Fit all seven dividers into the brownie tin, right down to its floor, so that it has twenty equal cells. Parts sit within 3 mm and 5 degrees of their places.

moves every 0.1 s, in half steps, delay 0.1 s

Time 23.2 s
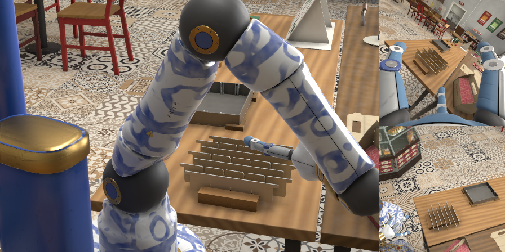C524 R553620516471510595596498529142t500418647i571541647m429541647e515554464

hold
R499500501499500501500
R498506506493498505500
R492514515484494512500
R487522521473490519500
R482528527463490523500
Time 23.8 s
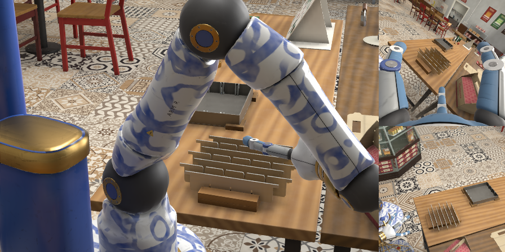C524 R552621518469515594595504531142t500418647i571541647m429541647e515553465

R478534531451490528500
R476540533439492529500e486482557
R478542531431496527500e481482563
R479540527426502523500e471482560
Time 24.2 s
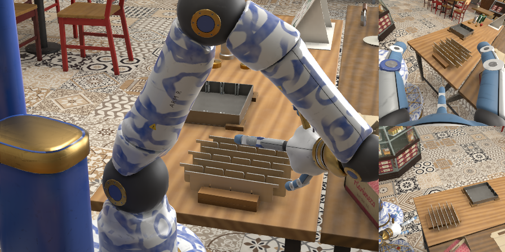C524 R547629524457538582589535531142t500418647i571541647m429541647e514550474

R484536524423508515500e461482556
R491530522421516505500e451482553
R501520520423524496500e445484544
R511508521433532486500e440486535
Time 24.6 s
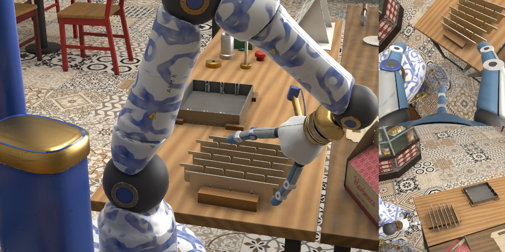C524 R544639529454572552584554499142t500418647i571541647m429541647e506547486

R520498520442538475500
R527492518453544469500
R532486515465546467500
R536480516477546463500
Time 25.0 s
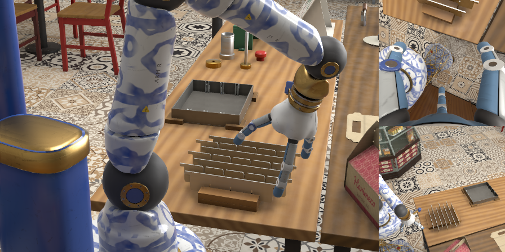C524 R548640532478595524584531455142t500418647i571541647m429541647e493544492

R535474521488544462500e454498486
R531468522498538466500e463498478
R525468523504532471500e469500478
R521470521506528476500e475500483
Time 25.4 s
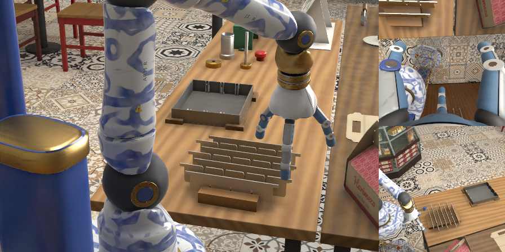C524 R557634536510598516569505428142t500418647i571541647m429541647e484543489

R514474520509520481500e481502486
R511480515508514485500e487500488
R506488508504508493500e494500492
hold
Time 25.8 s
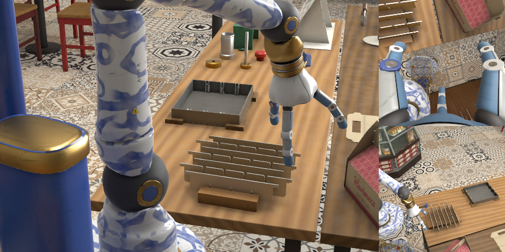C524 R561628540527595518556500417142t500418647i571541647m429541647e480544486

hold
R500500500
hold
hold
B499501499
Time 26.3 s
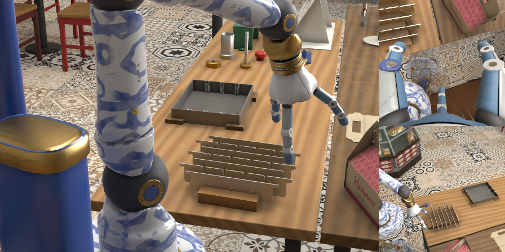C524 R561628541528594518556500417142t500418647i571541647m429541647e480544486

B498504498
B496508497
B494512495
R500500500501500499500 B492514493
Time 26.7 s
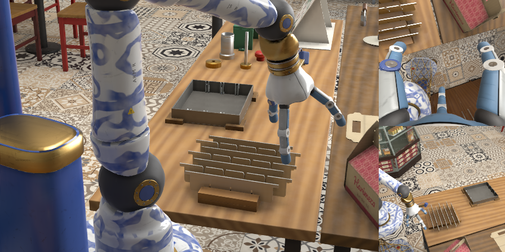C524 R559628541528594518555500417142t500418647i571541647m429541647e478544486

B491517491
B490520490
B488524489
B486526488
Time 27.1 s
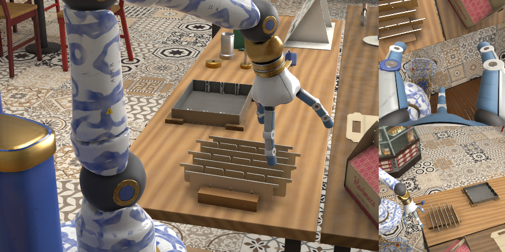C524 R552628539529594518553500415142t500418647i571541647m429541647e469544486

B485529487
B484531486
B483533484
B482535483
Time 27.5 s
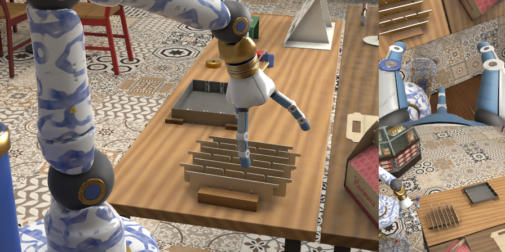C524 R539628536529594517549500413142t500418647i571541647m429541647e456544487

B481538482
B480539482
B479540481
B479540481
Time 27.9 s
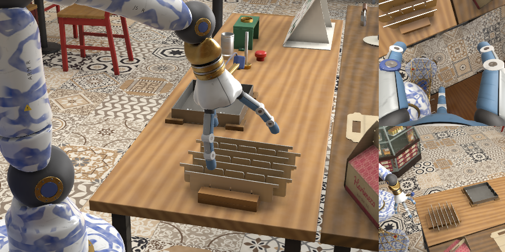C524 R524628533530594515544500410142t500418647i571541647m429541647e438544489

B479542481
B479542481
B478542480
B478542480
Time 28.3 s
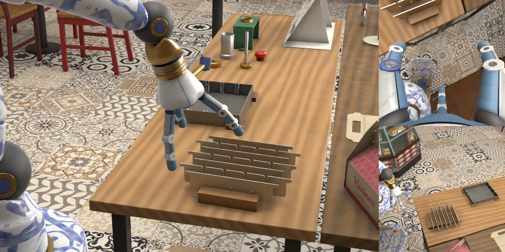C524 R507628531531594513539500408142t500418647i571541647m429541647e419544492

B479542481
B479541481
B480540481
B480539481
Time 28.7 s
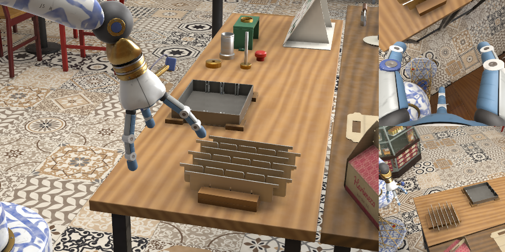C524 R490628530532594511533500406142t500418647i571541647m429541647e399544496

B481538482
B481536483
B482534484
B483532485
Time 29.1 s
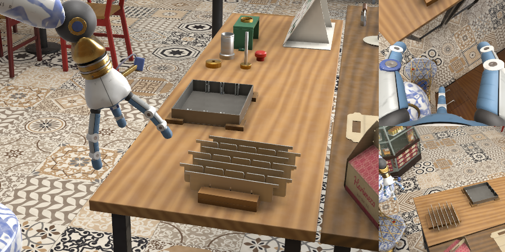C524 R474628530532594510528500404142t500418647i571541647m429541647e382544501

B485529486
R500500500 B486527487
B487525489
B489522490
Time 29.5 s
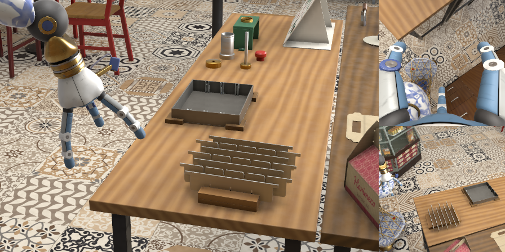C524 R462628531533594508524500403142t500418647i571541647m429541647e368544506

B490519491
R503500500 B492515493
B494512494
B495509496
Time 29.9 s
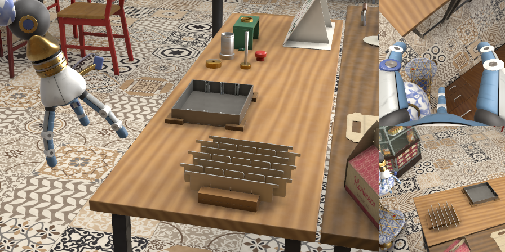C524 R455628531533594507522500402142t500418647i571541647m429541647e359544509

B497506497
hold
B502503498
B506507496
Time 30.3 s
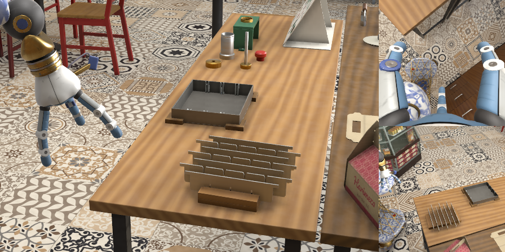C524 R453628532533594507521500402142t500418647i571541647m429541647e357544510

B510513492
B515519489
B520525485
B524530482
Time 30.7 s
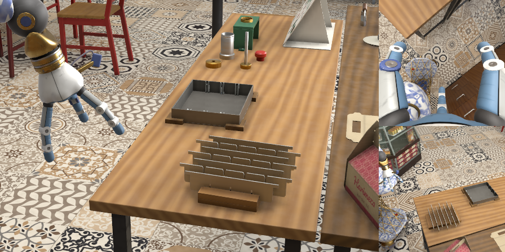C524 R454628537533594506518500402142t500418647i571541647m429541647e357544517

B527534479
B531538477
B535542474
B538545472
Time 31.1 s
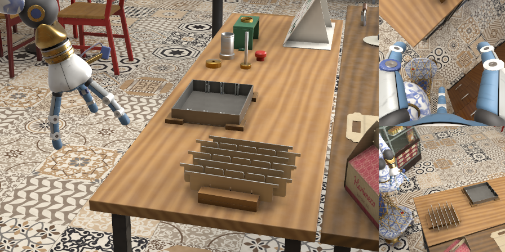C524 R456628550534594504512500401142t500418647i571541647m429541647e358544535

B540548470
B542551469
B544553468
B544554467
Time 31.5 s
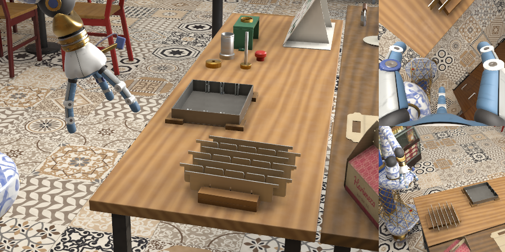C524 R461628568534594501502500400142t500418647i571541647m429541647e361544561

B545555466
B545555466
B546555467
B545553468
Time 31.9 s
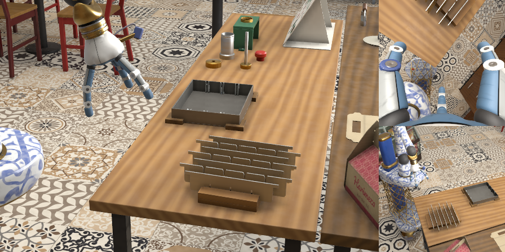C524 R468628588534594497492500400142t500418647i571541647m429541647e368544591

B543552468
B541550469
B539547471
B536543473
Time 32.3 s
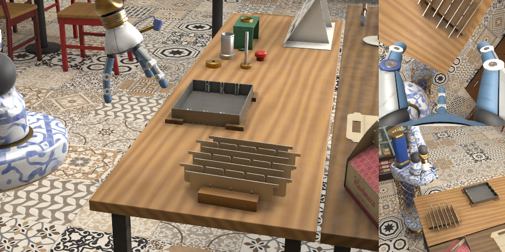C524 R476628605533594494483500402142t500418647i571541647m429541647e378544619

B533540475
B529536478
B526532481
B522527484
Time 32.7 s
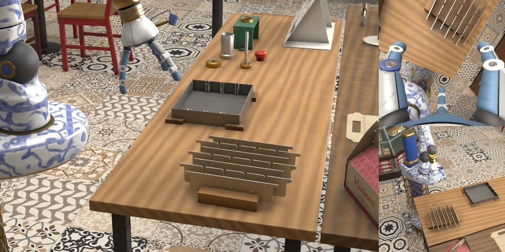C524 R484628618533594492476500403142t500418647i571541647m429541647e387544639

B517521487
B512516490
B508510494
B504505497
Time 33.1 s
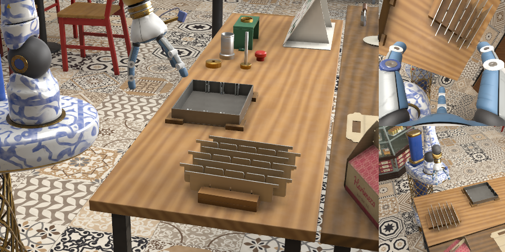C524 R488628624532594490472500404142t500418647i571541647m429541647e393544650

hold
hold
hold
hold
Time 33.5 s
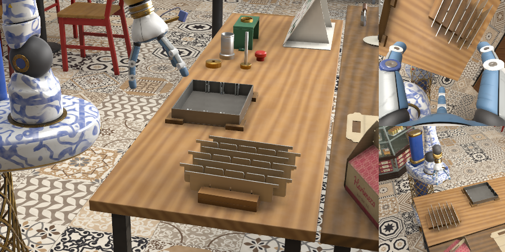C524 R488628624532594490472500404142t500418647i571541647m429541647e393544651

R513506498t500504500i496498500m504498500
R531514495t500510500i491495500m509495500
R555524492t500512500i490494500m510494500
R572532489t500510500i491495500m509495500
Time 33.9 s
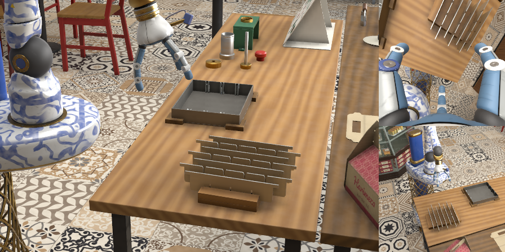C524 R493630624532594490472500404133t500425647i564537647m436537647e397543650

R587540486t500507500i491495500m509495500
R595544486t500506500i491495500m509495500
R597546487500498497500t500505500i491495500m509495500
R595546486t500506500i491495500m509495500
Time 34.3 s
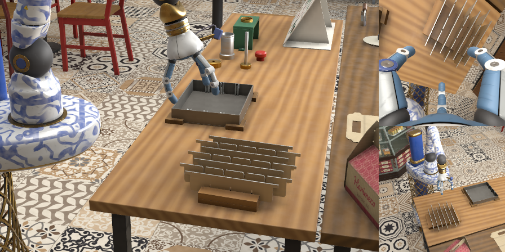C524 R512639621532594491472500404110t500435647i554531647m446531647e417546645

R595548486t500507500i491494500m509494500
R594554487t500508500i491494500m509494500
R583556488t500508500i490494500m510494500
R567556490t500508500i490494500m510494500
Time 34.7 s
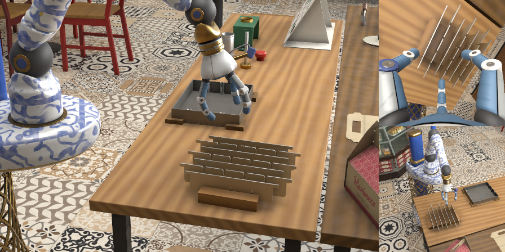C524 R532650618532594491472500404088t500444647i543525647m457525647e438554640

R544546493t500508500i490494500m510494500
R521534497t500508500i489494500m511494500
R507516501t500510500i489494500m511494500
R503504500t500512500i488494500m511494500
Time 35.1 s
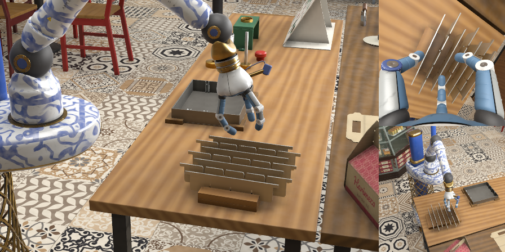C524 R540659617532594491472500404063t500453647i531518647m469518647e449562638

R500500500t500512500i488494500m512494500
Rt500513499i489494499m511494499
Rt500513499i494496499m506497499
Rt500513500i496497500m504497500
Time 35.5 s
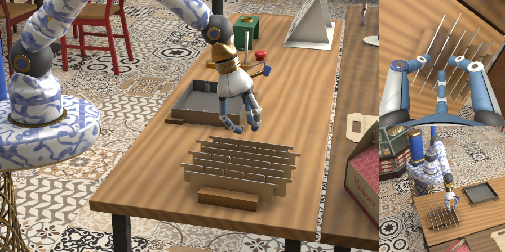C524 R540660617533594491472500404033t500469647i518511647m482511647e450562638

Rt500509500i499499500m501499500
Rt500504498i490494496m510494496
R500502500t500502500i499500500m501499500
R500512500t500503499i496498498m504498498
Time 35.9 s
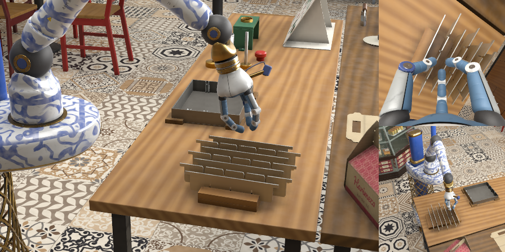C524 R540660617533594491472500404017t500479646i513507645m487507645e450562638

R500528500t500510497i491495495m509495495
R500544500t500502501i503502501m497502501
R499554501t500501500i499499500m502499500
R500548503t500496503i508504504m493504504
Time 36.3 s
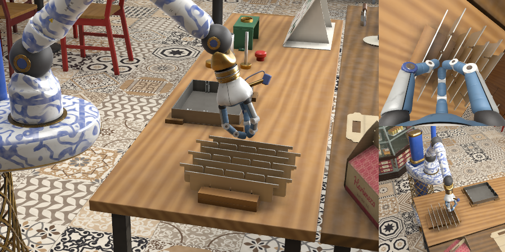C524 R540667617533594491472500404009t500485645i510506644m490506644e452564638

R500536500t500498501
R500526500
R500522500
R500514500
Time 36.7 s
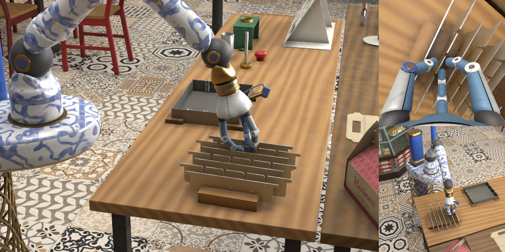C524 R540675617533594491472500404019t500482647i515508647m485508647e456567637

hold
hold
hold
Rt500505500i495498500m505497500
hold
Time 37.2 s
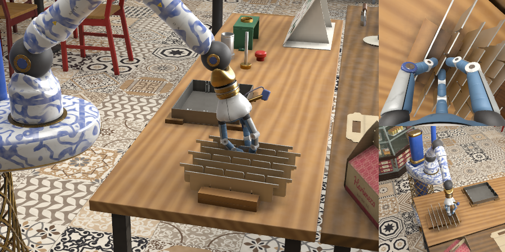C524 R540676617533594491472500404019t500482647i516509647m485509647e456568637

Rt500505500i495497500
Rt500505500i495497500m505497500
Rt500505500i495497500m505497500
Rt500505500i495497500m505497500
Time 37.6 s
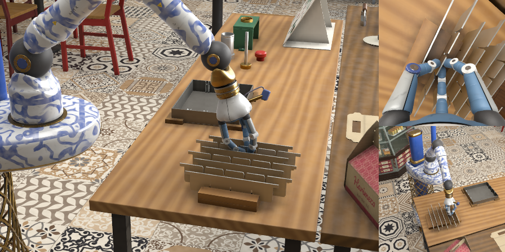C524 R540676617533594491472500404007t500488647i510506647m491505647e456568637

Rt500500499i494497499m501499499
Rt500510494i488492492m512492492
Rt500519488i478486482m523486482
Rt500527483i472483474m530482473
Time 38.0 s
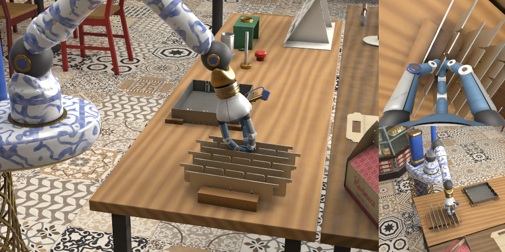C524 R540676617533594491472500404000t500490646i505504647m493504647e456568637

R500492500t500525484i473483474m529483474
R500478500
R500458500
R500438500
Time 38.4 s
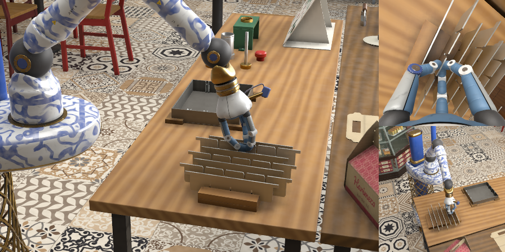C524 R540673617533594491472500404000t500491646i505504646m494504646e456567638

R498432517500494500500e469472502
R497436548500486500500
R496452568500476500500
R495474578500468500500
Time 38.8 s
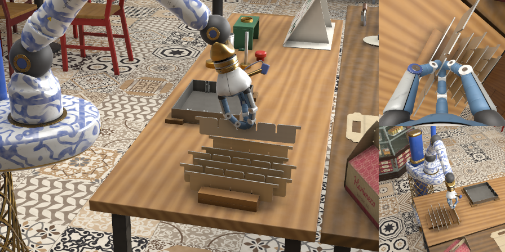C524 R540659624534594493479500402000t500491646i505504646m494504646e449561639

R495490575500466500500
R496498571499464501500
R497498567499464501500
R497498564501464501500
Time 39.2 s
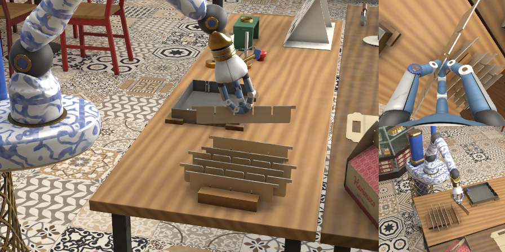C524 R539657640534594501506499400000t500491646i505504646m494504646e446559642

R495500563501464501500
R495500560500464500500
R496500558500464500500
R496500555501466501500
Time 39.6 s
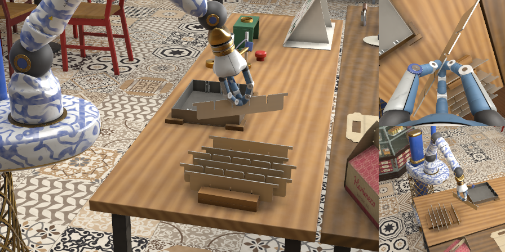C524 R538657654533594510532498405000t500491646i505504646m494504646e446559642

R498500554501466501500
R499498555500464500500
R498498557500464500500
R496500558500464500500
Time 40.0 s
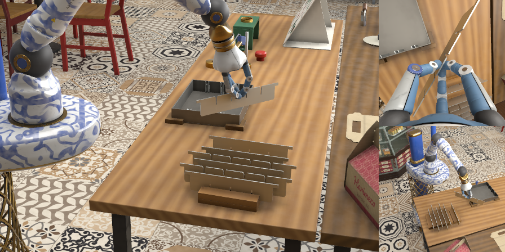C524 R537657667528594518556498417000t500491646i505504646m494504646e448560642

R496500558501464499500e514514493
R496498558501464499500e517514493
R496498558500466500500
R497500561500466500500
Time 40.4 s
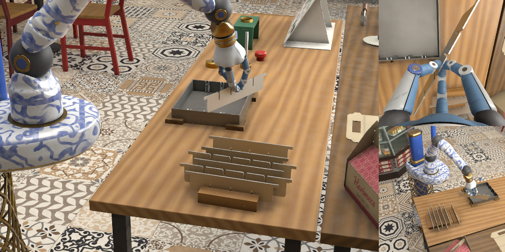C524 R536657680523594525577498436000t500491646i505504646m494504646e451562642

R498500565500464500500
R497500567500464500500
R497502572500464500500
R496504577500466500500
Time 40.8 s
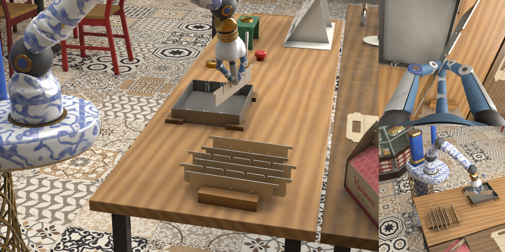C524 R535657695516594529591498458000t500491646i505504646m494504646e456566644

R496510574503470500500
R497516561501478499500
R500520540501488499500
R497520519
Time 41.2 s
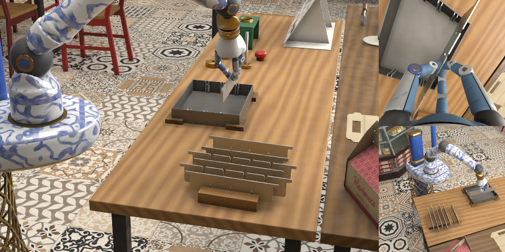C524 R534660709510594532597497477000t500491646i505504646m494504646e461572650

R499514504500500500500
hold
hold
hold
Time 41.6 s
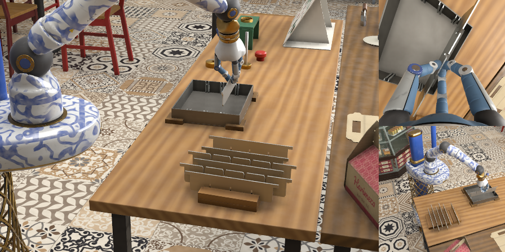C524 R534663711510594532597497478000t500491646i505504646m494504646e463573651

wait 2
R499504501
R497510503500500503500
R497514503
R499512501501498501500
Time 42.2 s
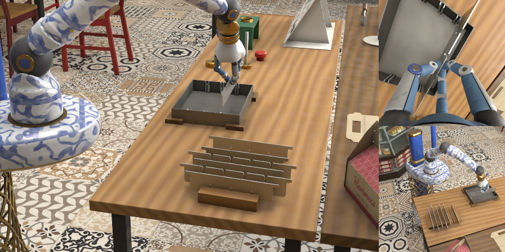C524 R533664711509594532598499478000t500491646i505504646m494504646e463574651

R499508501503498500500
R499506499504500498500
R499508499506500500500
R499508499
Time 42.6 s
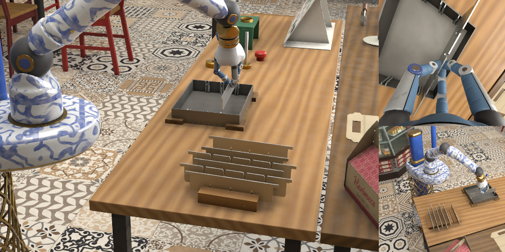C524 R533666711509594534598499478000t500491646i505504646m494504646e464575650

R500508500503500500500
R500508500
R498508496
R500508494497500500500
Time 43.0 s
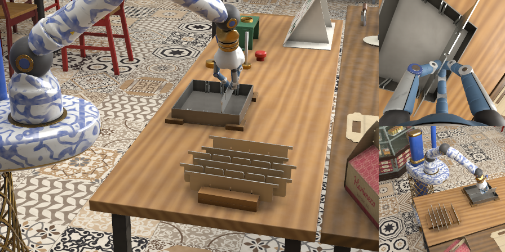C524 R533669711509593536598499478000t500491646i505504646m494504646e465576649

R500508497
R500508500496500502500
R500512500496500502500
R500518503496500502500
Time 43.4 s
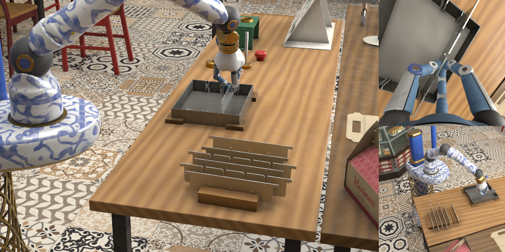C524 R533671711508594534598499479000t500491646i505504646m495504646e465576650

R501524501497500500500
R501526501
R499524501
R499518501
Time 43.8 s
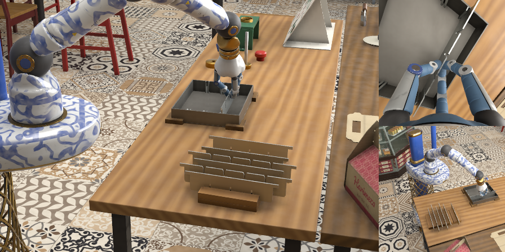C524 R533676711508594532598499479000t500491646i505504646m494504646e467579652

R500510500
R500504500
R500502500
hold
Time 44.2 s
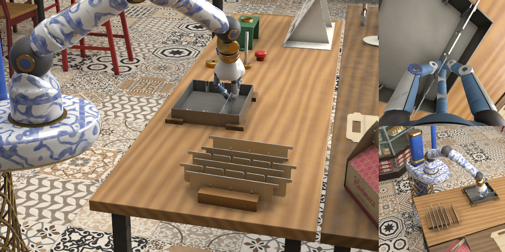C524 R533678711508594532598499479000t500491646i505504646m494504646e468580652

hold
Rt500513493i485491489m516491489
Rt500499500i499500500m501500500
Ri501500500m499500500
Rt500499500i501500500m499500500
Rt500499499i501500499m499500499
Rt500498499i502501499m498501499
Rt500492500i508504500m493503500
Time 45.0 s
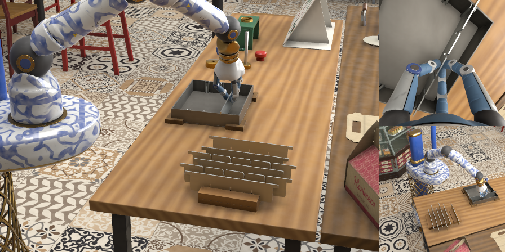C524 R533678711508594532598499479003t500489646i507505646m492505646e468580652

Rt500491500m493503500
Rt500495501i507503501m494503501
Rt500500501
Rt500502500
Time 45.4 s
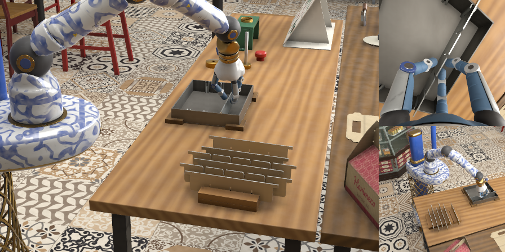C524 R533678711508594532598499479019t500480646i514509646m486508646e468580652

Rt500501500
hold
hold
hold
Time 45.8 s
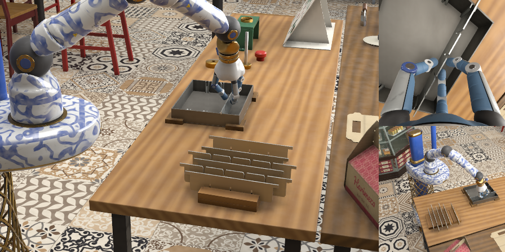C524 R533678711508594532598499479019t500482647i515509647m485509647e468580652

R500486500e497496492
R500470497
R500450482500506500500
R501438463500514500500
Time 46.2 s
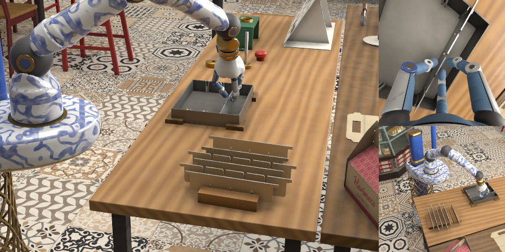C524 R533675711508594532598499479019t500482647i515509647m485509647e467579651

R499444438500522500500
R499458416500530500500
R499474411501534501500
R499484414501536501500
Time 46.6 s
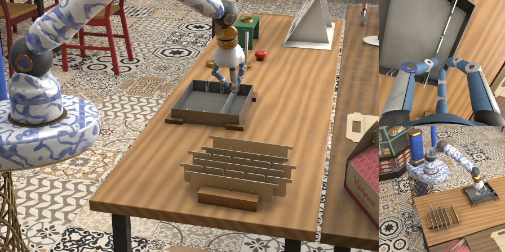C524 R534664698513594531593499463019t500482647i515509647m485509647e459570646

R499492419500536500500
R500496422499534501500
R500498425499534501500
R501500426500536500500
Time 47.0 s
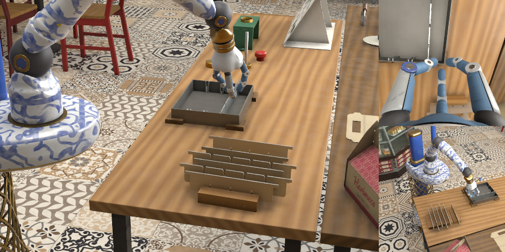C524 R534661680521594527580500440019t500482647i515509647m485509647e453564641

R499500429500536500500
R500500431500536500500
R502500432500534500500e485492490
R500500431499534501500e487492491
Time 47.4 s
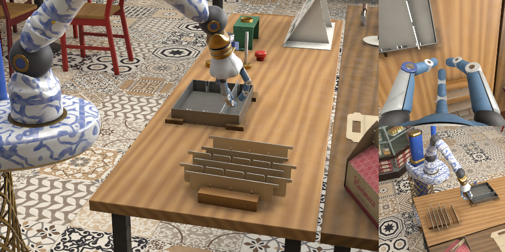C524 R534661664527594521561500421019t500482647i515509647m485509647e448561638

R499500429497536500500e488492495
R499498432499536499500
R500498431500536500500
R501500429500536500500
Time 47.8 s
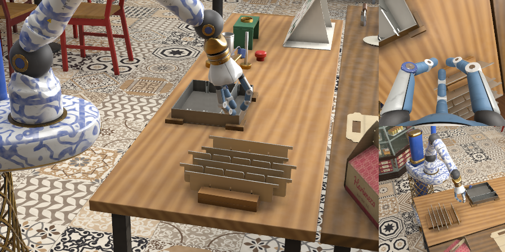C524 R535661649532594513537500407019t500482647i515509647m485509647e446559637

R501500429500534500500
R501500426500534500500
R501500423499536499500
R501502421497536500500
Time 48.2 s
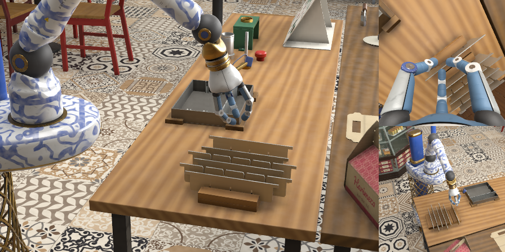C524 R535661632534594505512501401019t500482647i515509647m485509647e445559635

R500504415499536501500
R500510409500534500500
R500516412499530499500
R501522423499526499500
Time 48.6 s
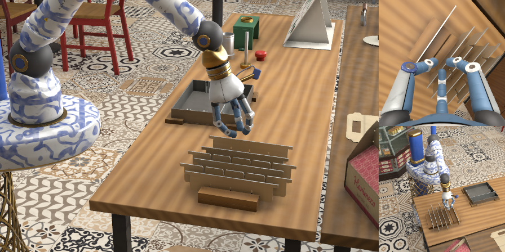C524 R535663613533594496485501401019t500482647i515509647m485509647e447561633

R501524450499516499500
R500524473
R501514490
R500504497500500500500
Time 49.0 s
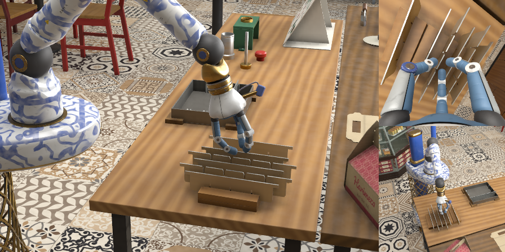C524 R536668601533594491472500404019t500482647i515509647m485509647e450564630

hold
hold
hold
R500510500
R499520499
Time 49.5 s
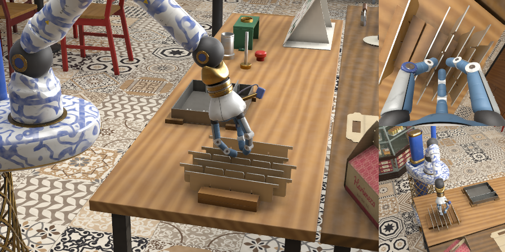C524 R536668601533594491472500404019t500482647i515509647m485509647e451565630

R499524499
R500524500
R500522500
R500520500
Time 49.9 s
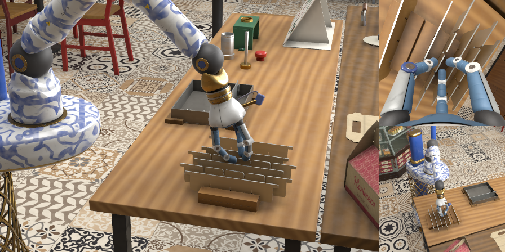C524 R536673601533594491472500404019t500482647i515509647m485509647e453567629

hold
hold
hold
Rt500505500i496497500m504497500
hold
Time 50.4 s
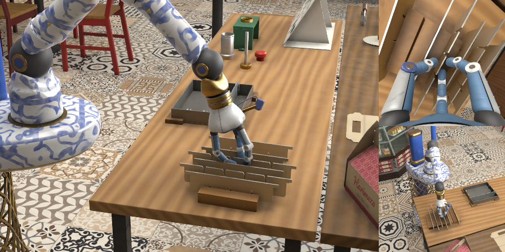C524 R536676601533594491472500404019t500482647i515509647m485509647e454568628

Rt500505500i495497500m505497500
Rt500505500i495497500m505497500
Rt500505500i495497500m505497500
Rt500505500i495497500m505497500
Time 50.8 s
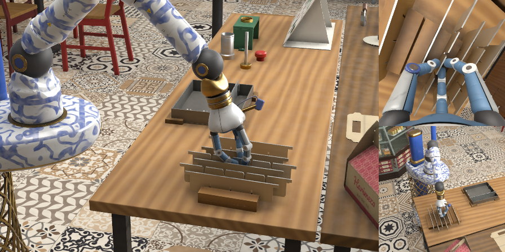C524 R536676601533594491472500404008t500488647i511506647m490506647e454568628

Rt500500499i495497499m501500499
Rt500506497i493496496m507495496
R500502500t500516491i483489487m518489487
Rt500524485i474484477m528484477
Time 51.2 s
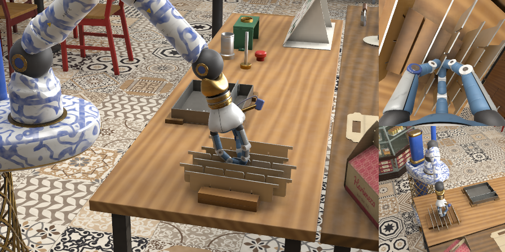C524 R536676601533594491472500404003t500489647i507505647m492505647e454568628

R500492500t500525483i472483474m529483474
R500478500
R500458500t500524484i473483475
R500436500
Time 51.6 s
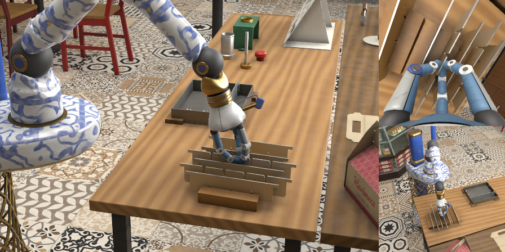C524 R536674601533594491472500404000t500492646i505504646m495504646e453567629

R497430519499496501500e468472512
R493436553499488501500e465468522
R489454579500478500500
R489476594500470500500
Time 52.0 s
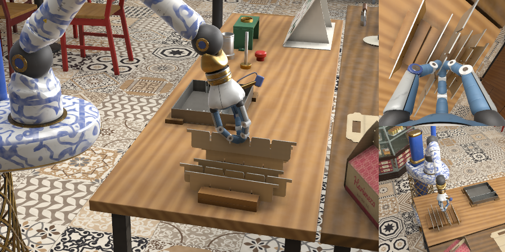C524 R535660606533594492477500403000t500492646i505504646m495504646e446561632

R489490594500466500500
R490498590501464501500
R491500586501464501500
R491500580500464500500
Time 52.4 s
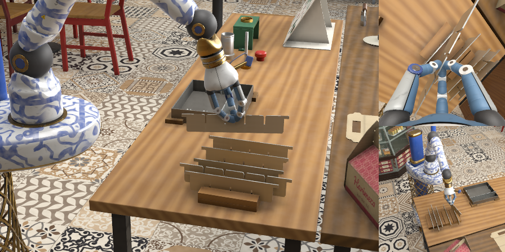C524 R532657626534594500501499400000t500492646i505504646m495504646e441556637

R491498577500462500500
R490498574500464500500
R492500573501464501500
R493500571501464501500
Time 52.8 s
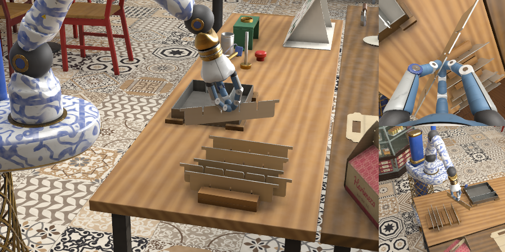C524 R530657644533594508528498404000t500492646i505504646m495504646e440555639

R492500570500464500500
R492500570500464500500
R493500571500462500500
R493500571500464500500e511506496
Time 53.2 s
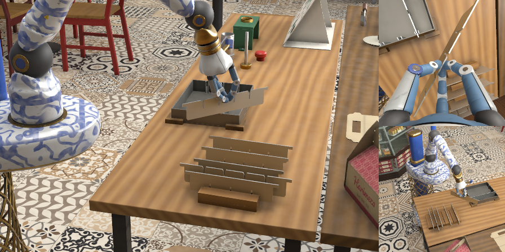C524 R528657660530594517553498415000t500492646i505504646m495504646e440555640

R492498573500464500500e513508498
R492498573503464500500
R492500576503464500500
R493498577500464500500
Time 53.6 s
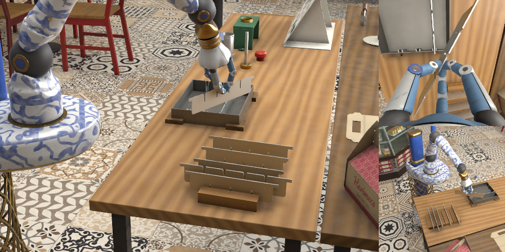C524 R526657676524594524575498433000t500492646i505504646m495504646e443557641

R491500583500464500500
R491500586500464500500
R490502590500464500500
R490506593501466499500
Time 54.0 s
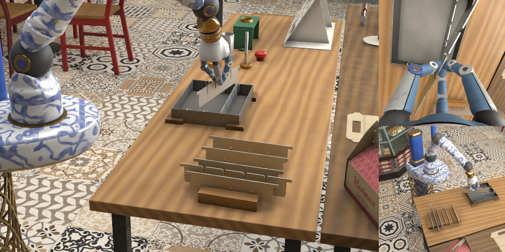C524 R523657694517594529590498456000t500492646i505504646m495504646e448560645

R491516583501472499500
R492526563501482499500
R495528539500490500500
R498524514
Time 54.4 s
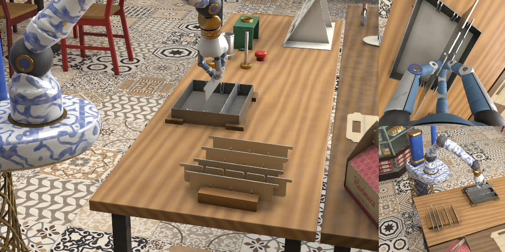C524 R521661712511594532597497476000t500492646i505504646m495504646e454565651

R499516504
R500506500503500500500
hold
hold
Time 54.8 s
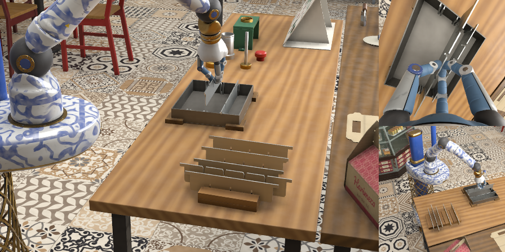C524 R521665714510594533597497478000t500492646i505504646m495504646e456567652

hold
hold
R498506496501500501500
R500512494504500504500
R500512494506500502500
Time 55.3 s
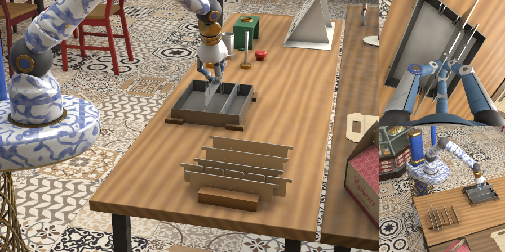C524 R521666714509594534597498478000t500492646i505504646m495504646e457567651

R500510497
R499508499503500500500
R500508500
R500508497
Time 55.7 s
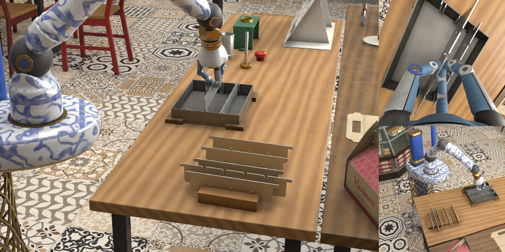C524 R521668713509593537597500478000t500492646i505504646m495504646e458568649

R498508496499500499500
R499508499497500500500
R500508500496500502500
R501514501496500502500
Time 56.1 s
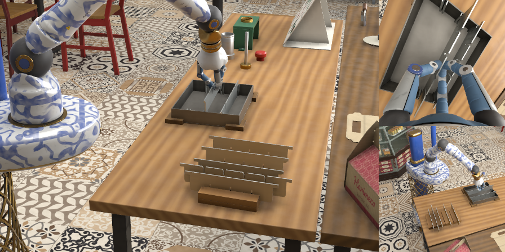C524 R521670713509593536597500478000t500492646i505504646m495504645e459569649

R500518503496500502500
R501524501497500500500
R501526501
R500524500
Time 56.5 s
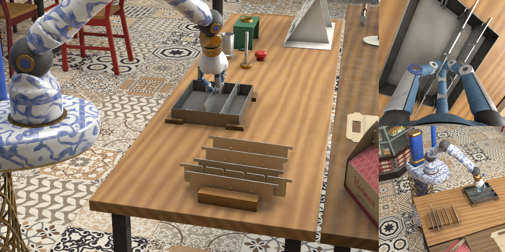C524 R521675714508594533597500478000t500492646i505504646m495504645e461571652

R500518500
R500510500
hold
hold
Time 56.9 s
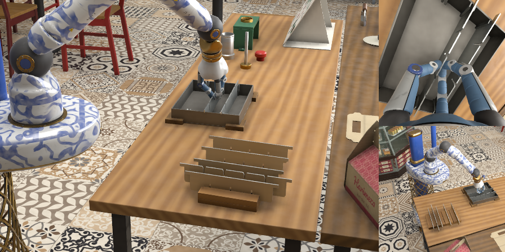C524 R521678714508594533597500478000t500492646i505504645m495504645e462573652

R500502500t500518489i479487483m522486483
Rt500506497i492495495m508495495
Rt500499500i501500500m499500500
Rt500499500i501500500m499501500
Rt500499500i501501500m499501500
Rt500499499i501501499m498501499
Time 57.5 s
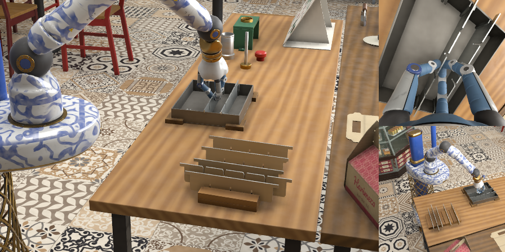C524 R521678714508594533597500478003t500489647i507505646m493505646e462573652

Rt500495499i506503499m495502499
Rt500492500i507503500m493503500
Ri507503501
Rt500497501m495502501
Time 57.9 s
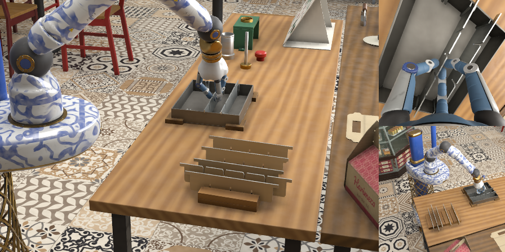C524 R521678714508594533597500478014t500483646i512508646m488508646e462573652

hold
Rt500501500
hold
Ri501500500
hold
R500496500
R499484499
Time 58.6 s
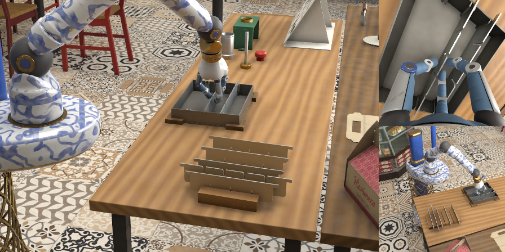C524 R521678714508594533597500478020t500482646i515509646m485509646e462573652

R498468496500502500500
R500450482500506500500e478476483
R503438460500512500500
R504444432500520500500
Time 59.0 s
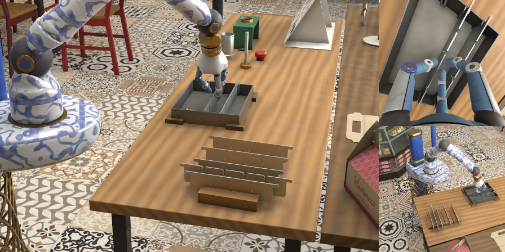C524 R521672712509594533597499476020t500482646i515509646m484509646e459570650

R503458412500526500500
R505474401500532500500
R506486396499534501500
R505494401500536503500
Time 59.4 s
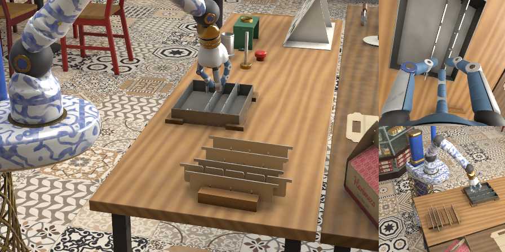C524 R522662694516594531591499458020t500482646i516509646m484509646e450561643

R504498405500536500500
R504498408500536500500
R504498410499536501500
R506500415499536501500
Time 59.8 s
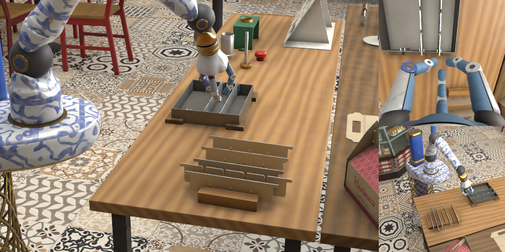C524 R524661673523594526576500435020t500482646i516509646m484509646e444558638

R505500416500536500500
R505500416499536499500e486494485
R503500418499536499500
R503500418500536500500
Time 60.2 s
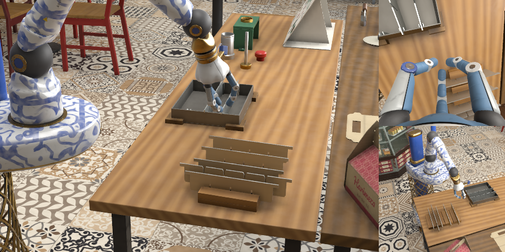C524 R526661653529594519555500417020t500482646i516509646m484509646e440556635

R505500416499536501500
R506500417499538501500
R508500416499538499500
R506500412499536499500
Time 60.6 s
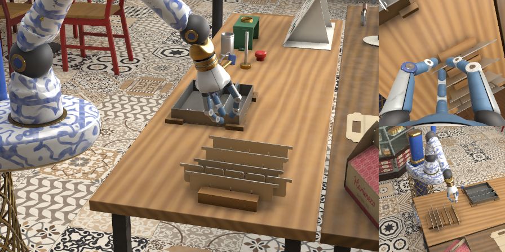C524 R527661635532594511530501405020t500482646i516509646m484509646e440556633

R504500410500536500500
R506500406500536500500
R505500401497536500500
R506504396497536500500
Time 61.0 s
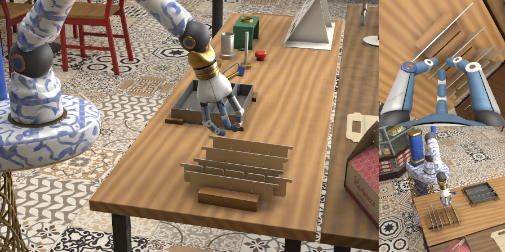C524 R529662615534594502503501400020t500482646i516509646m484509646e441558630

R508508398499534499500
R506516406500528500500e519526466
R505522419500522500500
R504526445499514499500
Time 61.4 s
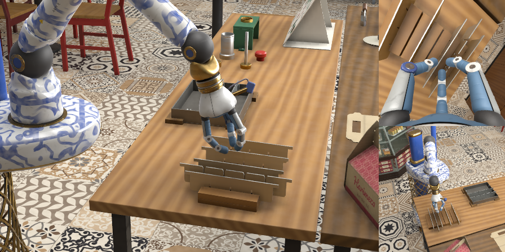C524 R530664592533594493478501402020t500482646i516509646m484509646e445562625

R501524472
R501514490
R500504497
hold
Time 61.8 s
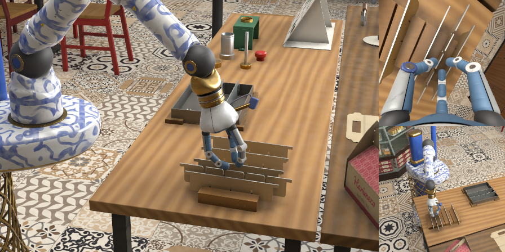C524 R531668584533594491472501404020t500482646i516509646m484509646e448566621

hold
hold
R501510501
R503520500
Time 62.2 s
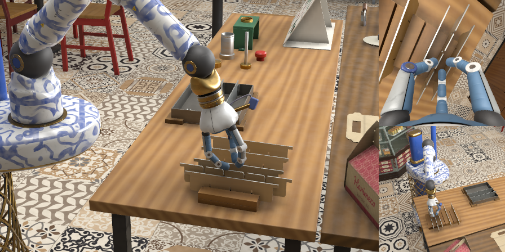C524 R531669584533594491472500404020t500482646i516509646m484509646e448566621

R501524499
R500524500
R499524501
R500520500
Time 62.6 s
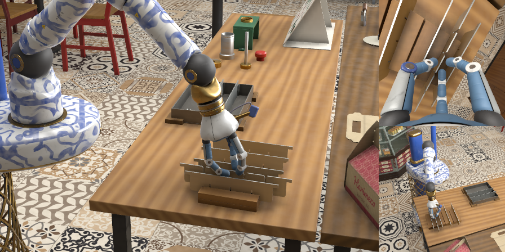C524 R531674584533594491472500404020t500482646i516509646m484509646e450568620

R500510500
hold
R500500500
hold
Rt500502500i498499500m502499500
Rt500505500i496498500m504498500
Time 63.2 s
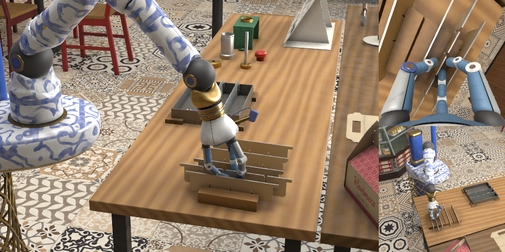C524 R531676584533594491472500404020t500482646i516509646m484509646e451569619

hold
Rt500505500i496498500m504498500
Rt500505500i496497500m504497500
Rt500505500i496497500m504497500
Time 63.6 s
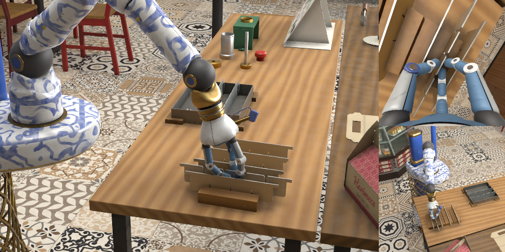C524 R531676584533594491472500404011t500487646i512507646m488507646e451569619

Rt500505500i496497500m504497500
Rt500499500i495497500m500499500
Rt500499499i495497499
Rt500503499i498498499m502498499
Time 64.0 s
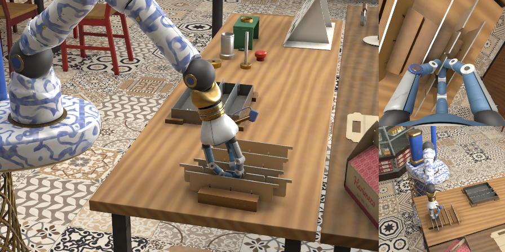C524 R531676584533594491472500404005t500490648i509506647m491506647e451569619

Rt500514494i488492491m514492492
Rt500523488i478487482m525486482
R500498500t500527482i472482473m529482474
R500484500i473482475m527483476
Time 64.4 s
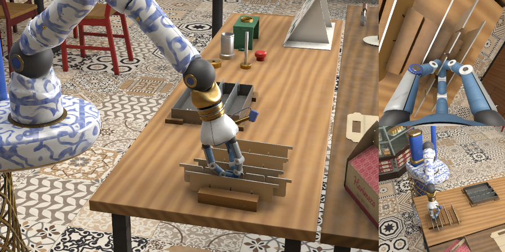C524 R531676584533594491472500404000t500491647i505505646m494505646e451569619

R500468500t500525483i473483475m528483475
R499444501
R499428507
R492430539499492501500
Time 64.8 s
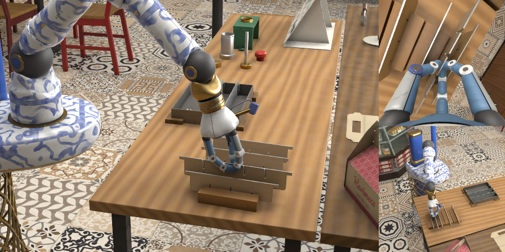C524 R531669584533594491472500404000t500492646i505505645m495505645e448567621

R489446573499482501500m527483476
R485468596500474500500
R482488605500470500500
R484496606500466500500
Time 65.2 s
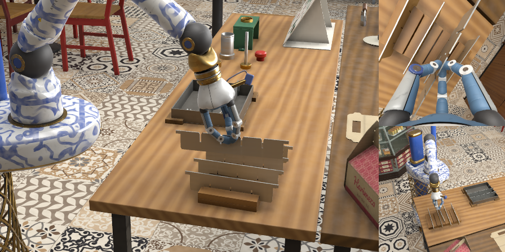C524 R529658598534594494484500401000t500492646i505505645m495505645e441559628

R485498604500464500500e475482516
R483500600501462501500
R483500595501462501500
R486500592501462501500
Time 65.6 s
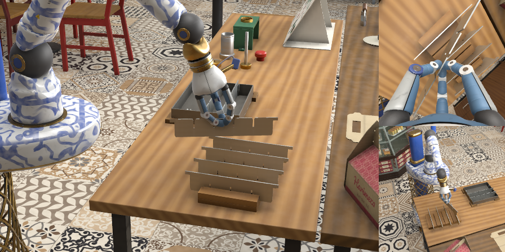C524 R525657621535594502510499401000t500492646i505505645m495505645e436554633

R487500590501462501500
R487500587500462500500
R487500587500462500500
R487498587501464501500
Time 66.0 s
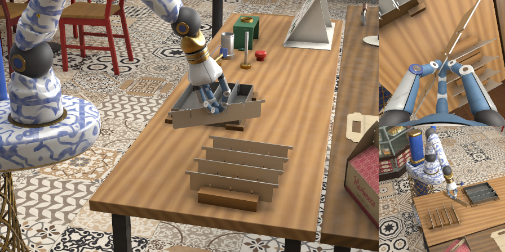C524 R521657641533594512538498408000t500492646i505505645m495505645e434552637

R487498584501464501500
R487500584500462500500
R487500587500462500500
R488500589501464501500
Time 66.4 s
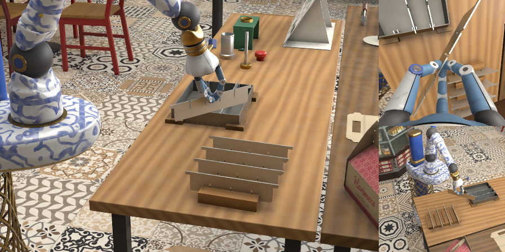C524 R518657660528594520562498422000t500492646i505505645m495505645e434552639

R487498590503464500500
R486498592501462499500e519508506
R486500594500462500500
R486500600500464500500
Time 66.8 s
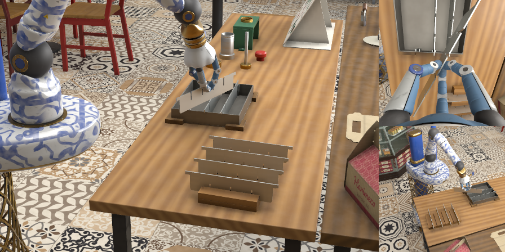C524 R515657681521594527582498442000t500492646i505505645m495505645e437553642

R487500606500464500500
R484504606500466500500
R486510600503472500500
R488520580503480500500
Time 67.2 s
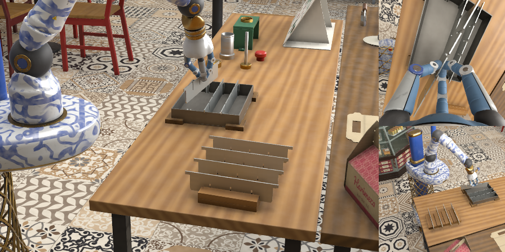C524 R511658703513594531594498467000t500492646i505505645m495505645e443556648

R492528554501486499500
R495526527
R498520509
R500512500
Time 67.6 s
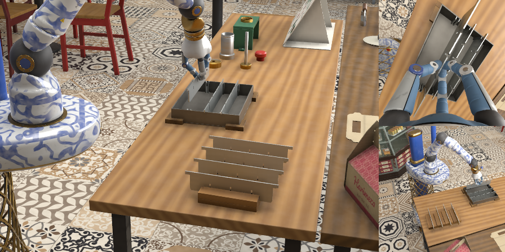C524 R509663717510594533597498477000t500492646i505505645m495505645e449560653

hold
hold
hold
hold
R499506499502498504500
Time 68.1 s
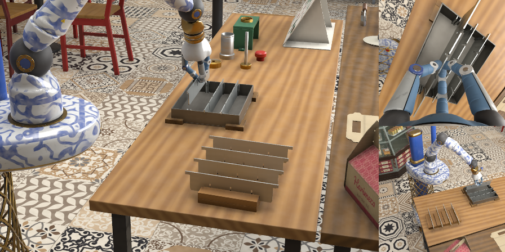C524 R509665717510594533597497477000t500492646i505505645m495505645e450561653

R497512497506496505500
R498512496
R499510499504498501500
R499508499503500500500
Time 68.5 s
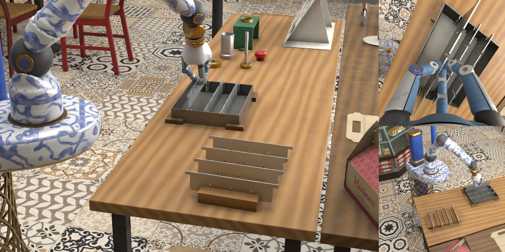C524 R508667716507593536598500479000t500492646i505505645m495505645e452562651

R500510497
R500508497
R500508497
R499508499496500502500
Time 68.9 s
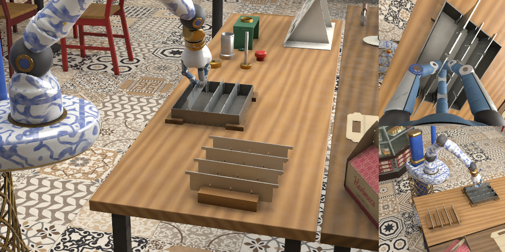C524 R508669716508593537598500479000t500492646i505505645m495505645e453563650

R500508500
R500512503494500500500
R500518503
R500524503
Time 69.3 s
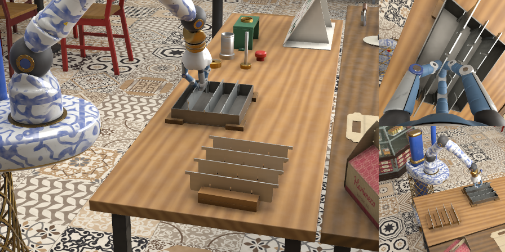C524 R508672716507594534598501479000t500492646i505505645m495505645e454564652

R500526500
R500524500
R500518500
R500510500
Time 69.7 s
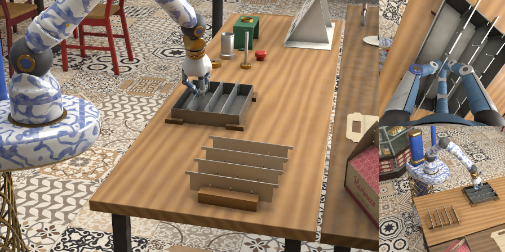C524 R509677716507594534598500479000t500492646i505505645m494505645e456567653

hold
R500500500
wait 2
Rt500513493i485490490m515490490
Rt500501500i499500500m501500500
Rt500499500i501500500m499500500
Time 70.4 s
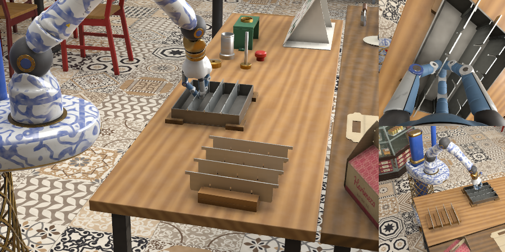C524 R509678716507594534598500479000t500491647i505505646m494505646e457567654

Rt500499499i501501499m499501499
Rt500499499i501500499m499500499
Rt500498499i502501499m498501499
Rt500492499i507503500m493503500
Rt500492500i508503501
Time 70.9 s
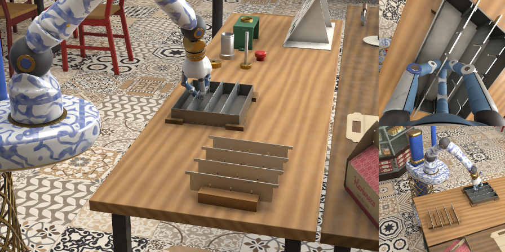C524 R509678716507594534598500479005t500489646i507507646m492506646e457567654

Rt500495500i507502501m494502501
R500500500
hold
hold
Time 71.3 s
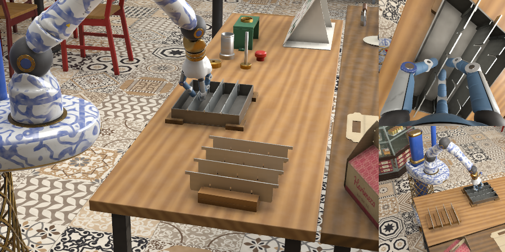C524 R509678716507594534598500479019t500482646i515509646m486509646e457567654

R500484500
R501466496
R506448478499508501500e473476482
R513436458499518501500
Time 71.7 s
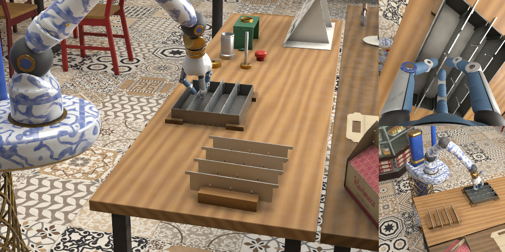C524 R509675716507594534598500479019t500482646i515509646m485509646e455566653

R519444439497528500500
R521462428496534502500
R522478426496536502500
R522486426496538502500
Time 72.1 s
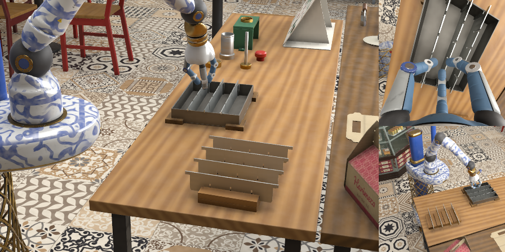C524 R512664704512595530592501460019t500482646i515509646m485509646e447559649

R521492431496538502500
R520496435496538502500
R520498438496538502500
R519498439497538503500
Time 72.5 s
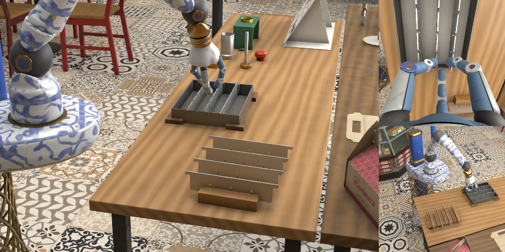C524 R518662689519595523577501436019t500482646i515509646m485509646e443556648

R519500439497536503500
R519500439496536502500
R519500439496538502500
R519500439497538503500
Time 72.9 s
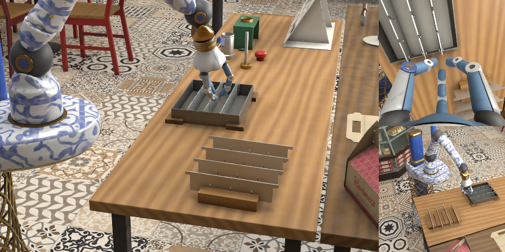C524 R522662675522596516556501417019t500482646i515509646m485509646e443556648

R519500439497538503500
R519500439497538503500
R519498439497536503500
R520500438497538503500e512508492
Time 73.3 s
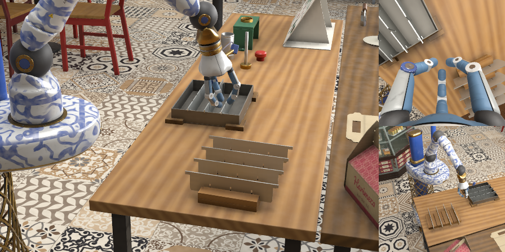C524 R527662661523597508530501405019t500482646i515509646m485509646e444557648

R523500435497538503500
R521502431497538503500
R523504429499536501500
R524508425500536503500
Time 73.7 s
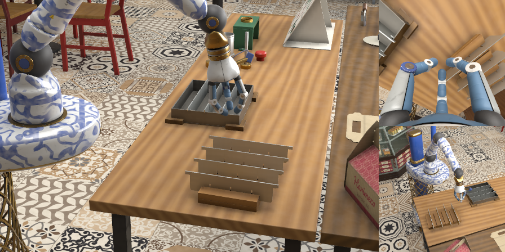C524 R531662647522598500502500400019t500482646i515509646m485509646e447559646

R526514422500534503500
R524522425499530501500
R517526448499520501500
R508526473
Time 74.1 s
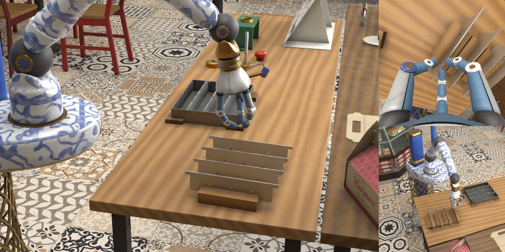C524 R537665630519598496476500403019t500482646i515509646m485509646e454565643

R502516489499502499500
hold
R500498500
hold
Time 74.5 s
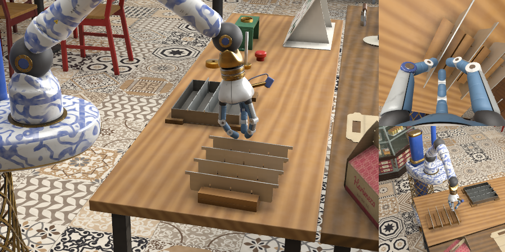C524 R538669626519598494472500404019t500482646i515509646m485509646e456567642

hold
hold
R500508503501500501500
R500516503
R500520500
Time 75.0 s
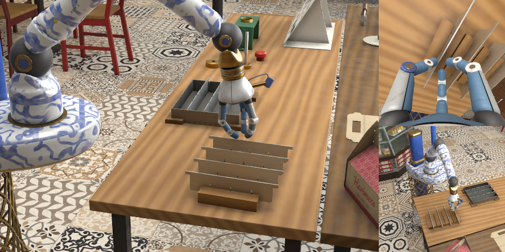C524 R538669626518598495472500404019t500482646i515509646m485509646e457568642

R499522501
R499522501
R500518500
hold
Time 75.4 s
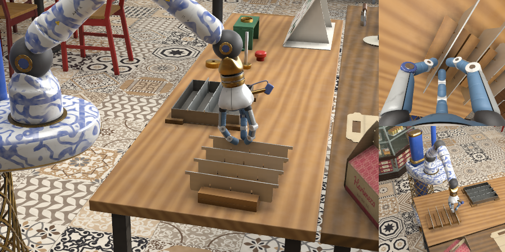C524 R538674627518598495472500404019t500482646i515509646m485509646e459569641

R500502500
hold
hold
Rt500504500i496498500m503498500
hold
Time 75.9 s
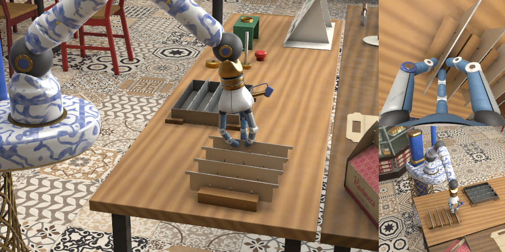C524 R538675627518598495472500404019t500482646i515509646m485509646e459570641

Rt500504500i496497500m503498500
Rt500504500i496497500m504498500
Rt500504500i496497500m504498500
Rt500504500i496498500m504498500
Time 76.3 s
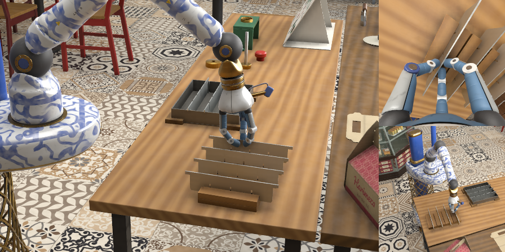C524 R538675627518598495472500404009t500487646i511506647m489507646e459570641

Rt500504500i495497500m504497500
Rt500499500i500500499m504497500
Ri501500499m504497500
Rt500502499i498498499m501499499
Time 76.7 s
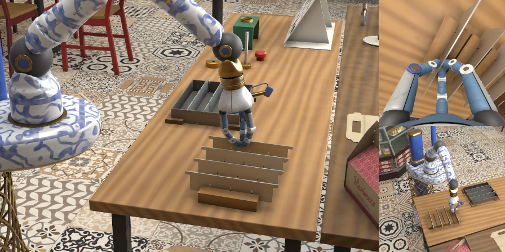C524 R538675627518598495472500404004t500488647i508505647m492505647e459570641

Rt500512495i486492493m512493492
Rt500521489i475486483m522487482
Rt500526484i470482474m529483474
Rt500524484
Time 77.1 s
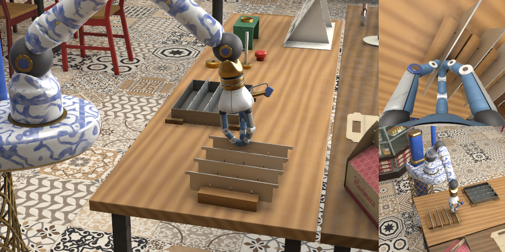C524 R538675627518598495472500404000t500491646i505504646m494504646e459570641

R500492500m528483475
R500480500
R500460500
R500438500
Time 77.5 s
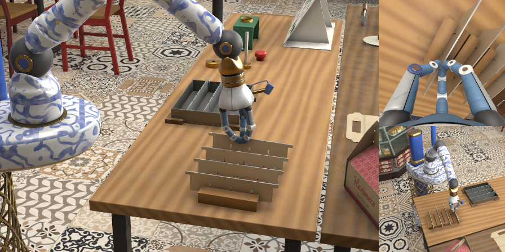C524 R538672627518598495472500404000t500492646i505504646m495504646e458569641

R497428519
R492434552
R487452582
R485476596500498500500e477480535
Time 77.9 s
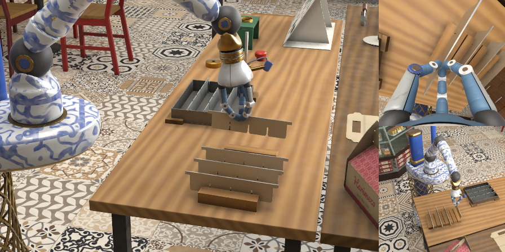C524 R537658634518598495473500404000t500492646i505504646m495504646e453563645

R482492602e482486535
R482498605e485490541
R484500606499498499500e487494542
R484500606
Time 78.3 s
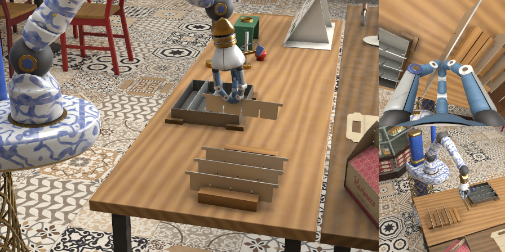C524 R533657657519598495474500404000t500492646i505504646m495504646e448560653

R484498603
R484498603
R484500603500498500500
R482500605
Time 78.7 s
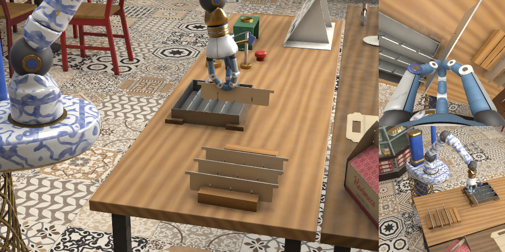C524 R529656680519598494474500403000t500492646i505504646m495504646e446560663

R484500603501498499500
R484498603
R482498605500498500500
R484500606
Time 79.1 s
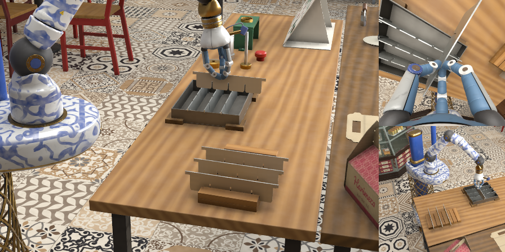C524 R525656703519598495476500403000t500492646i505504646m495504646e445562672

R484502603501498499500
R485504602501498499500
R486510589
R489516570
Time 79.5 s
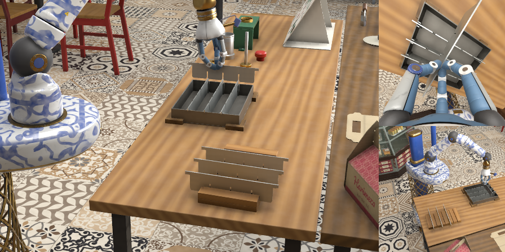C524 R521657725520598495477500403000t500492646i505504646m495504646e446567683

R493520544
R497520519e509510508
R500514503e506504500
R501506499e501500499
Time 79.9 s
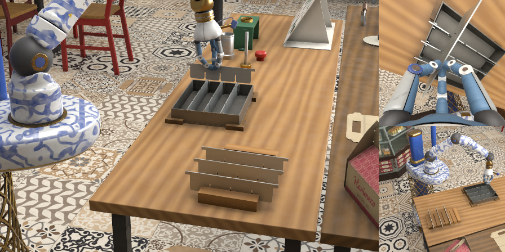C524 R520662733520598495477500403000t500492646i505504646m495504646e447571689

hold
hold
R499498499499500499500
hold
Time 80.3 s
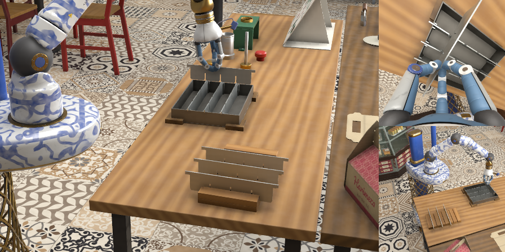C524 R520662733520598495477500403000t500492646i505504646m495504646e447571689

hold
hold
R497502500500498500500
R494506500501498499500
R496508502
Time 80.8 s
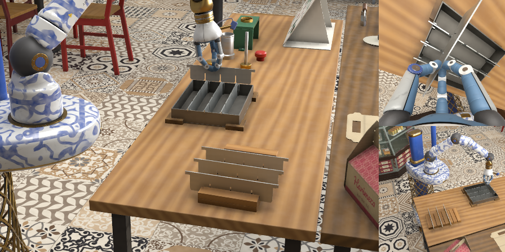C524 R519662733520598495478499403000t500492646i505504646m495504646e447571689

R497510500500500497500
R497514500500498497500
R499514501500498497500
R500512500500500494500
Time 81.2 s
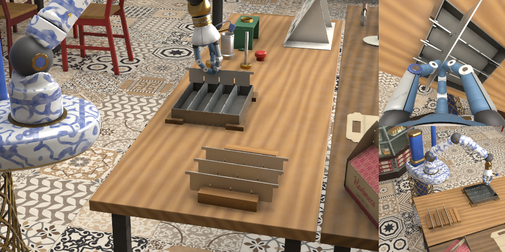C524 R519665733522597495478500402000t500492646i505504646m495504646e446571690

R499510499
R499508499498500496500
R500510500
R496510502500500500500
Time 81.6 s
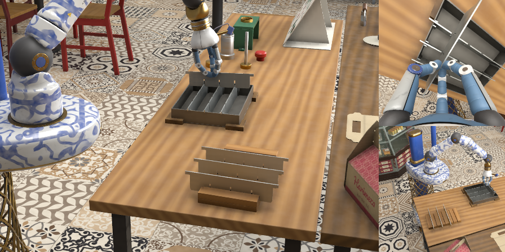C524 R519667733525597495478500402000t500492646i505504646m495504646e446571691

R494508500
R499506499502500504500
R503506500502500507500
R503512500502500507500
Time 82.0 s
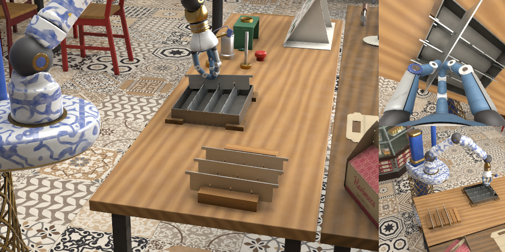C524 R518669733524597495478500402000t500492646i505504646m495504646e446572691

R503518500
R501524499
R501526499
R501524499
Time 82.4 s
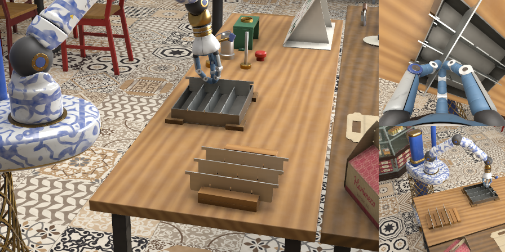C524 R519673733521598496478500402000t500492646i505504646m495504646e449574691

R500518500
R500510500
R500504500
hold
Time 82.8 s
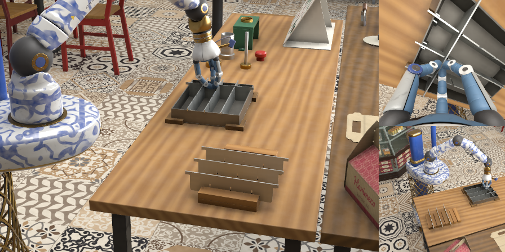C524 R519677733521598496478500402000t500492646i505504646m495504646e450576692

hold
Rt500518489i478486482m521487482
R500502500500500500500t500506497i492495495m508495495
Rt500499500i501500500m499500500
Rt500499500i501501500m499501500
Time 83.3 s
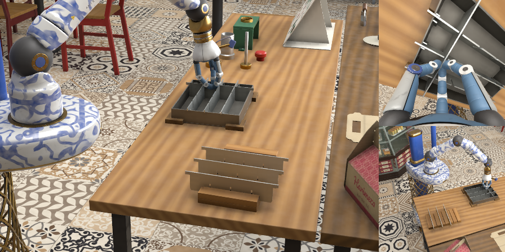C524 R519678733521598496478500402000t500490646i506504646m495504646e450576692

Rt500499500i501501500m498501500
Rt500499499i501501499m497501499
Rt500495499i505503499m493503500
Rt500491500i507504500m489505501
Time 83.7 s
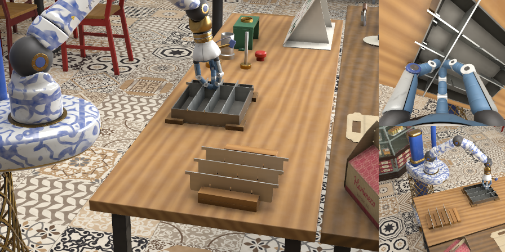C524 R519678733521598496478500402003t500488646i508505646m495505645e450576692

Rt500493500i508504501m486505502
Rt500498500i509504502m484506503
Rt500501500i510504503m483506504
Ri511504504m481506506
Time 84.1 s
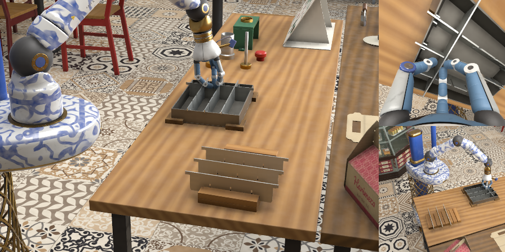C524 R519677733521598496478500402011t500481646i510507644m493507642e450576692

Ri511503504m480505506
Ri512503504m480505506
Ri512503504m479505506
R499506499i513503504m479505506
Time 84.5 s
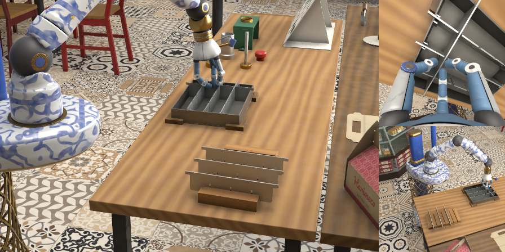C524 R519677733520598496479500402015t500482646i512509645m489509644e450576692

R499496499i513503504m479504506
R500478494i514503505m479504506
R501456477m481503505
R504440456i502500501m488502503
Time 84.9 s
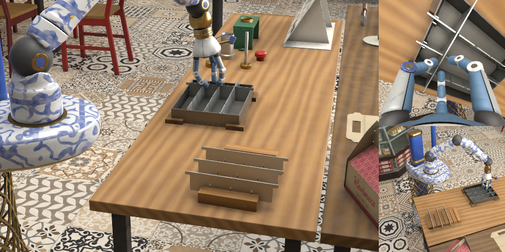C524 R519673732520598496479500402031t500482646i523511649m475511649e449575691

R507444429500502500500i493498498m503499500
R508460406i491498497m514497497e491460441
R512476396m515497496
R513486392501502501500m511498497
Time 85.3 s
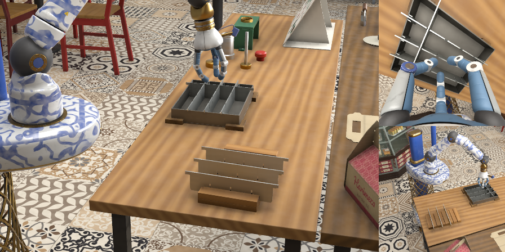C524 R521663716521598496478500402027t500482646i518510647m476511649e446566682

R511494395500502503500
R510498392499502501500
R510498392m501499500
R510498392499502501500
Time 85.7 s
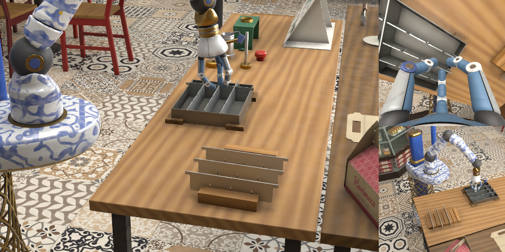C524 R524662692520598496477501403021t500482646i516510647m484510647e445561670

R512500393
R512502393499502501500
R512500393
R512498390500502500500
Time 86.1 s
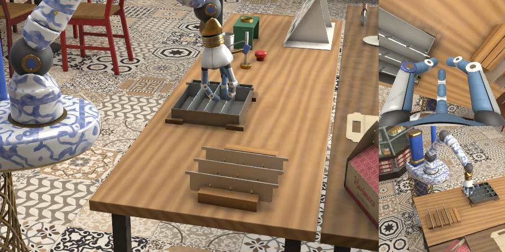C524 R527662668519598495475500403021t500482646i516509647m484509647e445559661

R510500392501502501500e508500448
R512500393e511504448
R512500393500502500500e511508454
R511502395e512510457
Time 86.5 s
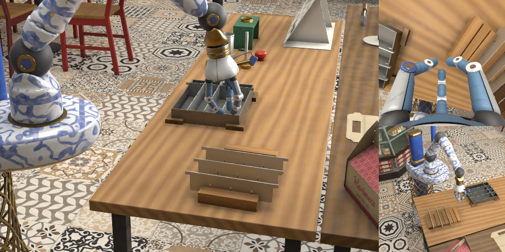C524 R530662644519598496474501403021t500482646i516509647m484509647e447559650

R510504392499502501500e514514454
R512508393
R511516403500502500500
R509522417
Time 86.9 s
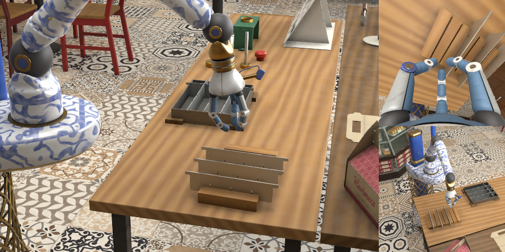C524 R532663621518598495473500404021t500482646i516510647m484509647e450562640

R505526443
R502526470
R501514490
hold
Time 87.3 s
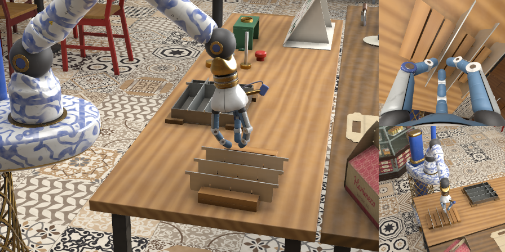C524 R533668610518598495473500404021t500482646i516510647m484509647e454566633

R500500500
hold
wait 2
R500508500
R501516499
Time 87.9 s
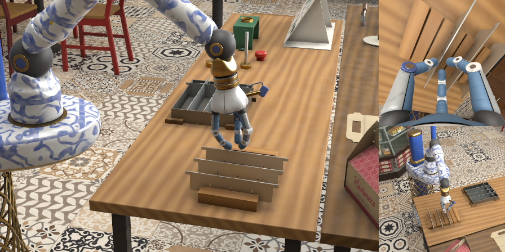C524 R533669610518598495473500404021t500482646i516510647m484509647e454567633

R501522499500502500500
R500522500
R499522501
R500518500
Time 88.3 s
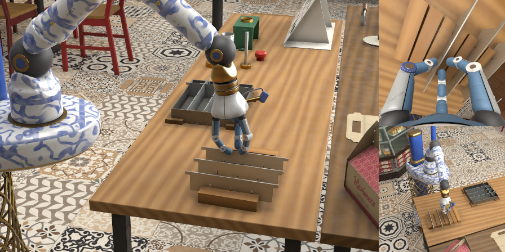C524 R534673610518598495472500404021t500482646i516510647m484509647e456568633

R500510500
hold
hold
hold
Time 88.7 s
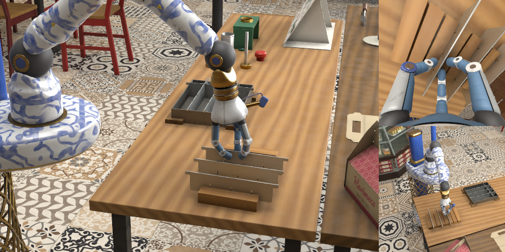C524 R534676610518598495472500404021t500482646i516510647m484509647e457569633

Rt500504500i496498500m505497500
hold
Rt500504500i496498500m505497499
Rt500504500i496497500m505497499
Rt500504500i496497500m505498500
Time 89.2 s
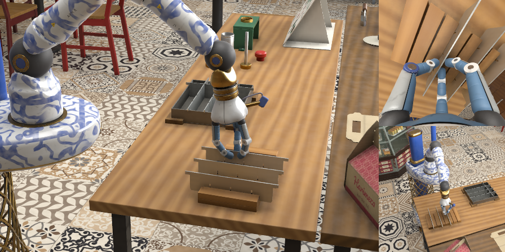C524 R534676610518598495472500404012t500486646i513508647m488506647e457569633

Rt500504500i496497500m504498500
Rt500500501i495497500m504498500
Rt500499500i495497500m505497500
Rt500509495i489494493m511493493
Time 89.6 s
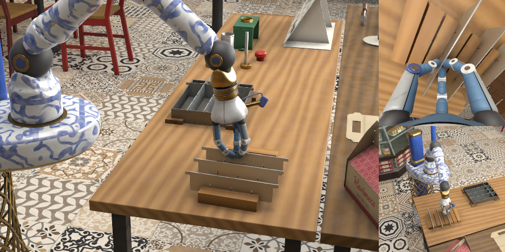C524 R534675610518598495472500404005t500489647i509505647m492505647e457569633

Rt500520488i479488483m521487483
Rt500526483i472484473m529483472
Rt500524484i473485475m527484474
R500492500t500523485i473485476m527484475
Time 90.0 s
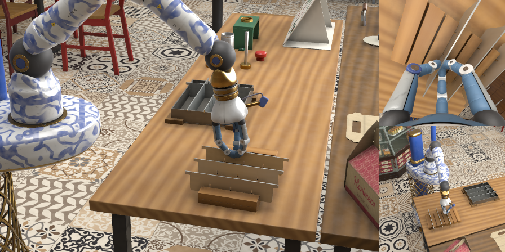C524 R534676610518598495472500404000t500491646i506503645m495503646e457569633

R500478500
R500456500
R500434500
R497428521
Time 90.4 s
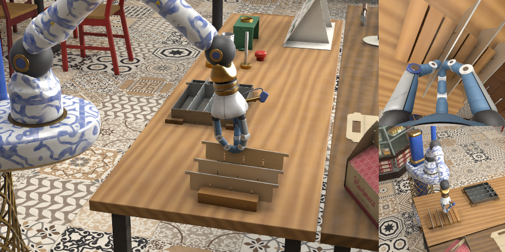C524 R534671610518598495472500404000t500491645i506503645m496503645e455567633

R491436559
R487456587499498499500
R485478602
R484494606
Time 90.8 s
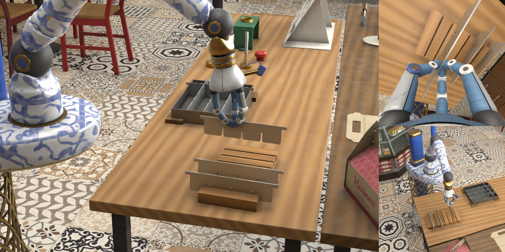C524 R532657621519598494472500404000t500491645i506503645m496503645e448560640

R485500607499498501500e484488536
R484498609
R484498609500498500500
R484500609
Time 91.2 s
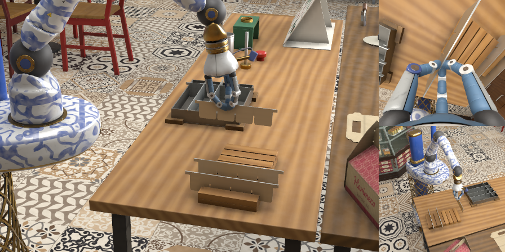C524 R528657645519598494474499404000t500491645i506503645m496503645e444557649

R485500607500498500500
R484500606
R484500609500498500500
R484500609500496500500
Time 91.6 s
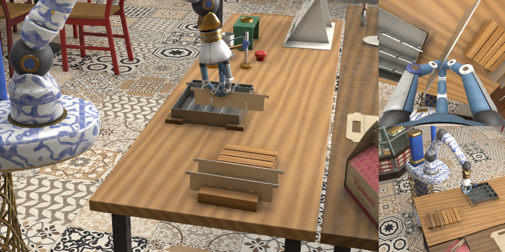C524 R524657669519598494475499403000t500491645i506503645m496503645e442556659

R485498607
R485498607501498499500
R485500607
R484502606
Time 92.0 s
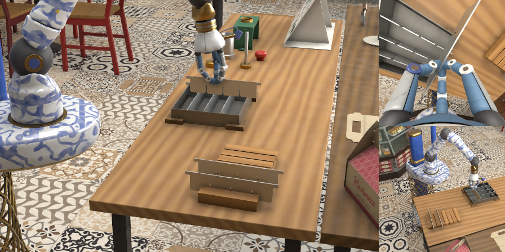C524 R520657693520598494477499403000t500491645i506503645m496503645e441558668

R484504606500498500500
R487508593
R490516574e511520533
R493522547e510516522
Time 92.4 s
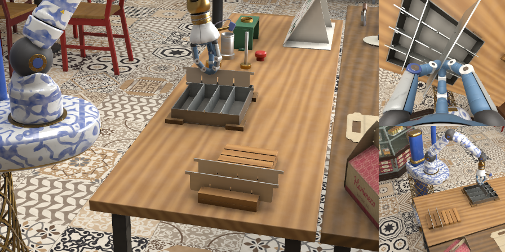C524 R517658715520598494477498403000t500491645i506503645m496503645e443562679

R496522520e508510512
R499516504e504506504
Re501502499
hold
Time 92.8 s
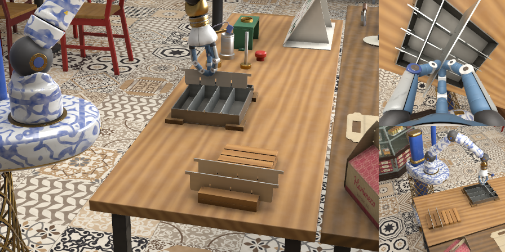C524 R516662721520598494477499403000t500491645i506503645m496503645e444565682

hold
hold
R500500500499500499500
hold
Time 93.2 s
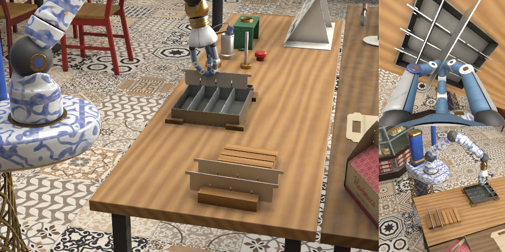C524 R516663721520598494478499403000t500491645i506503645m496503645e444565682

hold
hold
R499506499503500497500
R499514499504500496500
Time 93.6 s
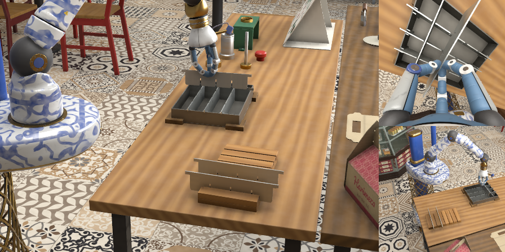C524 R516663721521598494478499403000t500491645i506503645m496503645e444565682

R499518499501500496500
R500518500501500496500
R500514500500500494500
R499510499
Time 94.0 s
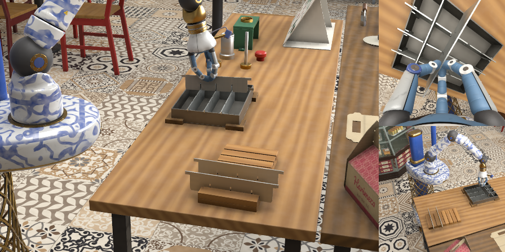C524 R516667721524597495477501403000t500491645i506503645m496503645e444565683

R497508500500500497500
R499510501
R497508500
R497508500499500501500
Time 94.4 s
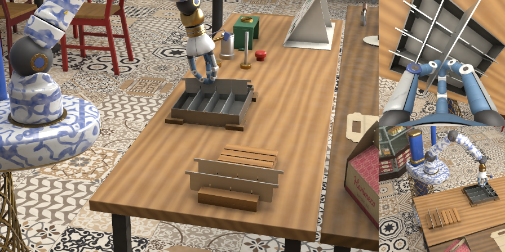C524 R516669721526597495477501403000t500491645i506503645m496503645e443565684

R499506501500500503500
R501506501502500507500
R501512499
R503520497502500504500
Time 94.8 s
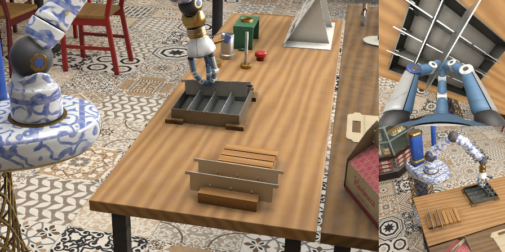C524 R516671721522597495477500403000t500491645i506503645m496503645e445566684

R503524500
R503526500
R501522499
R500518500
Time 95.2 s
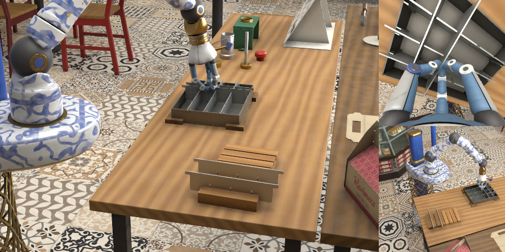C524 R516676721521598496477501403000t500491645i506503645m496503645e448569685

R500510500
R499506499
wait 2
Rt500518490i479488484m521487483
Rt500506497i492496495m508495495
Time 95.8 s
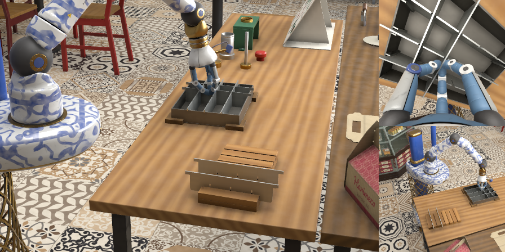C524 R516678721521598496477501403000t500491645i506503645m496503645e448570685

Rt500499500i501500500m499500500
Rt500499500i501500500m499501500
Rt500498500i501500500m498501500
Rt500498499i501501499m497501499
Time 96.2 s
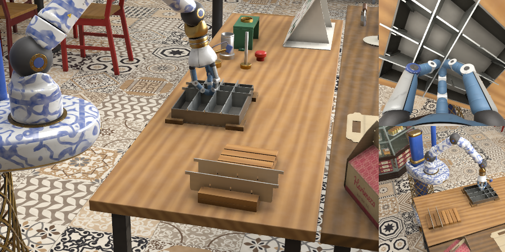C524 R516678721521598496477501403001t500489646i508504646m496504646e448570685

Rt500495500i505503500m491504500
Rt500493500i507504501m487506501
Rt500495501i508504502m484507502
R497504500t500499501i510505503m482507504
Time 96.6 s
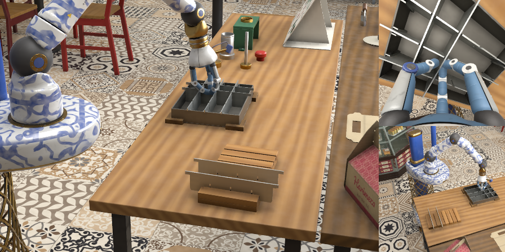C524 R516678721521598496477501403006t500484646i508505644m496505643e448570685

Ri511505504m480507505
Rt500501500i512505504m479506506
Ri513505505m477506507
Ri514505505m476507507
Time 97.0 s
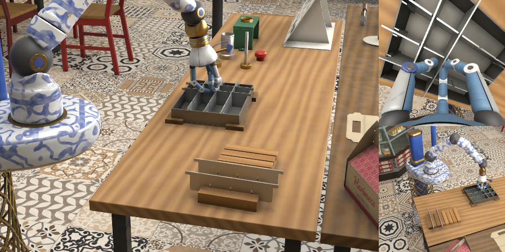C524 R517677721521598496478501403010t500483647i509507644m494507642e448570685

Rt500499500i515505505m474507507
R496506499i516505505m473507507
R496496499i517505505m472506507
R497482495500502500500i516504505m472505507
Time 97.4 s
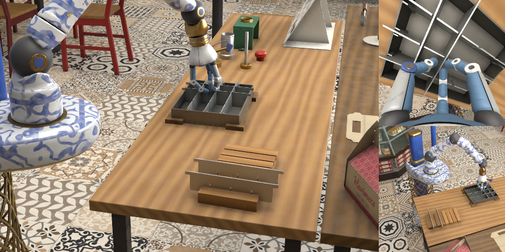C524 R516677721521598496478501402015t500482646i512509645m490509643e448570685

R500462482i515504505m475505506
R501446463i505501502m482504504
R503444436i493498498m494501502
R507456413i490496497m514497498
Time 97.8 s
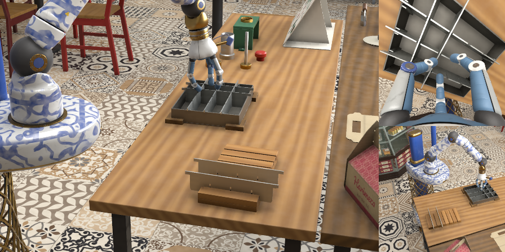C524 R516669717521598496477501403041t500482646i527513650m465514650e445565681

R510472402499502501500i491497497m520495496e491472444
R509484399m517496496
R509492396
R509496396501502501500m504499499
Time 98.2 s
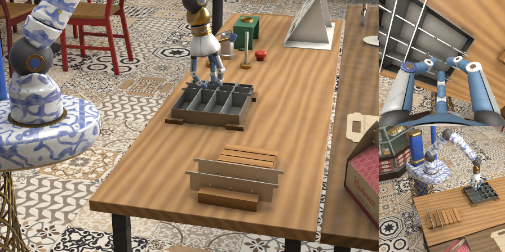C524 R519662697521598495476500403024t500482647i517509647m480510648e442559670

R509498396
R508500398
R508500398499502501500
R509500399
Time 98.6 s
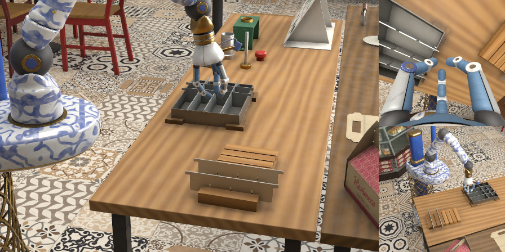C524 R521662674521598496476501403021t500482646i516509646m484509647e441556660

R509500396
R509500396499502501500
R509500396
R509500399
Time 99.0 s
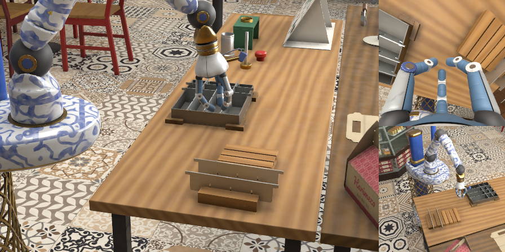C524 R523662651520598495474500403021t500482646i516509646m484509647e442556652

R508498398501502501500e510508450
R508500398
R511502397
R509502399
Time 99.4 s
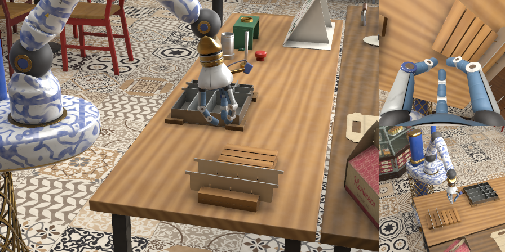C524 R525662629519598496473501404021t500482646i516509646m484509647e445558641

R509504396499502501500
R508510398
R509516409
R507522423
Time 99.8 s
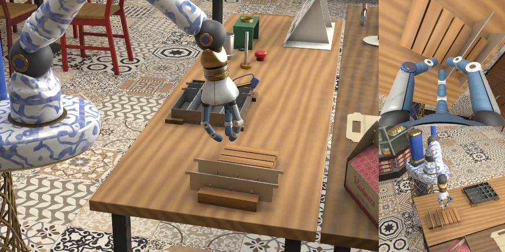C524 R528663606518598495473500404021t500482646i516509646m484509647e448562632

R505526449
R503524473
R499514492
hold
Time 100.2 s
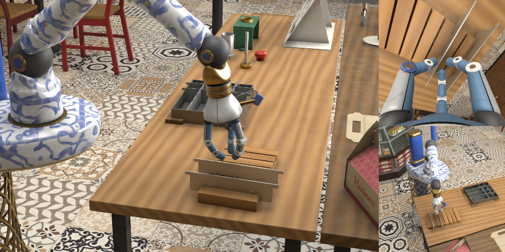C524 R529668594518598495473500404021t500482646i516509646m484509647e452567625

hold
hold
hold
R500508500
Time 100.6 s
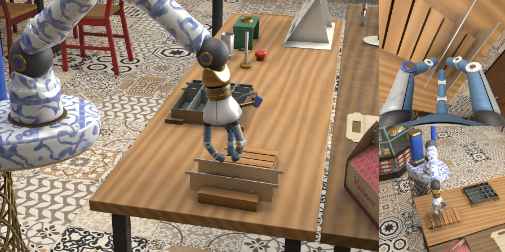C524 R529669594518598495473500404021t500482646i516509646m484509647e452567625

R500516500
R500520500
R500522500
R500522500
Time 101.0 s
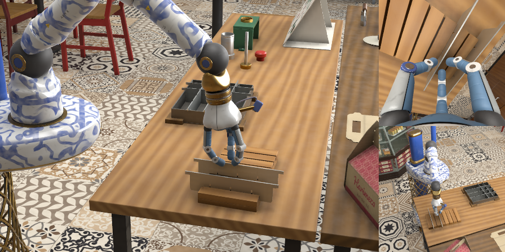C524 R529672594518598495473500404021t500482646i516509646m484509647e453569625

R500518500
hold
R500502500
R500500500
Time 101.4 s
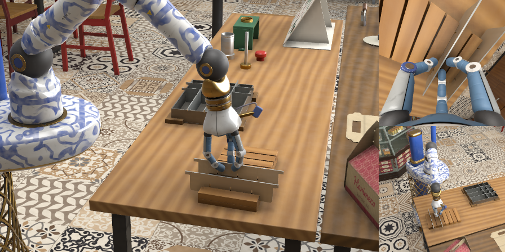C524 R529675594518598495473500404021t500482646i516509646m484509647e454570624

hold
Rt500503500i498499500m503498500
Rt500505500i496498500m504497500
Rm505497500
Rt500505500i496498500m505497500
Rt500505500i496498500m505497500
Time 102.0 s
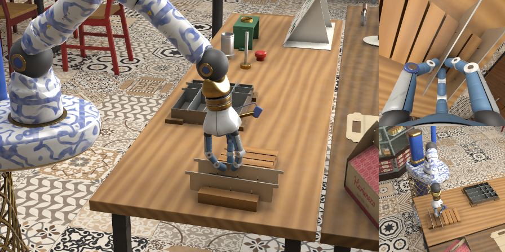C524 R529675594518598495473500404012t500486647i513507646m488507647e454570624

Rt500505500i496498500m505497500
Rt500503500i496497500m503498500
Rt500499500i496497500m500500499
Ri495497500
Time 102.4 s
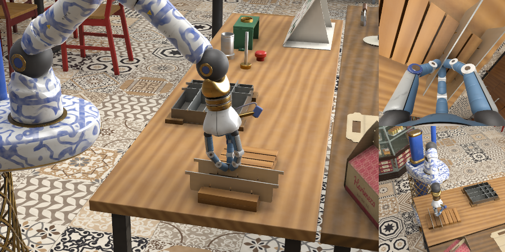C524 R529675594518598495473500404005t500489647i509506647m492505648e454570624

Ri495497499
Rt500512494i489493492m513492492
Rt500521488i479487483m524486483
R500498500t500527482i473483474m531482474
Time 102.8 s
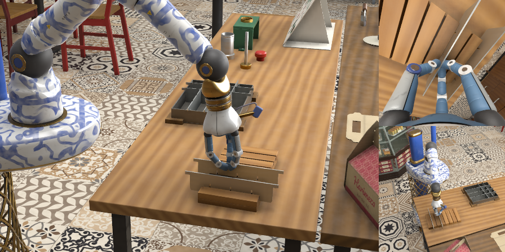C524 R529675594518598495473500404000t500490646i505504646m493504646e454570624

R500486500t500525484
R500470500i473484475m528483476
R500450500e479480503
R500434506499502499500e473474506
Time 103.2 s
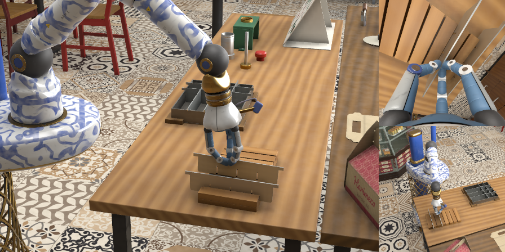C524 R529671594518598495473500404000t500491646i505503646m495504645e453569625

R496432531e470468524
R491440564500500500500e470464540
R490462587500498500500
R488482599
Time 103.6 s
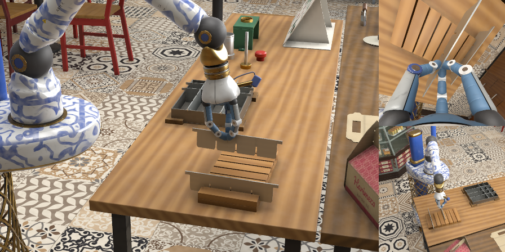C524 R528658603519598494472500404000t500491646i505504646m495504645e447562630

R488496601
R486500603500498500500
R488500604
R488498604500498500500
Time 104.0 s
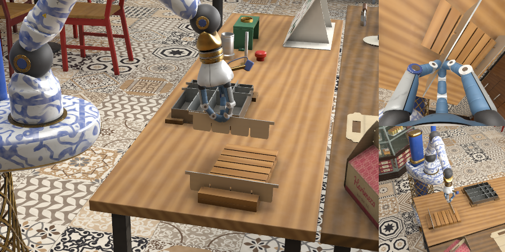C524 R525657626519598494473499404000t500491646i505504646m495504645e442557640

R488498604500498500500
R486500603
R488500601500498500500
R488500601
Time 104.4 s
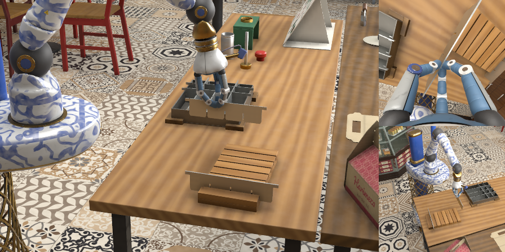C524 R521657649519598494474499403000t500491646i505504646m495504645e439554649

R486500603500498500500
R486498603500498500500
R488498601500498500500
R488500604e502506531
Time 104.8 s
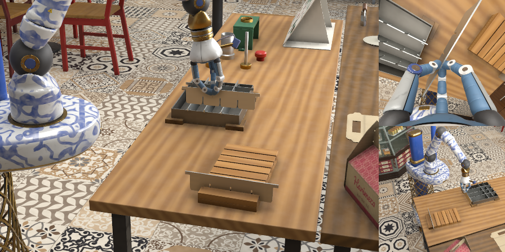C524 R518657671520598494476499403000t500491646i505504646m495504645e438554658

R489500603501498499500e505508531
R488500601e505510537
R486504600500498500500e510512541
R490508596
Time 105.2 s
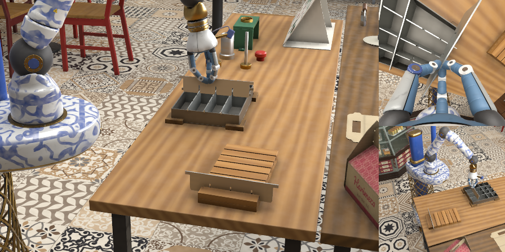C524 R515657694520598494477499403000t500491646i505503646m495504645e438555665

R492516576
R493522553
R496522526501498499500
R499518507
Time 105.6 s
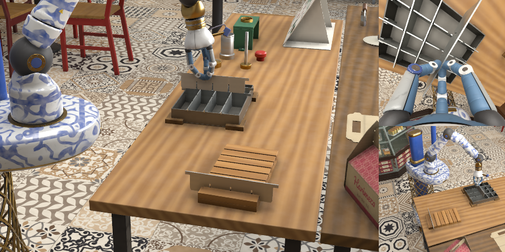C524 R513661709520598494477498403000t500491646i505503646m495504645e441559674

R500510500
R500502500500500500500
hold
hold
hold
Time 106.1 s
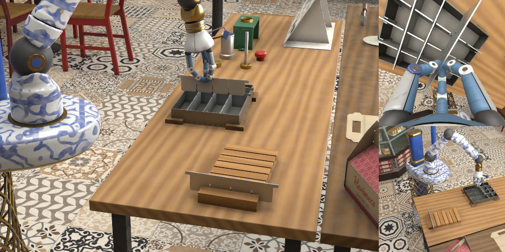C524 R513663709520598494478499403000t500491646i505503646m495504645e442560675

R500506497501500499500
R500512497505500497500
R499514499503502497500
R497514500500500497500
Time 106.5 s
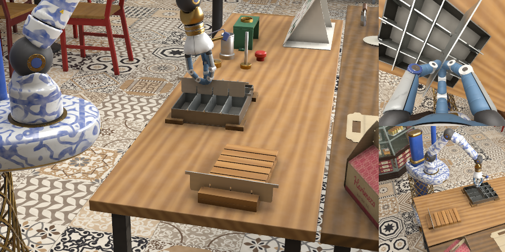C524 R513665709522598496478501403000t500491646i505503646m495504645e442560674

R497514500498500496500
R500510500500500494500
R500510500
R499510501
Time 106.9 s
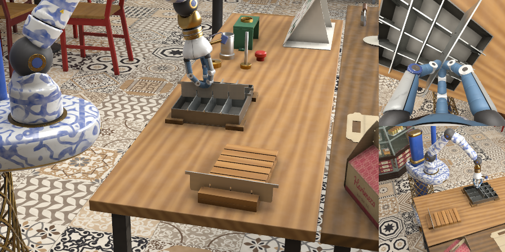C524 R513667709524597495477501403000t500491646i505503646m495504645e442560676

R497508500
R496508499
R497506500500500503500
R501506501502500507500
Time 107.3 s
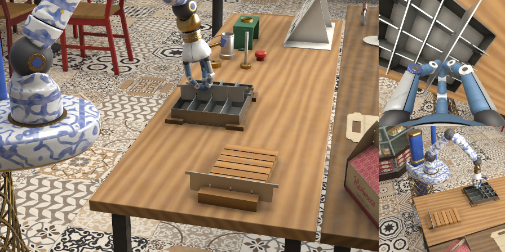C524 R513670709524597495477501403000t500491646i505503646m495504645e442560676

R503512500
R503520497502500504500
R501524499
R501526501
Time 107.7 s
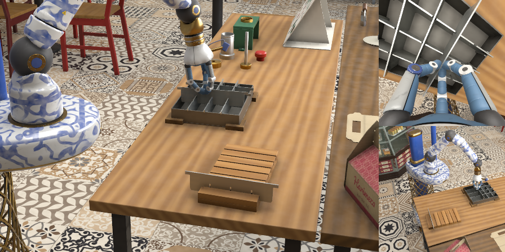C524 R513673709520598496477501403000t500491646i505503646m495504645e445562676

R501524501
R500518500
R499510499
R499506499
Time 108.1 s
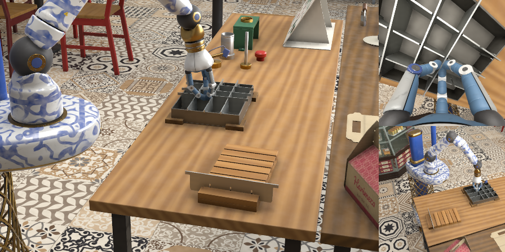C524 R513677709520598496477501403000t500491646i505503646m495504645e447564678

hold
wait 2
Rt500519489i478487483m521487483
Rt500507497i492495495m508495495
Rt500499500i501500500m499500500
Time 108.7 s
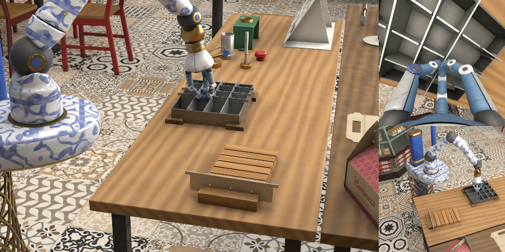C524 R513678709520598497478501403000t500491646i505503646m496504645e447565677

Ri501501500m499501500
Rt500499499i501501499m498501499
Rt500498499i501501499m497501500
Rt500495500i505503500m492503501
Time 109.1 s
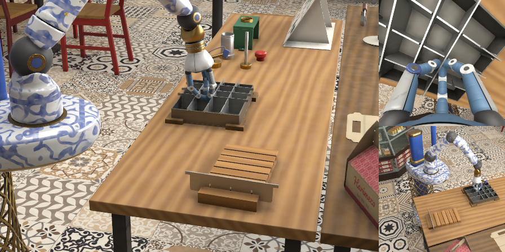C524 R513678709520598496477501403002t500489647i508505646m496505645e447565678

Rt500492500i507504500m488505502
Rt500495500i507504501m485506502
Rt500498500i509504502m482506503
Ri510504503m480506505
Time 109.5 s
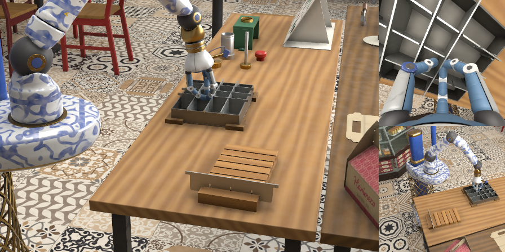C524 R514678709520598496477501403008t500482646i509506644m495506642e447565678

Ri511505503m479506506
Ri512505504m477506507
Rm476506507
Ri512504505m475506507
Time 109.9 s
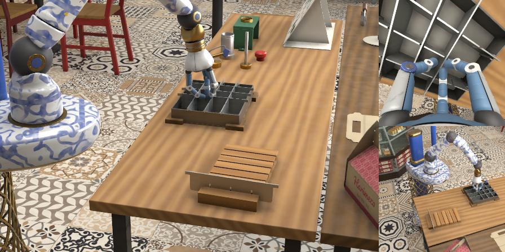C524 R514677709520598496478501403012t500482646i511508644m492508642e447565677

R499508499i512504505m475506507
R499498499i512504505m476506507
R498482496i513503505m475505507
R499458480i514503504m476505506
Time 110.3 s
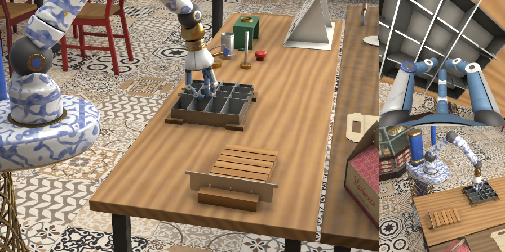C524 R514676709520598496478501403017t500482646i512510645m487510645e447564677

R502442459i508501502m483503504
R503444430500502500500i495498498m499500500
R506458409i491497497m515497497e480472445
R508474400m518496496
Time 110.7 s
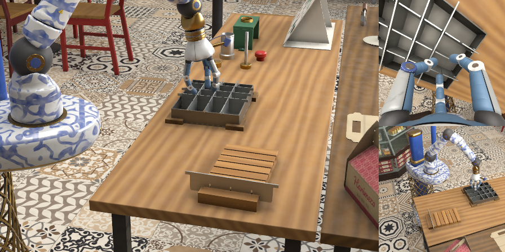C524 R514666700520598496477501403039t500482646i524511649m465513651e442558671

R508484395m514497497
R505492395499502501500
R506498393m504499499
R508500395
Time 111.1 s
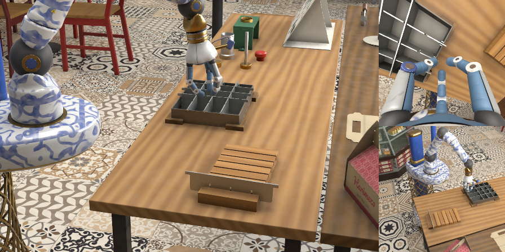C524 R516662678520598496476501403022t500482646i516509647m483510647e439554660

R508500395499502501500
R508500395
R508500395
R508500395500502500500
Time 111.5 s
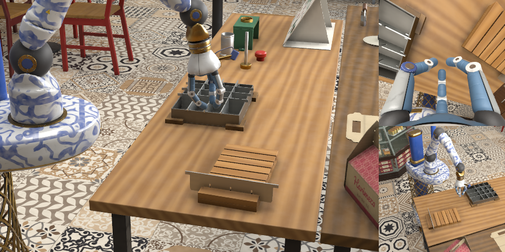C524 R518662655520598496475500403021t500482646i516509647m484509647e439554651

R508500395e507506453
R508500395
R506500393500502500500
R506500396
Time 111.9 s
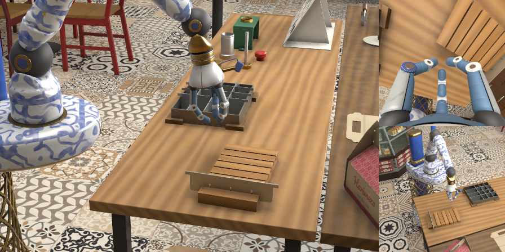C524 R520662631520598496475501403021t500482646i516509647m484509647e440555642

R508500395499502501500
R509500393
R508502395
R508504395500502500500
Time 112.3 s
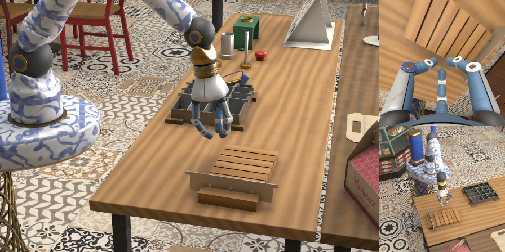C524 R522662608518598495474500404021t500482646i516509647m484509647e443559632

R506508396
R507518405
R505524419
R502526446e511526464
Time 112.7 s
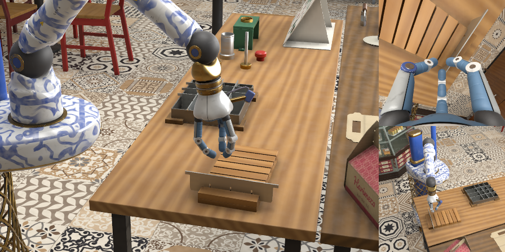C524 R524664586518598496473501404020t500482646i516509646m484509647e447565621

R503524473e504518477
R501514490
hold
hold
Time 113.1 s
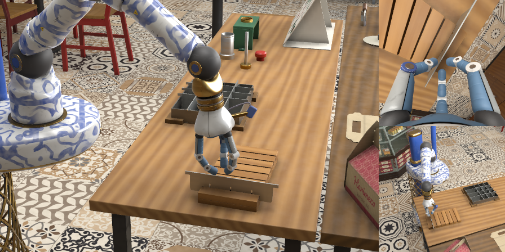C524 R524669578518598495473500404020t500482646i516509646m484509647e449570616

hold
hold
R501508499
R501516499500502500500
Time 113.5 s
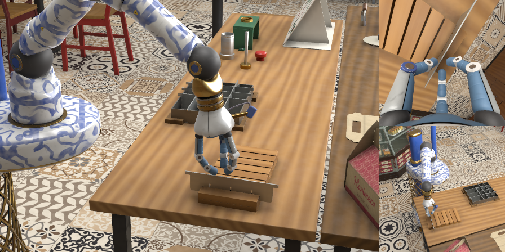C524 R524669578518598495473500404020t500482646i516509646m484509647e449570616

R501522499
R500522500
R500520500
R500518500
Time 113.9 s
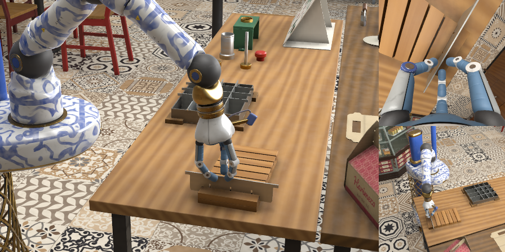C524 R524673577518598495472500404020t500482646i516509646m484509647e451572615

hold
hold
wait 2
Rt500502500i498499500m503498500
Rt500504500i496498500m504497500
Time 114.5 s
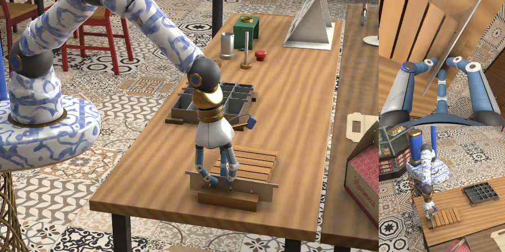C524 R524675577518598495472500404020t500482646i516509646m484509647e451572615

Rt500504500i496498500m504497500
Rt500504500i496498500m505497500
Rt500504500i496498500m505497500
Rt500504500i496498500m505497500
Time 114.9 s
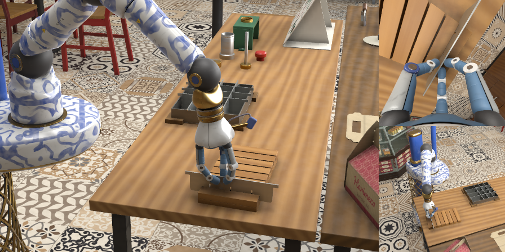C524 R524675577518598495472500404010t500487646i512507647m489506647e451572615

Rt500504500i496497500m505497499
Rt500499500i495497500m505497499
Rt500499500i495497500m503498499
Rt500502499i498499499
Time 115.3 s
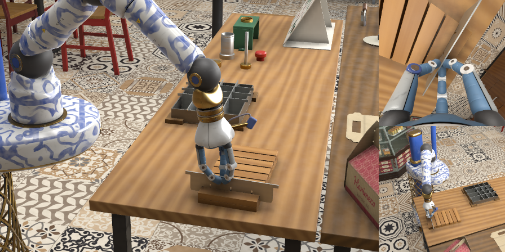C524 R524675577518598495472500404003t500488647i508505647m493504647e451572615

Rt500512494i488493491m513492491
Rt500521488i477487481m524486481
R500498500t500526484i471483474m530482473
R500486500
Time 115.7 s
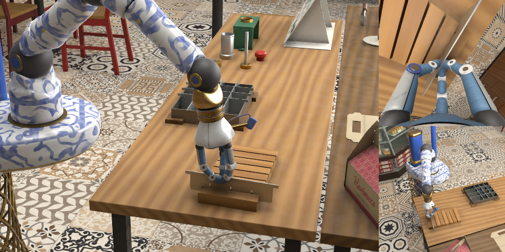C524 R524675577518598495472500404000t500490646i506503646m495503646e451572615

R500470500
R500448500t500523485
R499430507m528483474
R495432536
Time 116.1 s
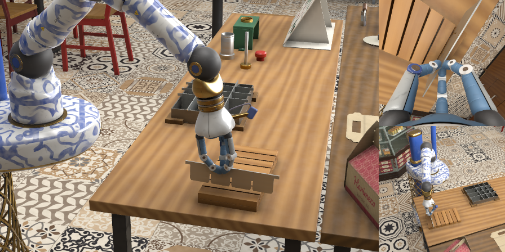C524 R524667577519598495472500404000t500491646i505504645m495504646e449570616

R493442568
R490464593
R489486603500498500500
R489496605
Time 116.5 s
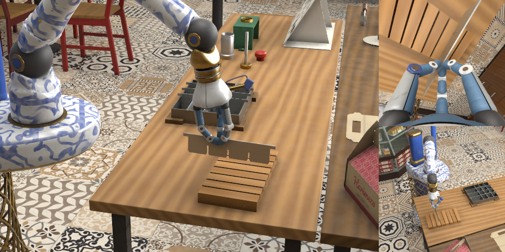C524 R522657594519598495472500404000t500491646i505504645m495504646e444561625

R489498605500498500500
R489500605
R489500605499498501500e482482538
R489498605
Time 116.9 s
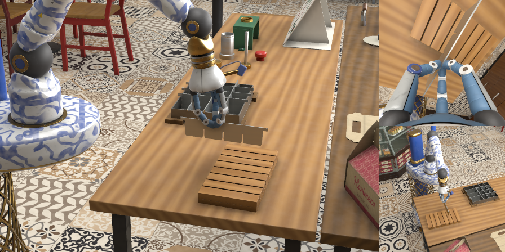C524 R520657617519598494473499404000t500491646i505504645m495504646e439556637

R489498605500498500500
R488500607
R489500605500498500500
R489500605
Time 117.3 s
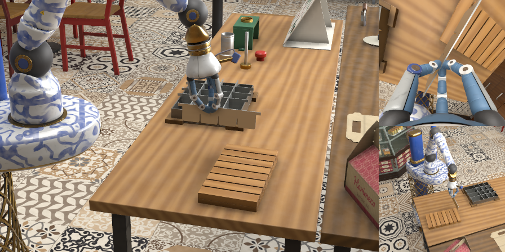C524 R517657640519598494474499403000t500491646i505504645m495504646e436552645

R489498605500498500500
R491498604
R489500605500498500500
R489500605
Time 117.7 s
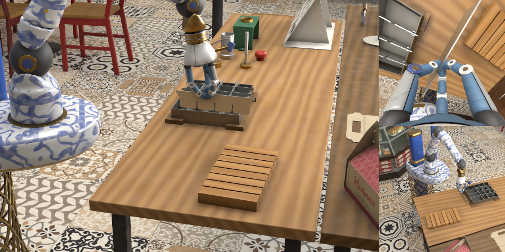C524 R514657664519598493476498403000t500491646i505504645m495504646e435552653

R489498605501498499500
R489502603
R489508597500498500500
R494516580e519514527
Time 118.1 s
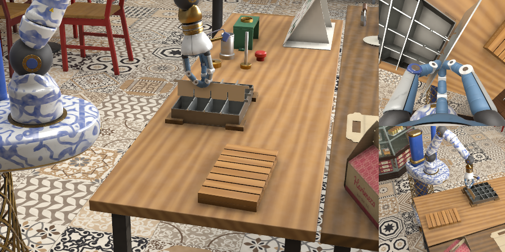C524 R512657687520598494477498403000t500491646i505504645m495504646e435553661

R495522557
R498522530
R498518509
R500510500
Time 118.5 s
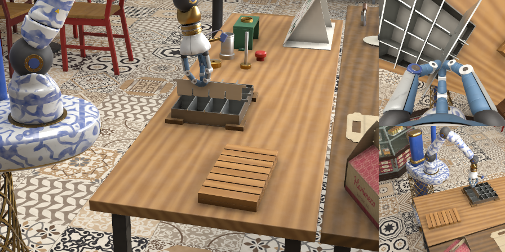C524 R511662697519598494477498403000t500491646i505504645m495504646e439556667

hold
hold
hold
hold
R499506499503498497500
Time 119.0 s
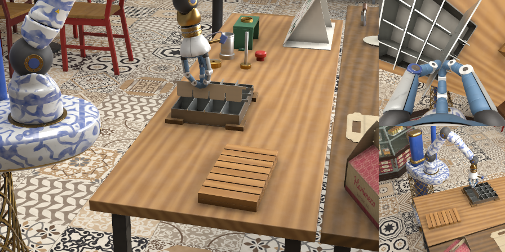C524 R511663697520598494477498403000t500491646i505504645m495504646e439556667

R498514496504498496500
R500516497
R500516500501500496500
R499514501500500494500
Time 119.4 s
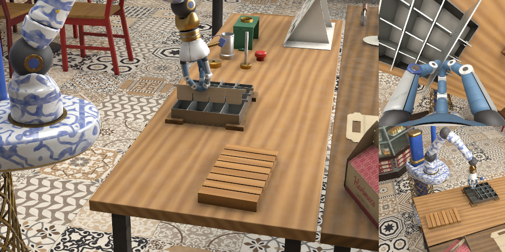C524 R511666697522598496478501402000t500491646i505504645m495504646e440556667

R497510500
R497508500500500497500
R500510500500500497500
R497508500
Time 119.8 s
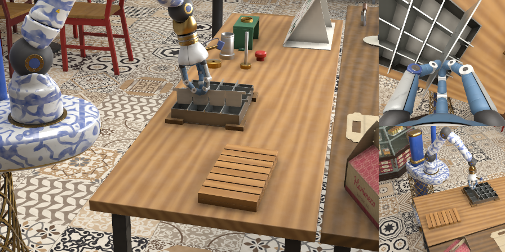C524 R510668697525597496478501402000t500491646i505504645m495504646e439556668

R496508502500500503500
R499506501500500506500
R503508500500500506500
R503512500502500504500
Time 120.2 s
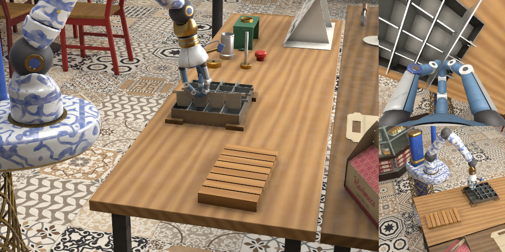C524 R510670697522597496478501402000t500491646i505504645m495504646e441557668

R503518497502500504500
R501524499
R501526501
R500524500
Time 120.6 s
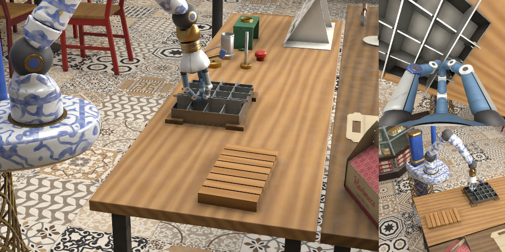C524 R511675697520598496478501402000t500491646i505504645m495504646e444559669

R500518500
R500510500
hold
R499504499
hold
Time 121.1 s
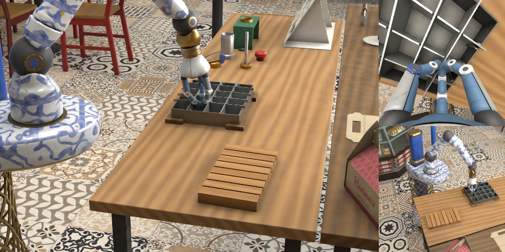C524 R511678697520598496478501402000t500491646i506504646m496503646e446561670

hold
Rt500512493i485491489m515490489
Rt500501500i499500500m501500500
Rt500499500i501500500m499500500
Rt500499500i501500500m498501500
Rt500498499i501500499
Rt500498499i501501499m497501499
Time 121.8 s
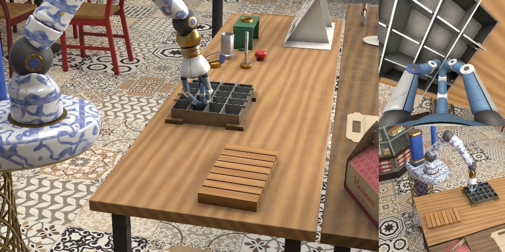C524 R511678697520598496478501402002t500489646i508505646m495504646e446561670

Rt500492500i507504500m489505500
Rm486506501
Rt500496501i508504502m484506502
Ri509504503m482506504
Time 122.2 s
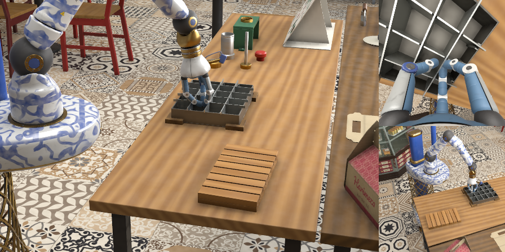C524 R511678697520598496478501402008t500482646i508506644m495506643e446561670

R496496499i511504504m480506505
R496484499i512504504m478506506
R497474500i511504504m479506506
R500468500i509503502m484504504
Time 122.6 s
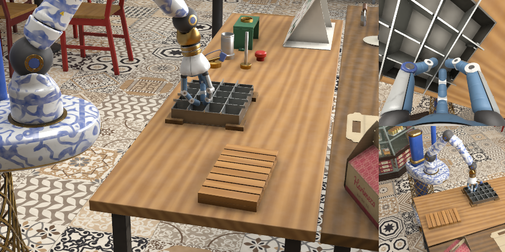C524 R511676697520598496478501402019t500482647i514509646m486509644e445560669

R500474500i500499500
R500486500i496498499m503499500
Ri494498499m511497499
Rm512496499
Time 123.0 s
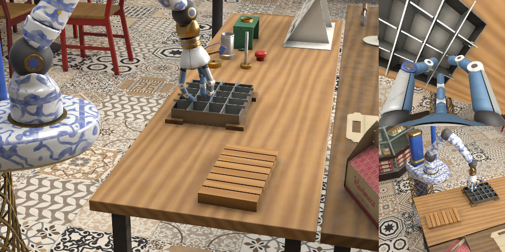C524 R511671697520598496478501402032t500482647i520510648m471513648e442558668

Rm509497499
hold
R499492499t500494500i505503500m497502499
R499478499500500497500t500488500i510506500m491506500
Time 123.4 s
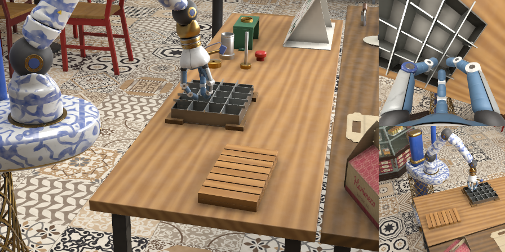C524 R511671697520598496478501402021t500482647i516509647m483509647e442558668

R491458495498500493500t500484500i514508500m486508500
R478436491496500489500t500486500i513507500m487508500
R467424486495500488500
R459424485495500488500
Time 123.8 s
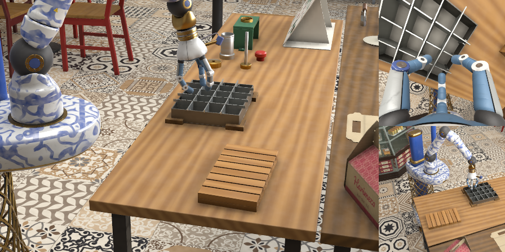C524 R509662696525597495478501402049t500466647i528516647m472516647e435554666

R462436485496500489500
R472456489497502495500
R484476494497502497500
R494492498
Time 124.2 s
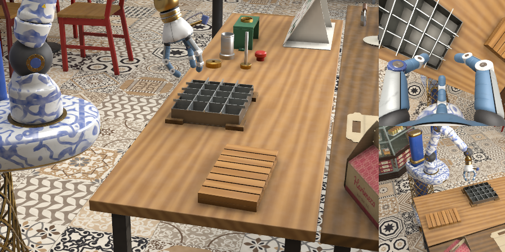C524 R501648693533594493478501403058t500463647i532518647m468519647e420547662

R499498499
hold
hold
hold
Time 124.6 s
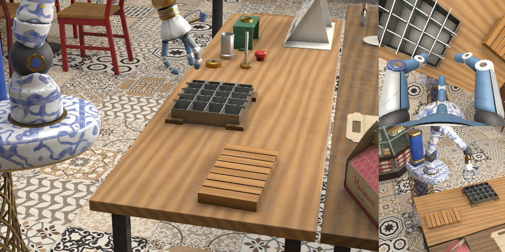C524 R500647692533594492478500403058t500463647i532518647m468519647e419547661

hold
hold
hold
hold
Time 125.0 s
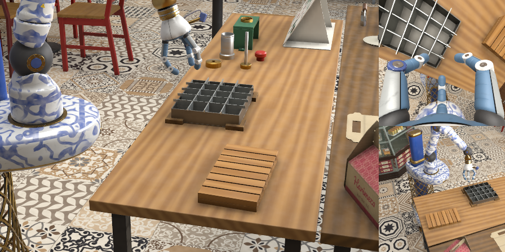C524 R500647693533594492478500403058t500463647i532518647m468519647e419547661

hold
hold
hold
hold
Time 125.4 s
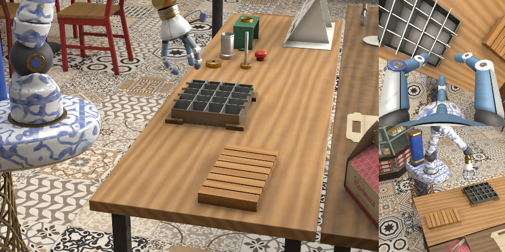C524 R500647693533594492478500403058t500463647i532518647m468519647e419547661

done
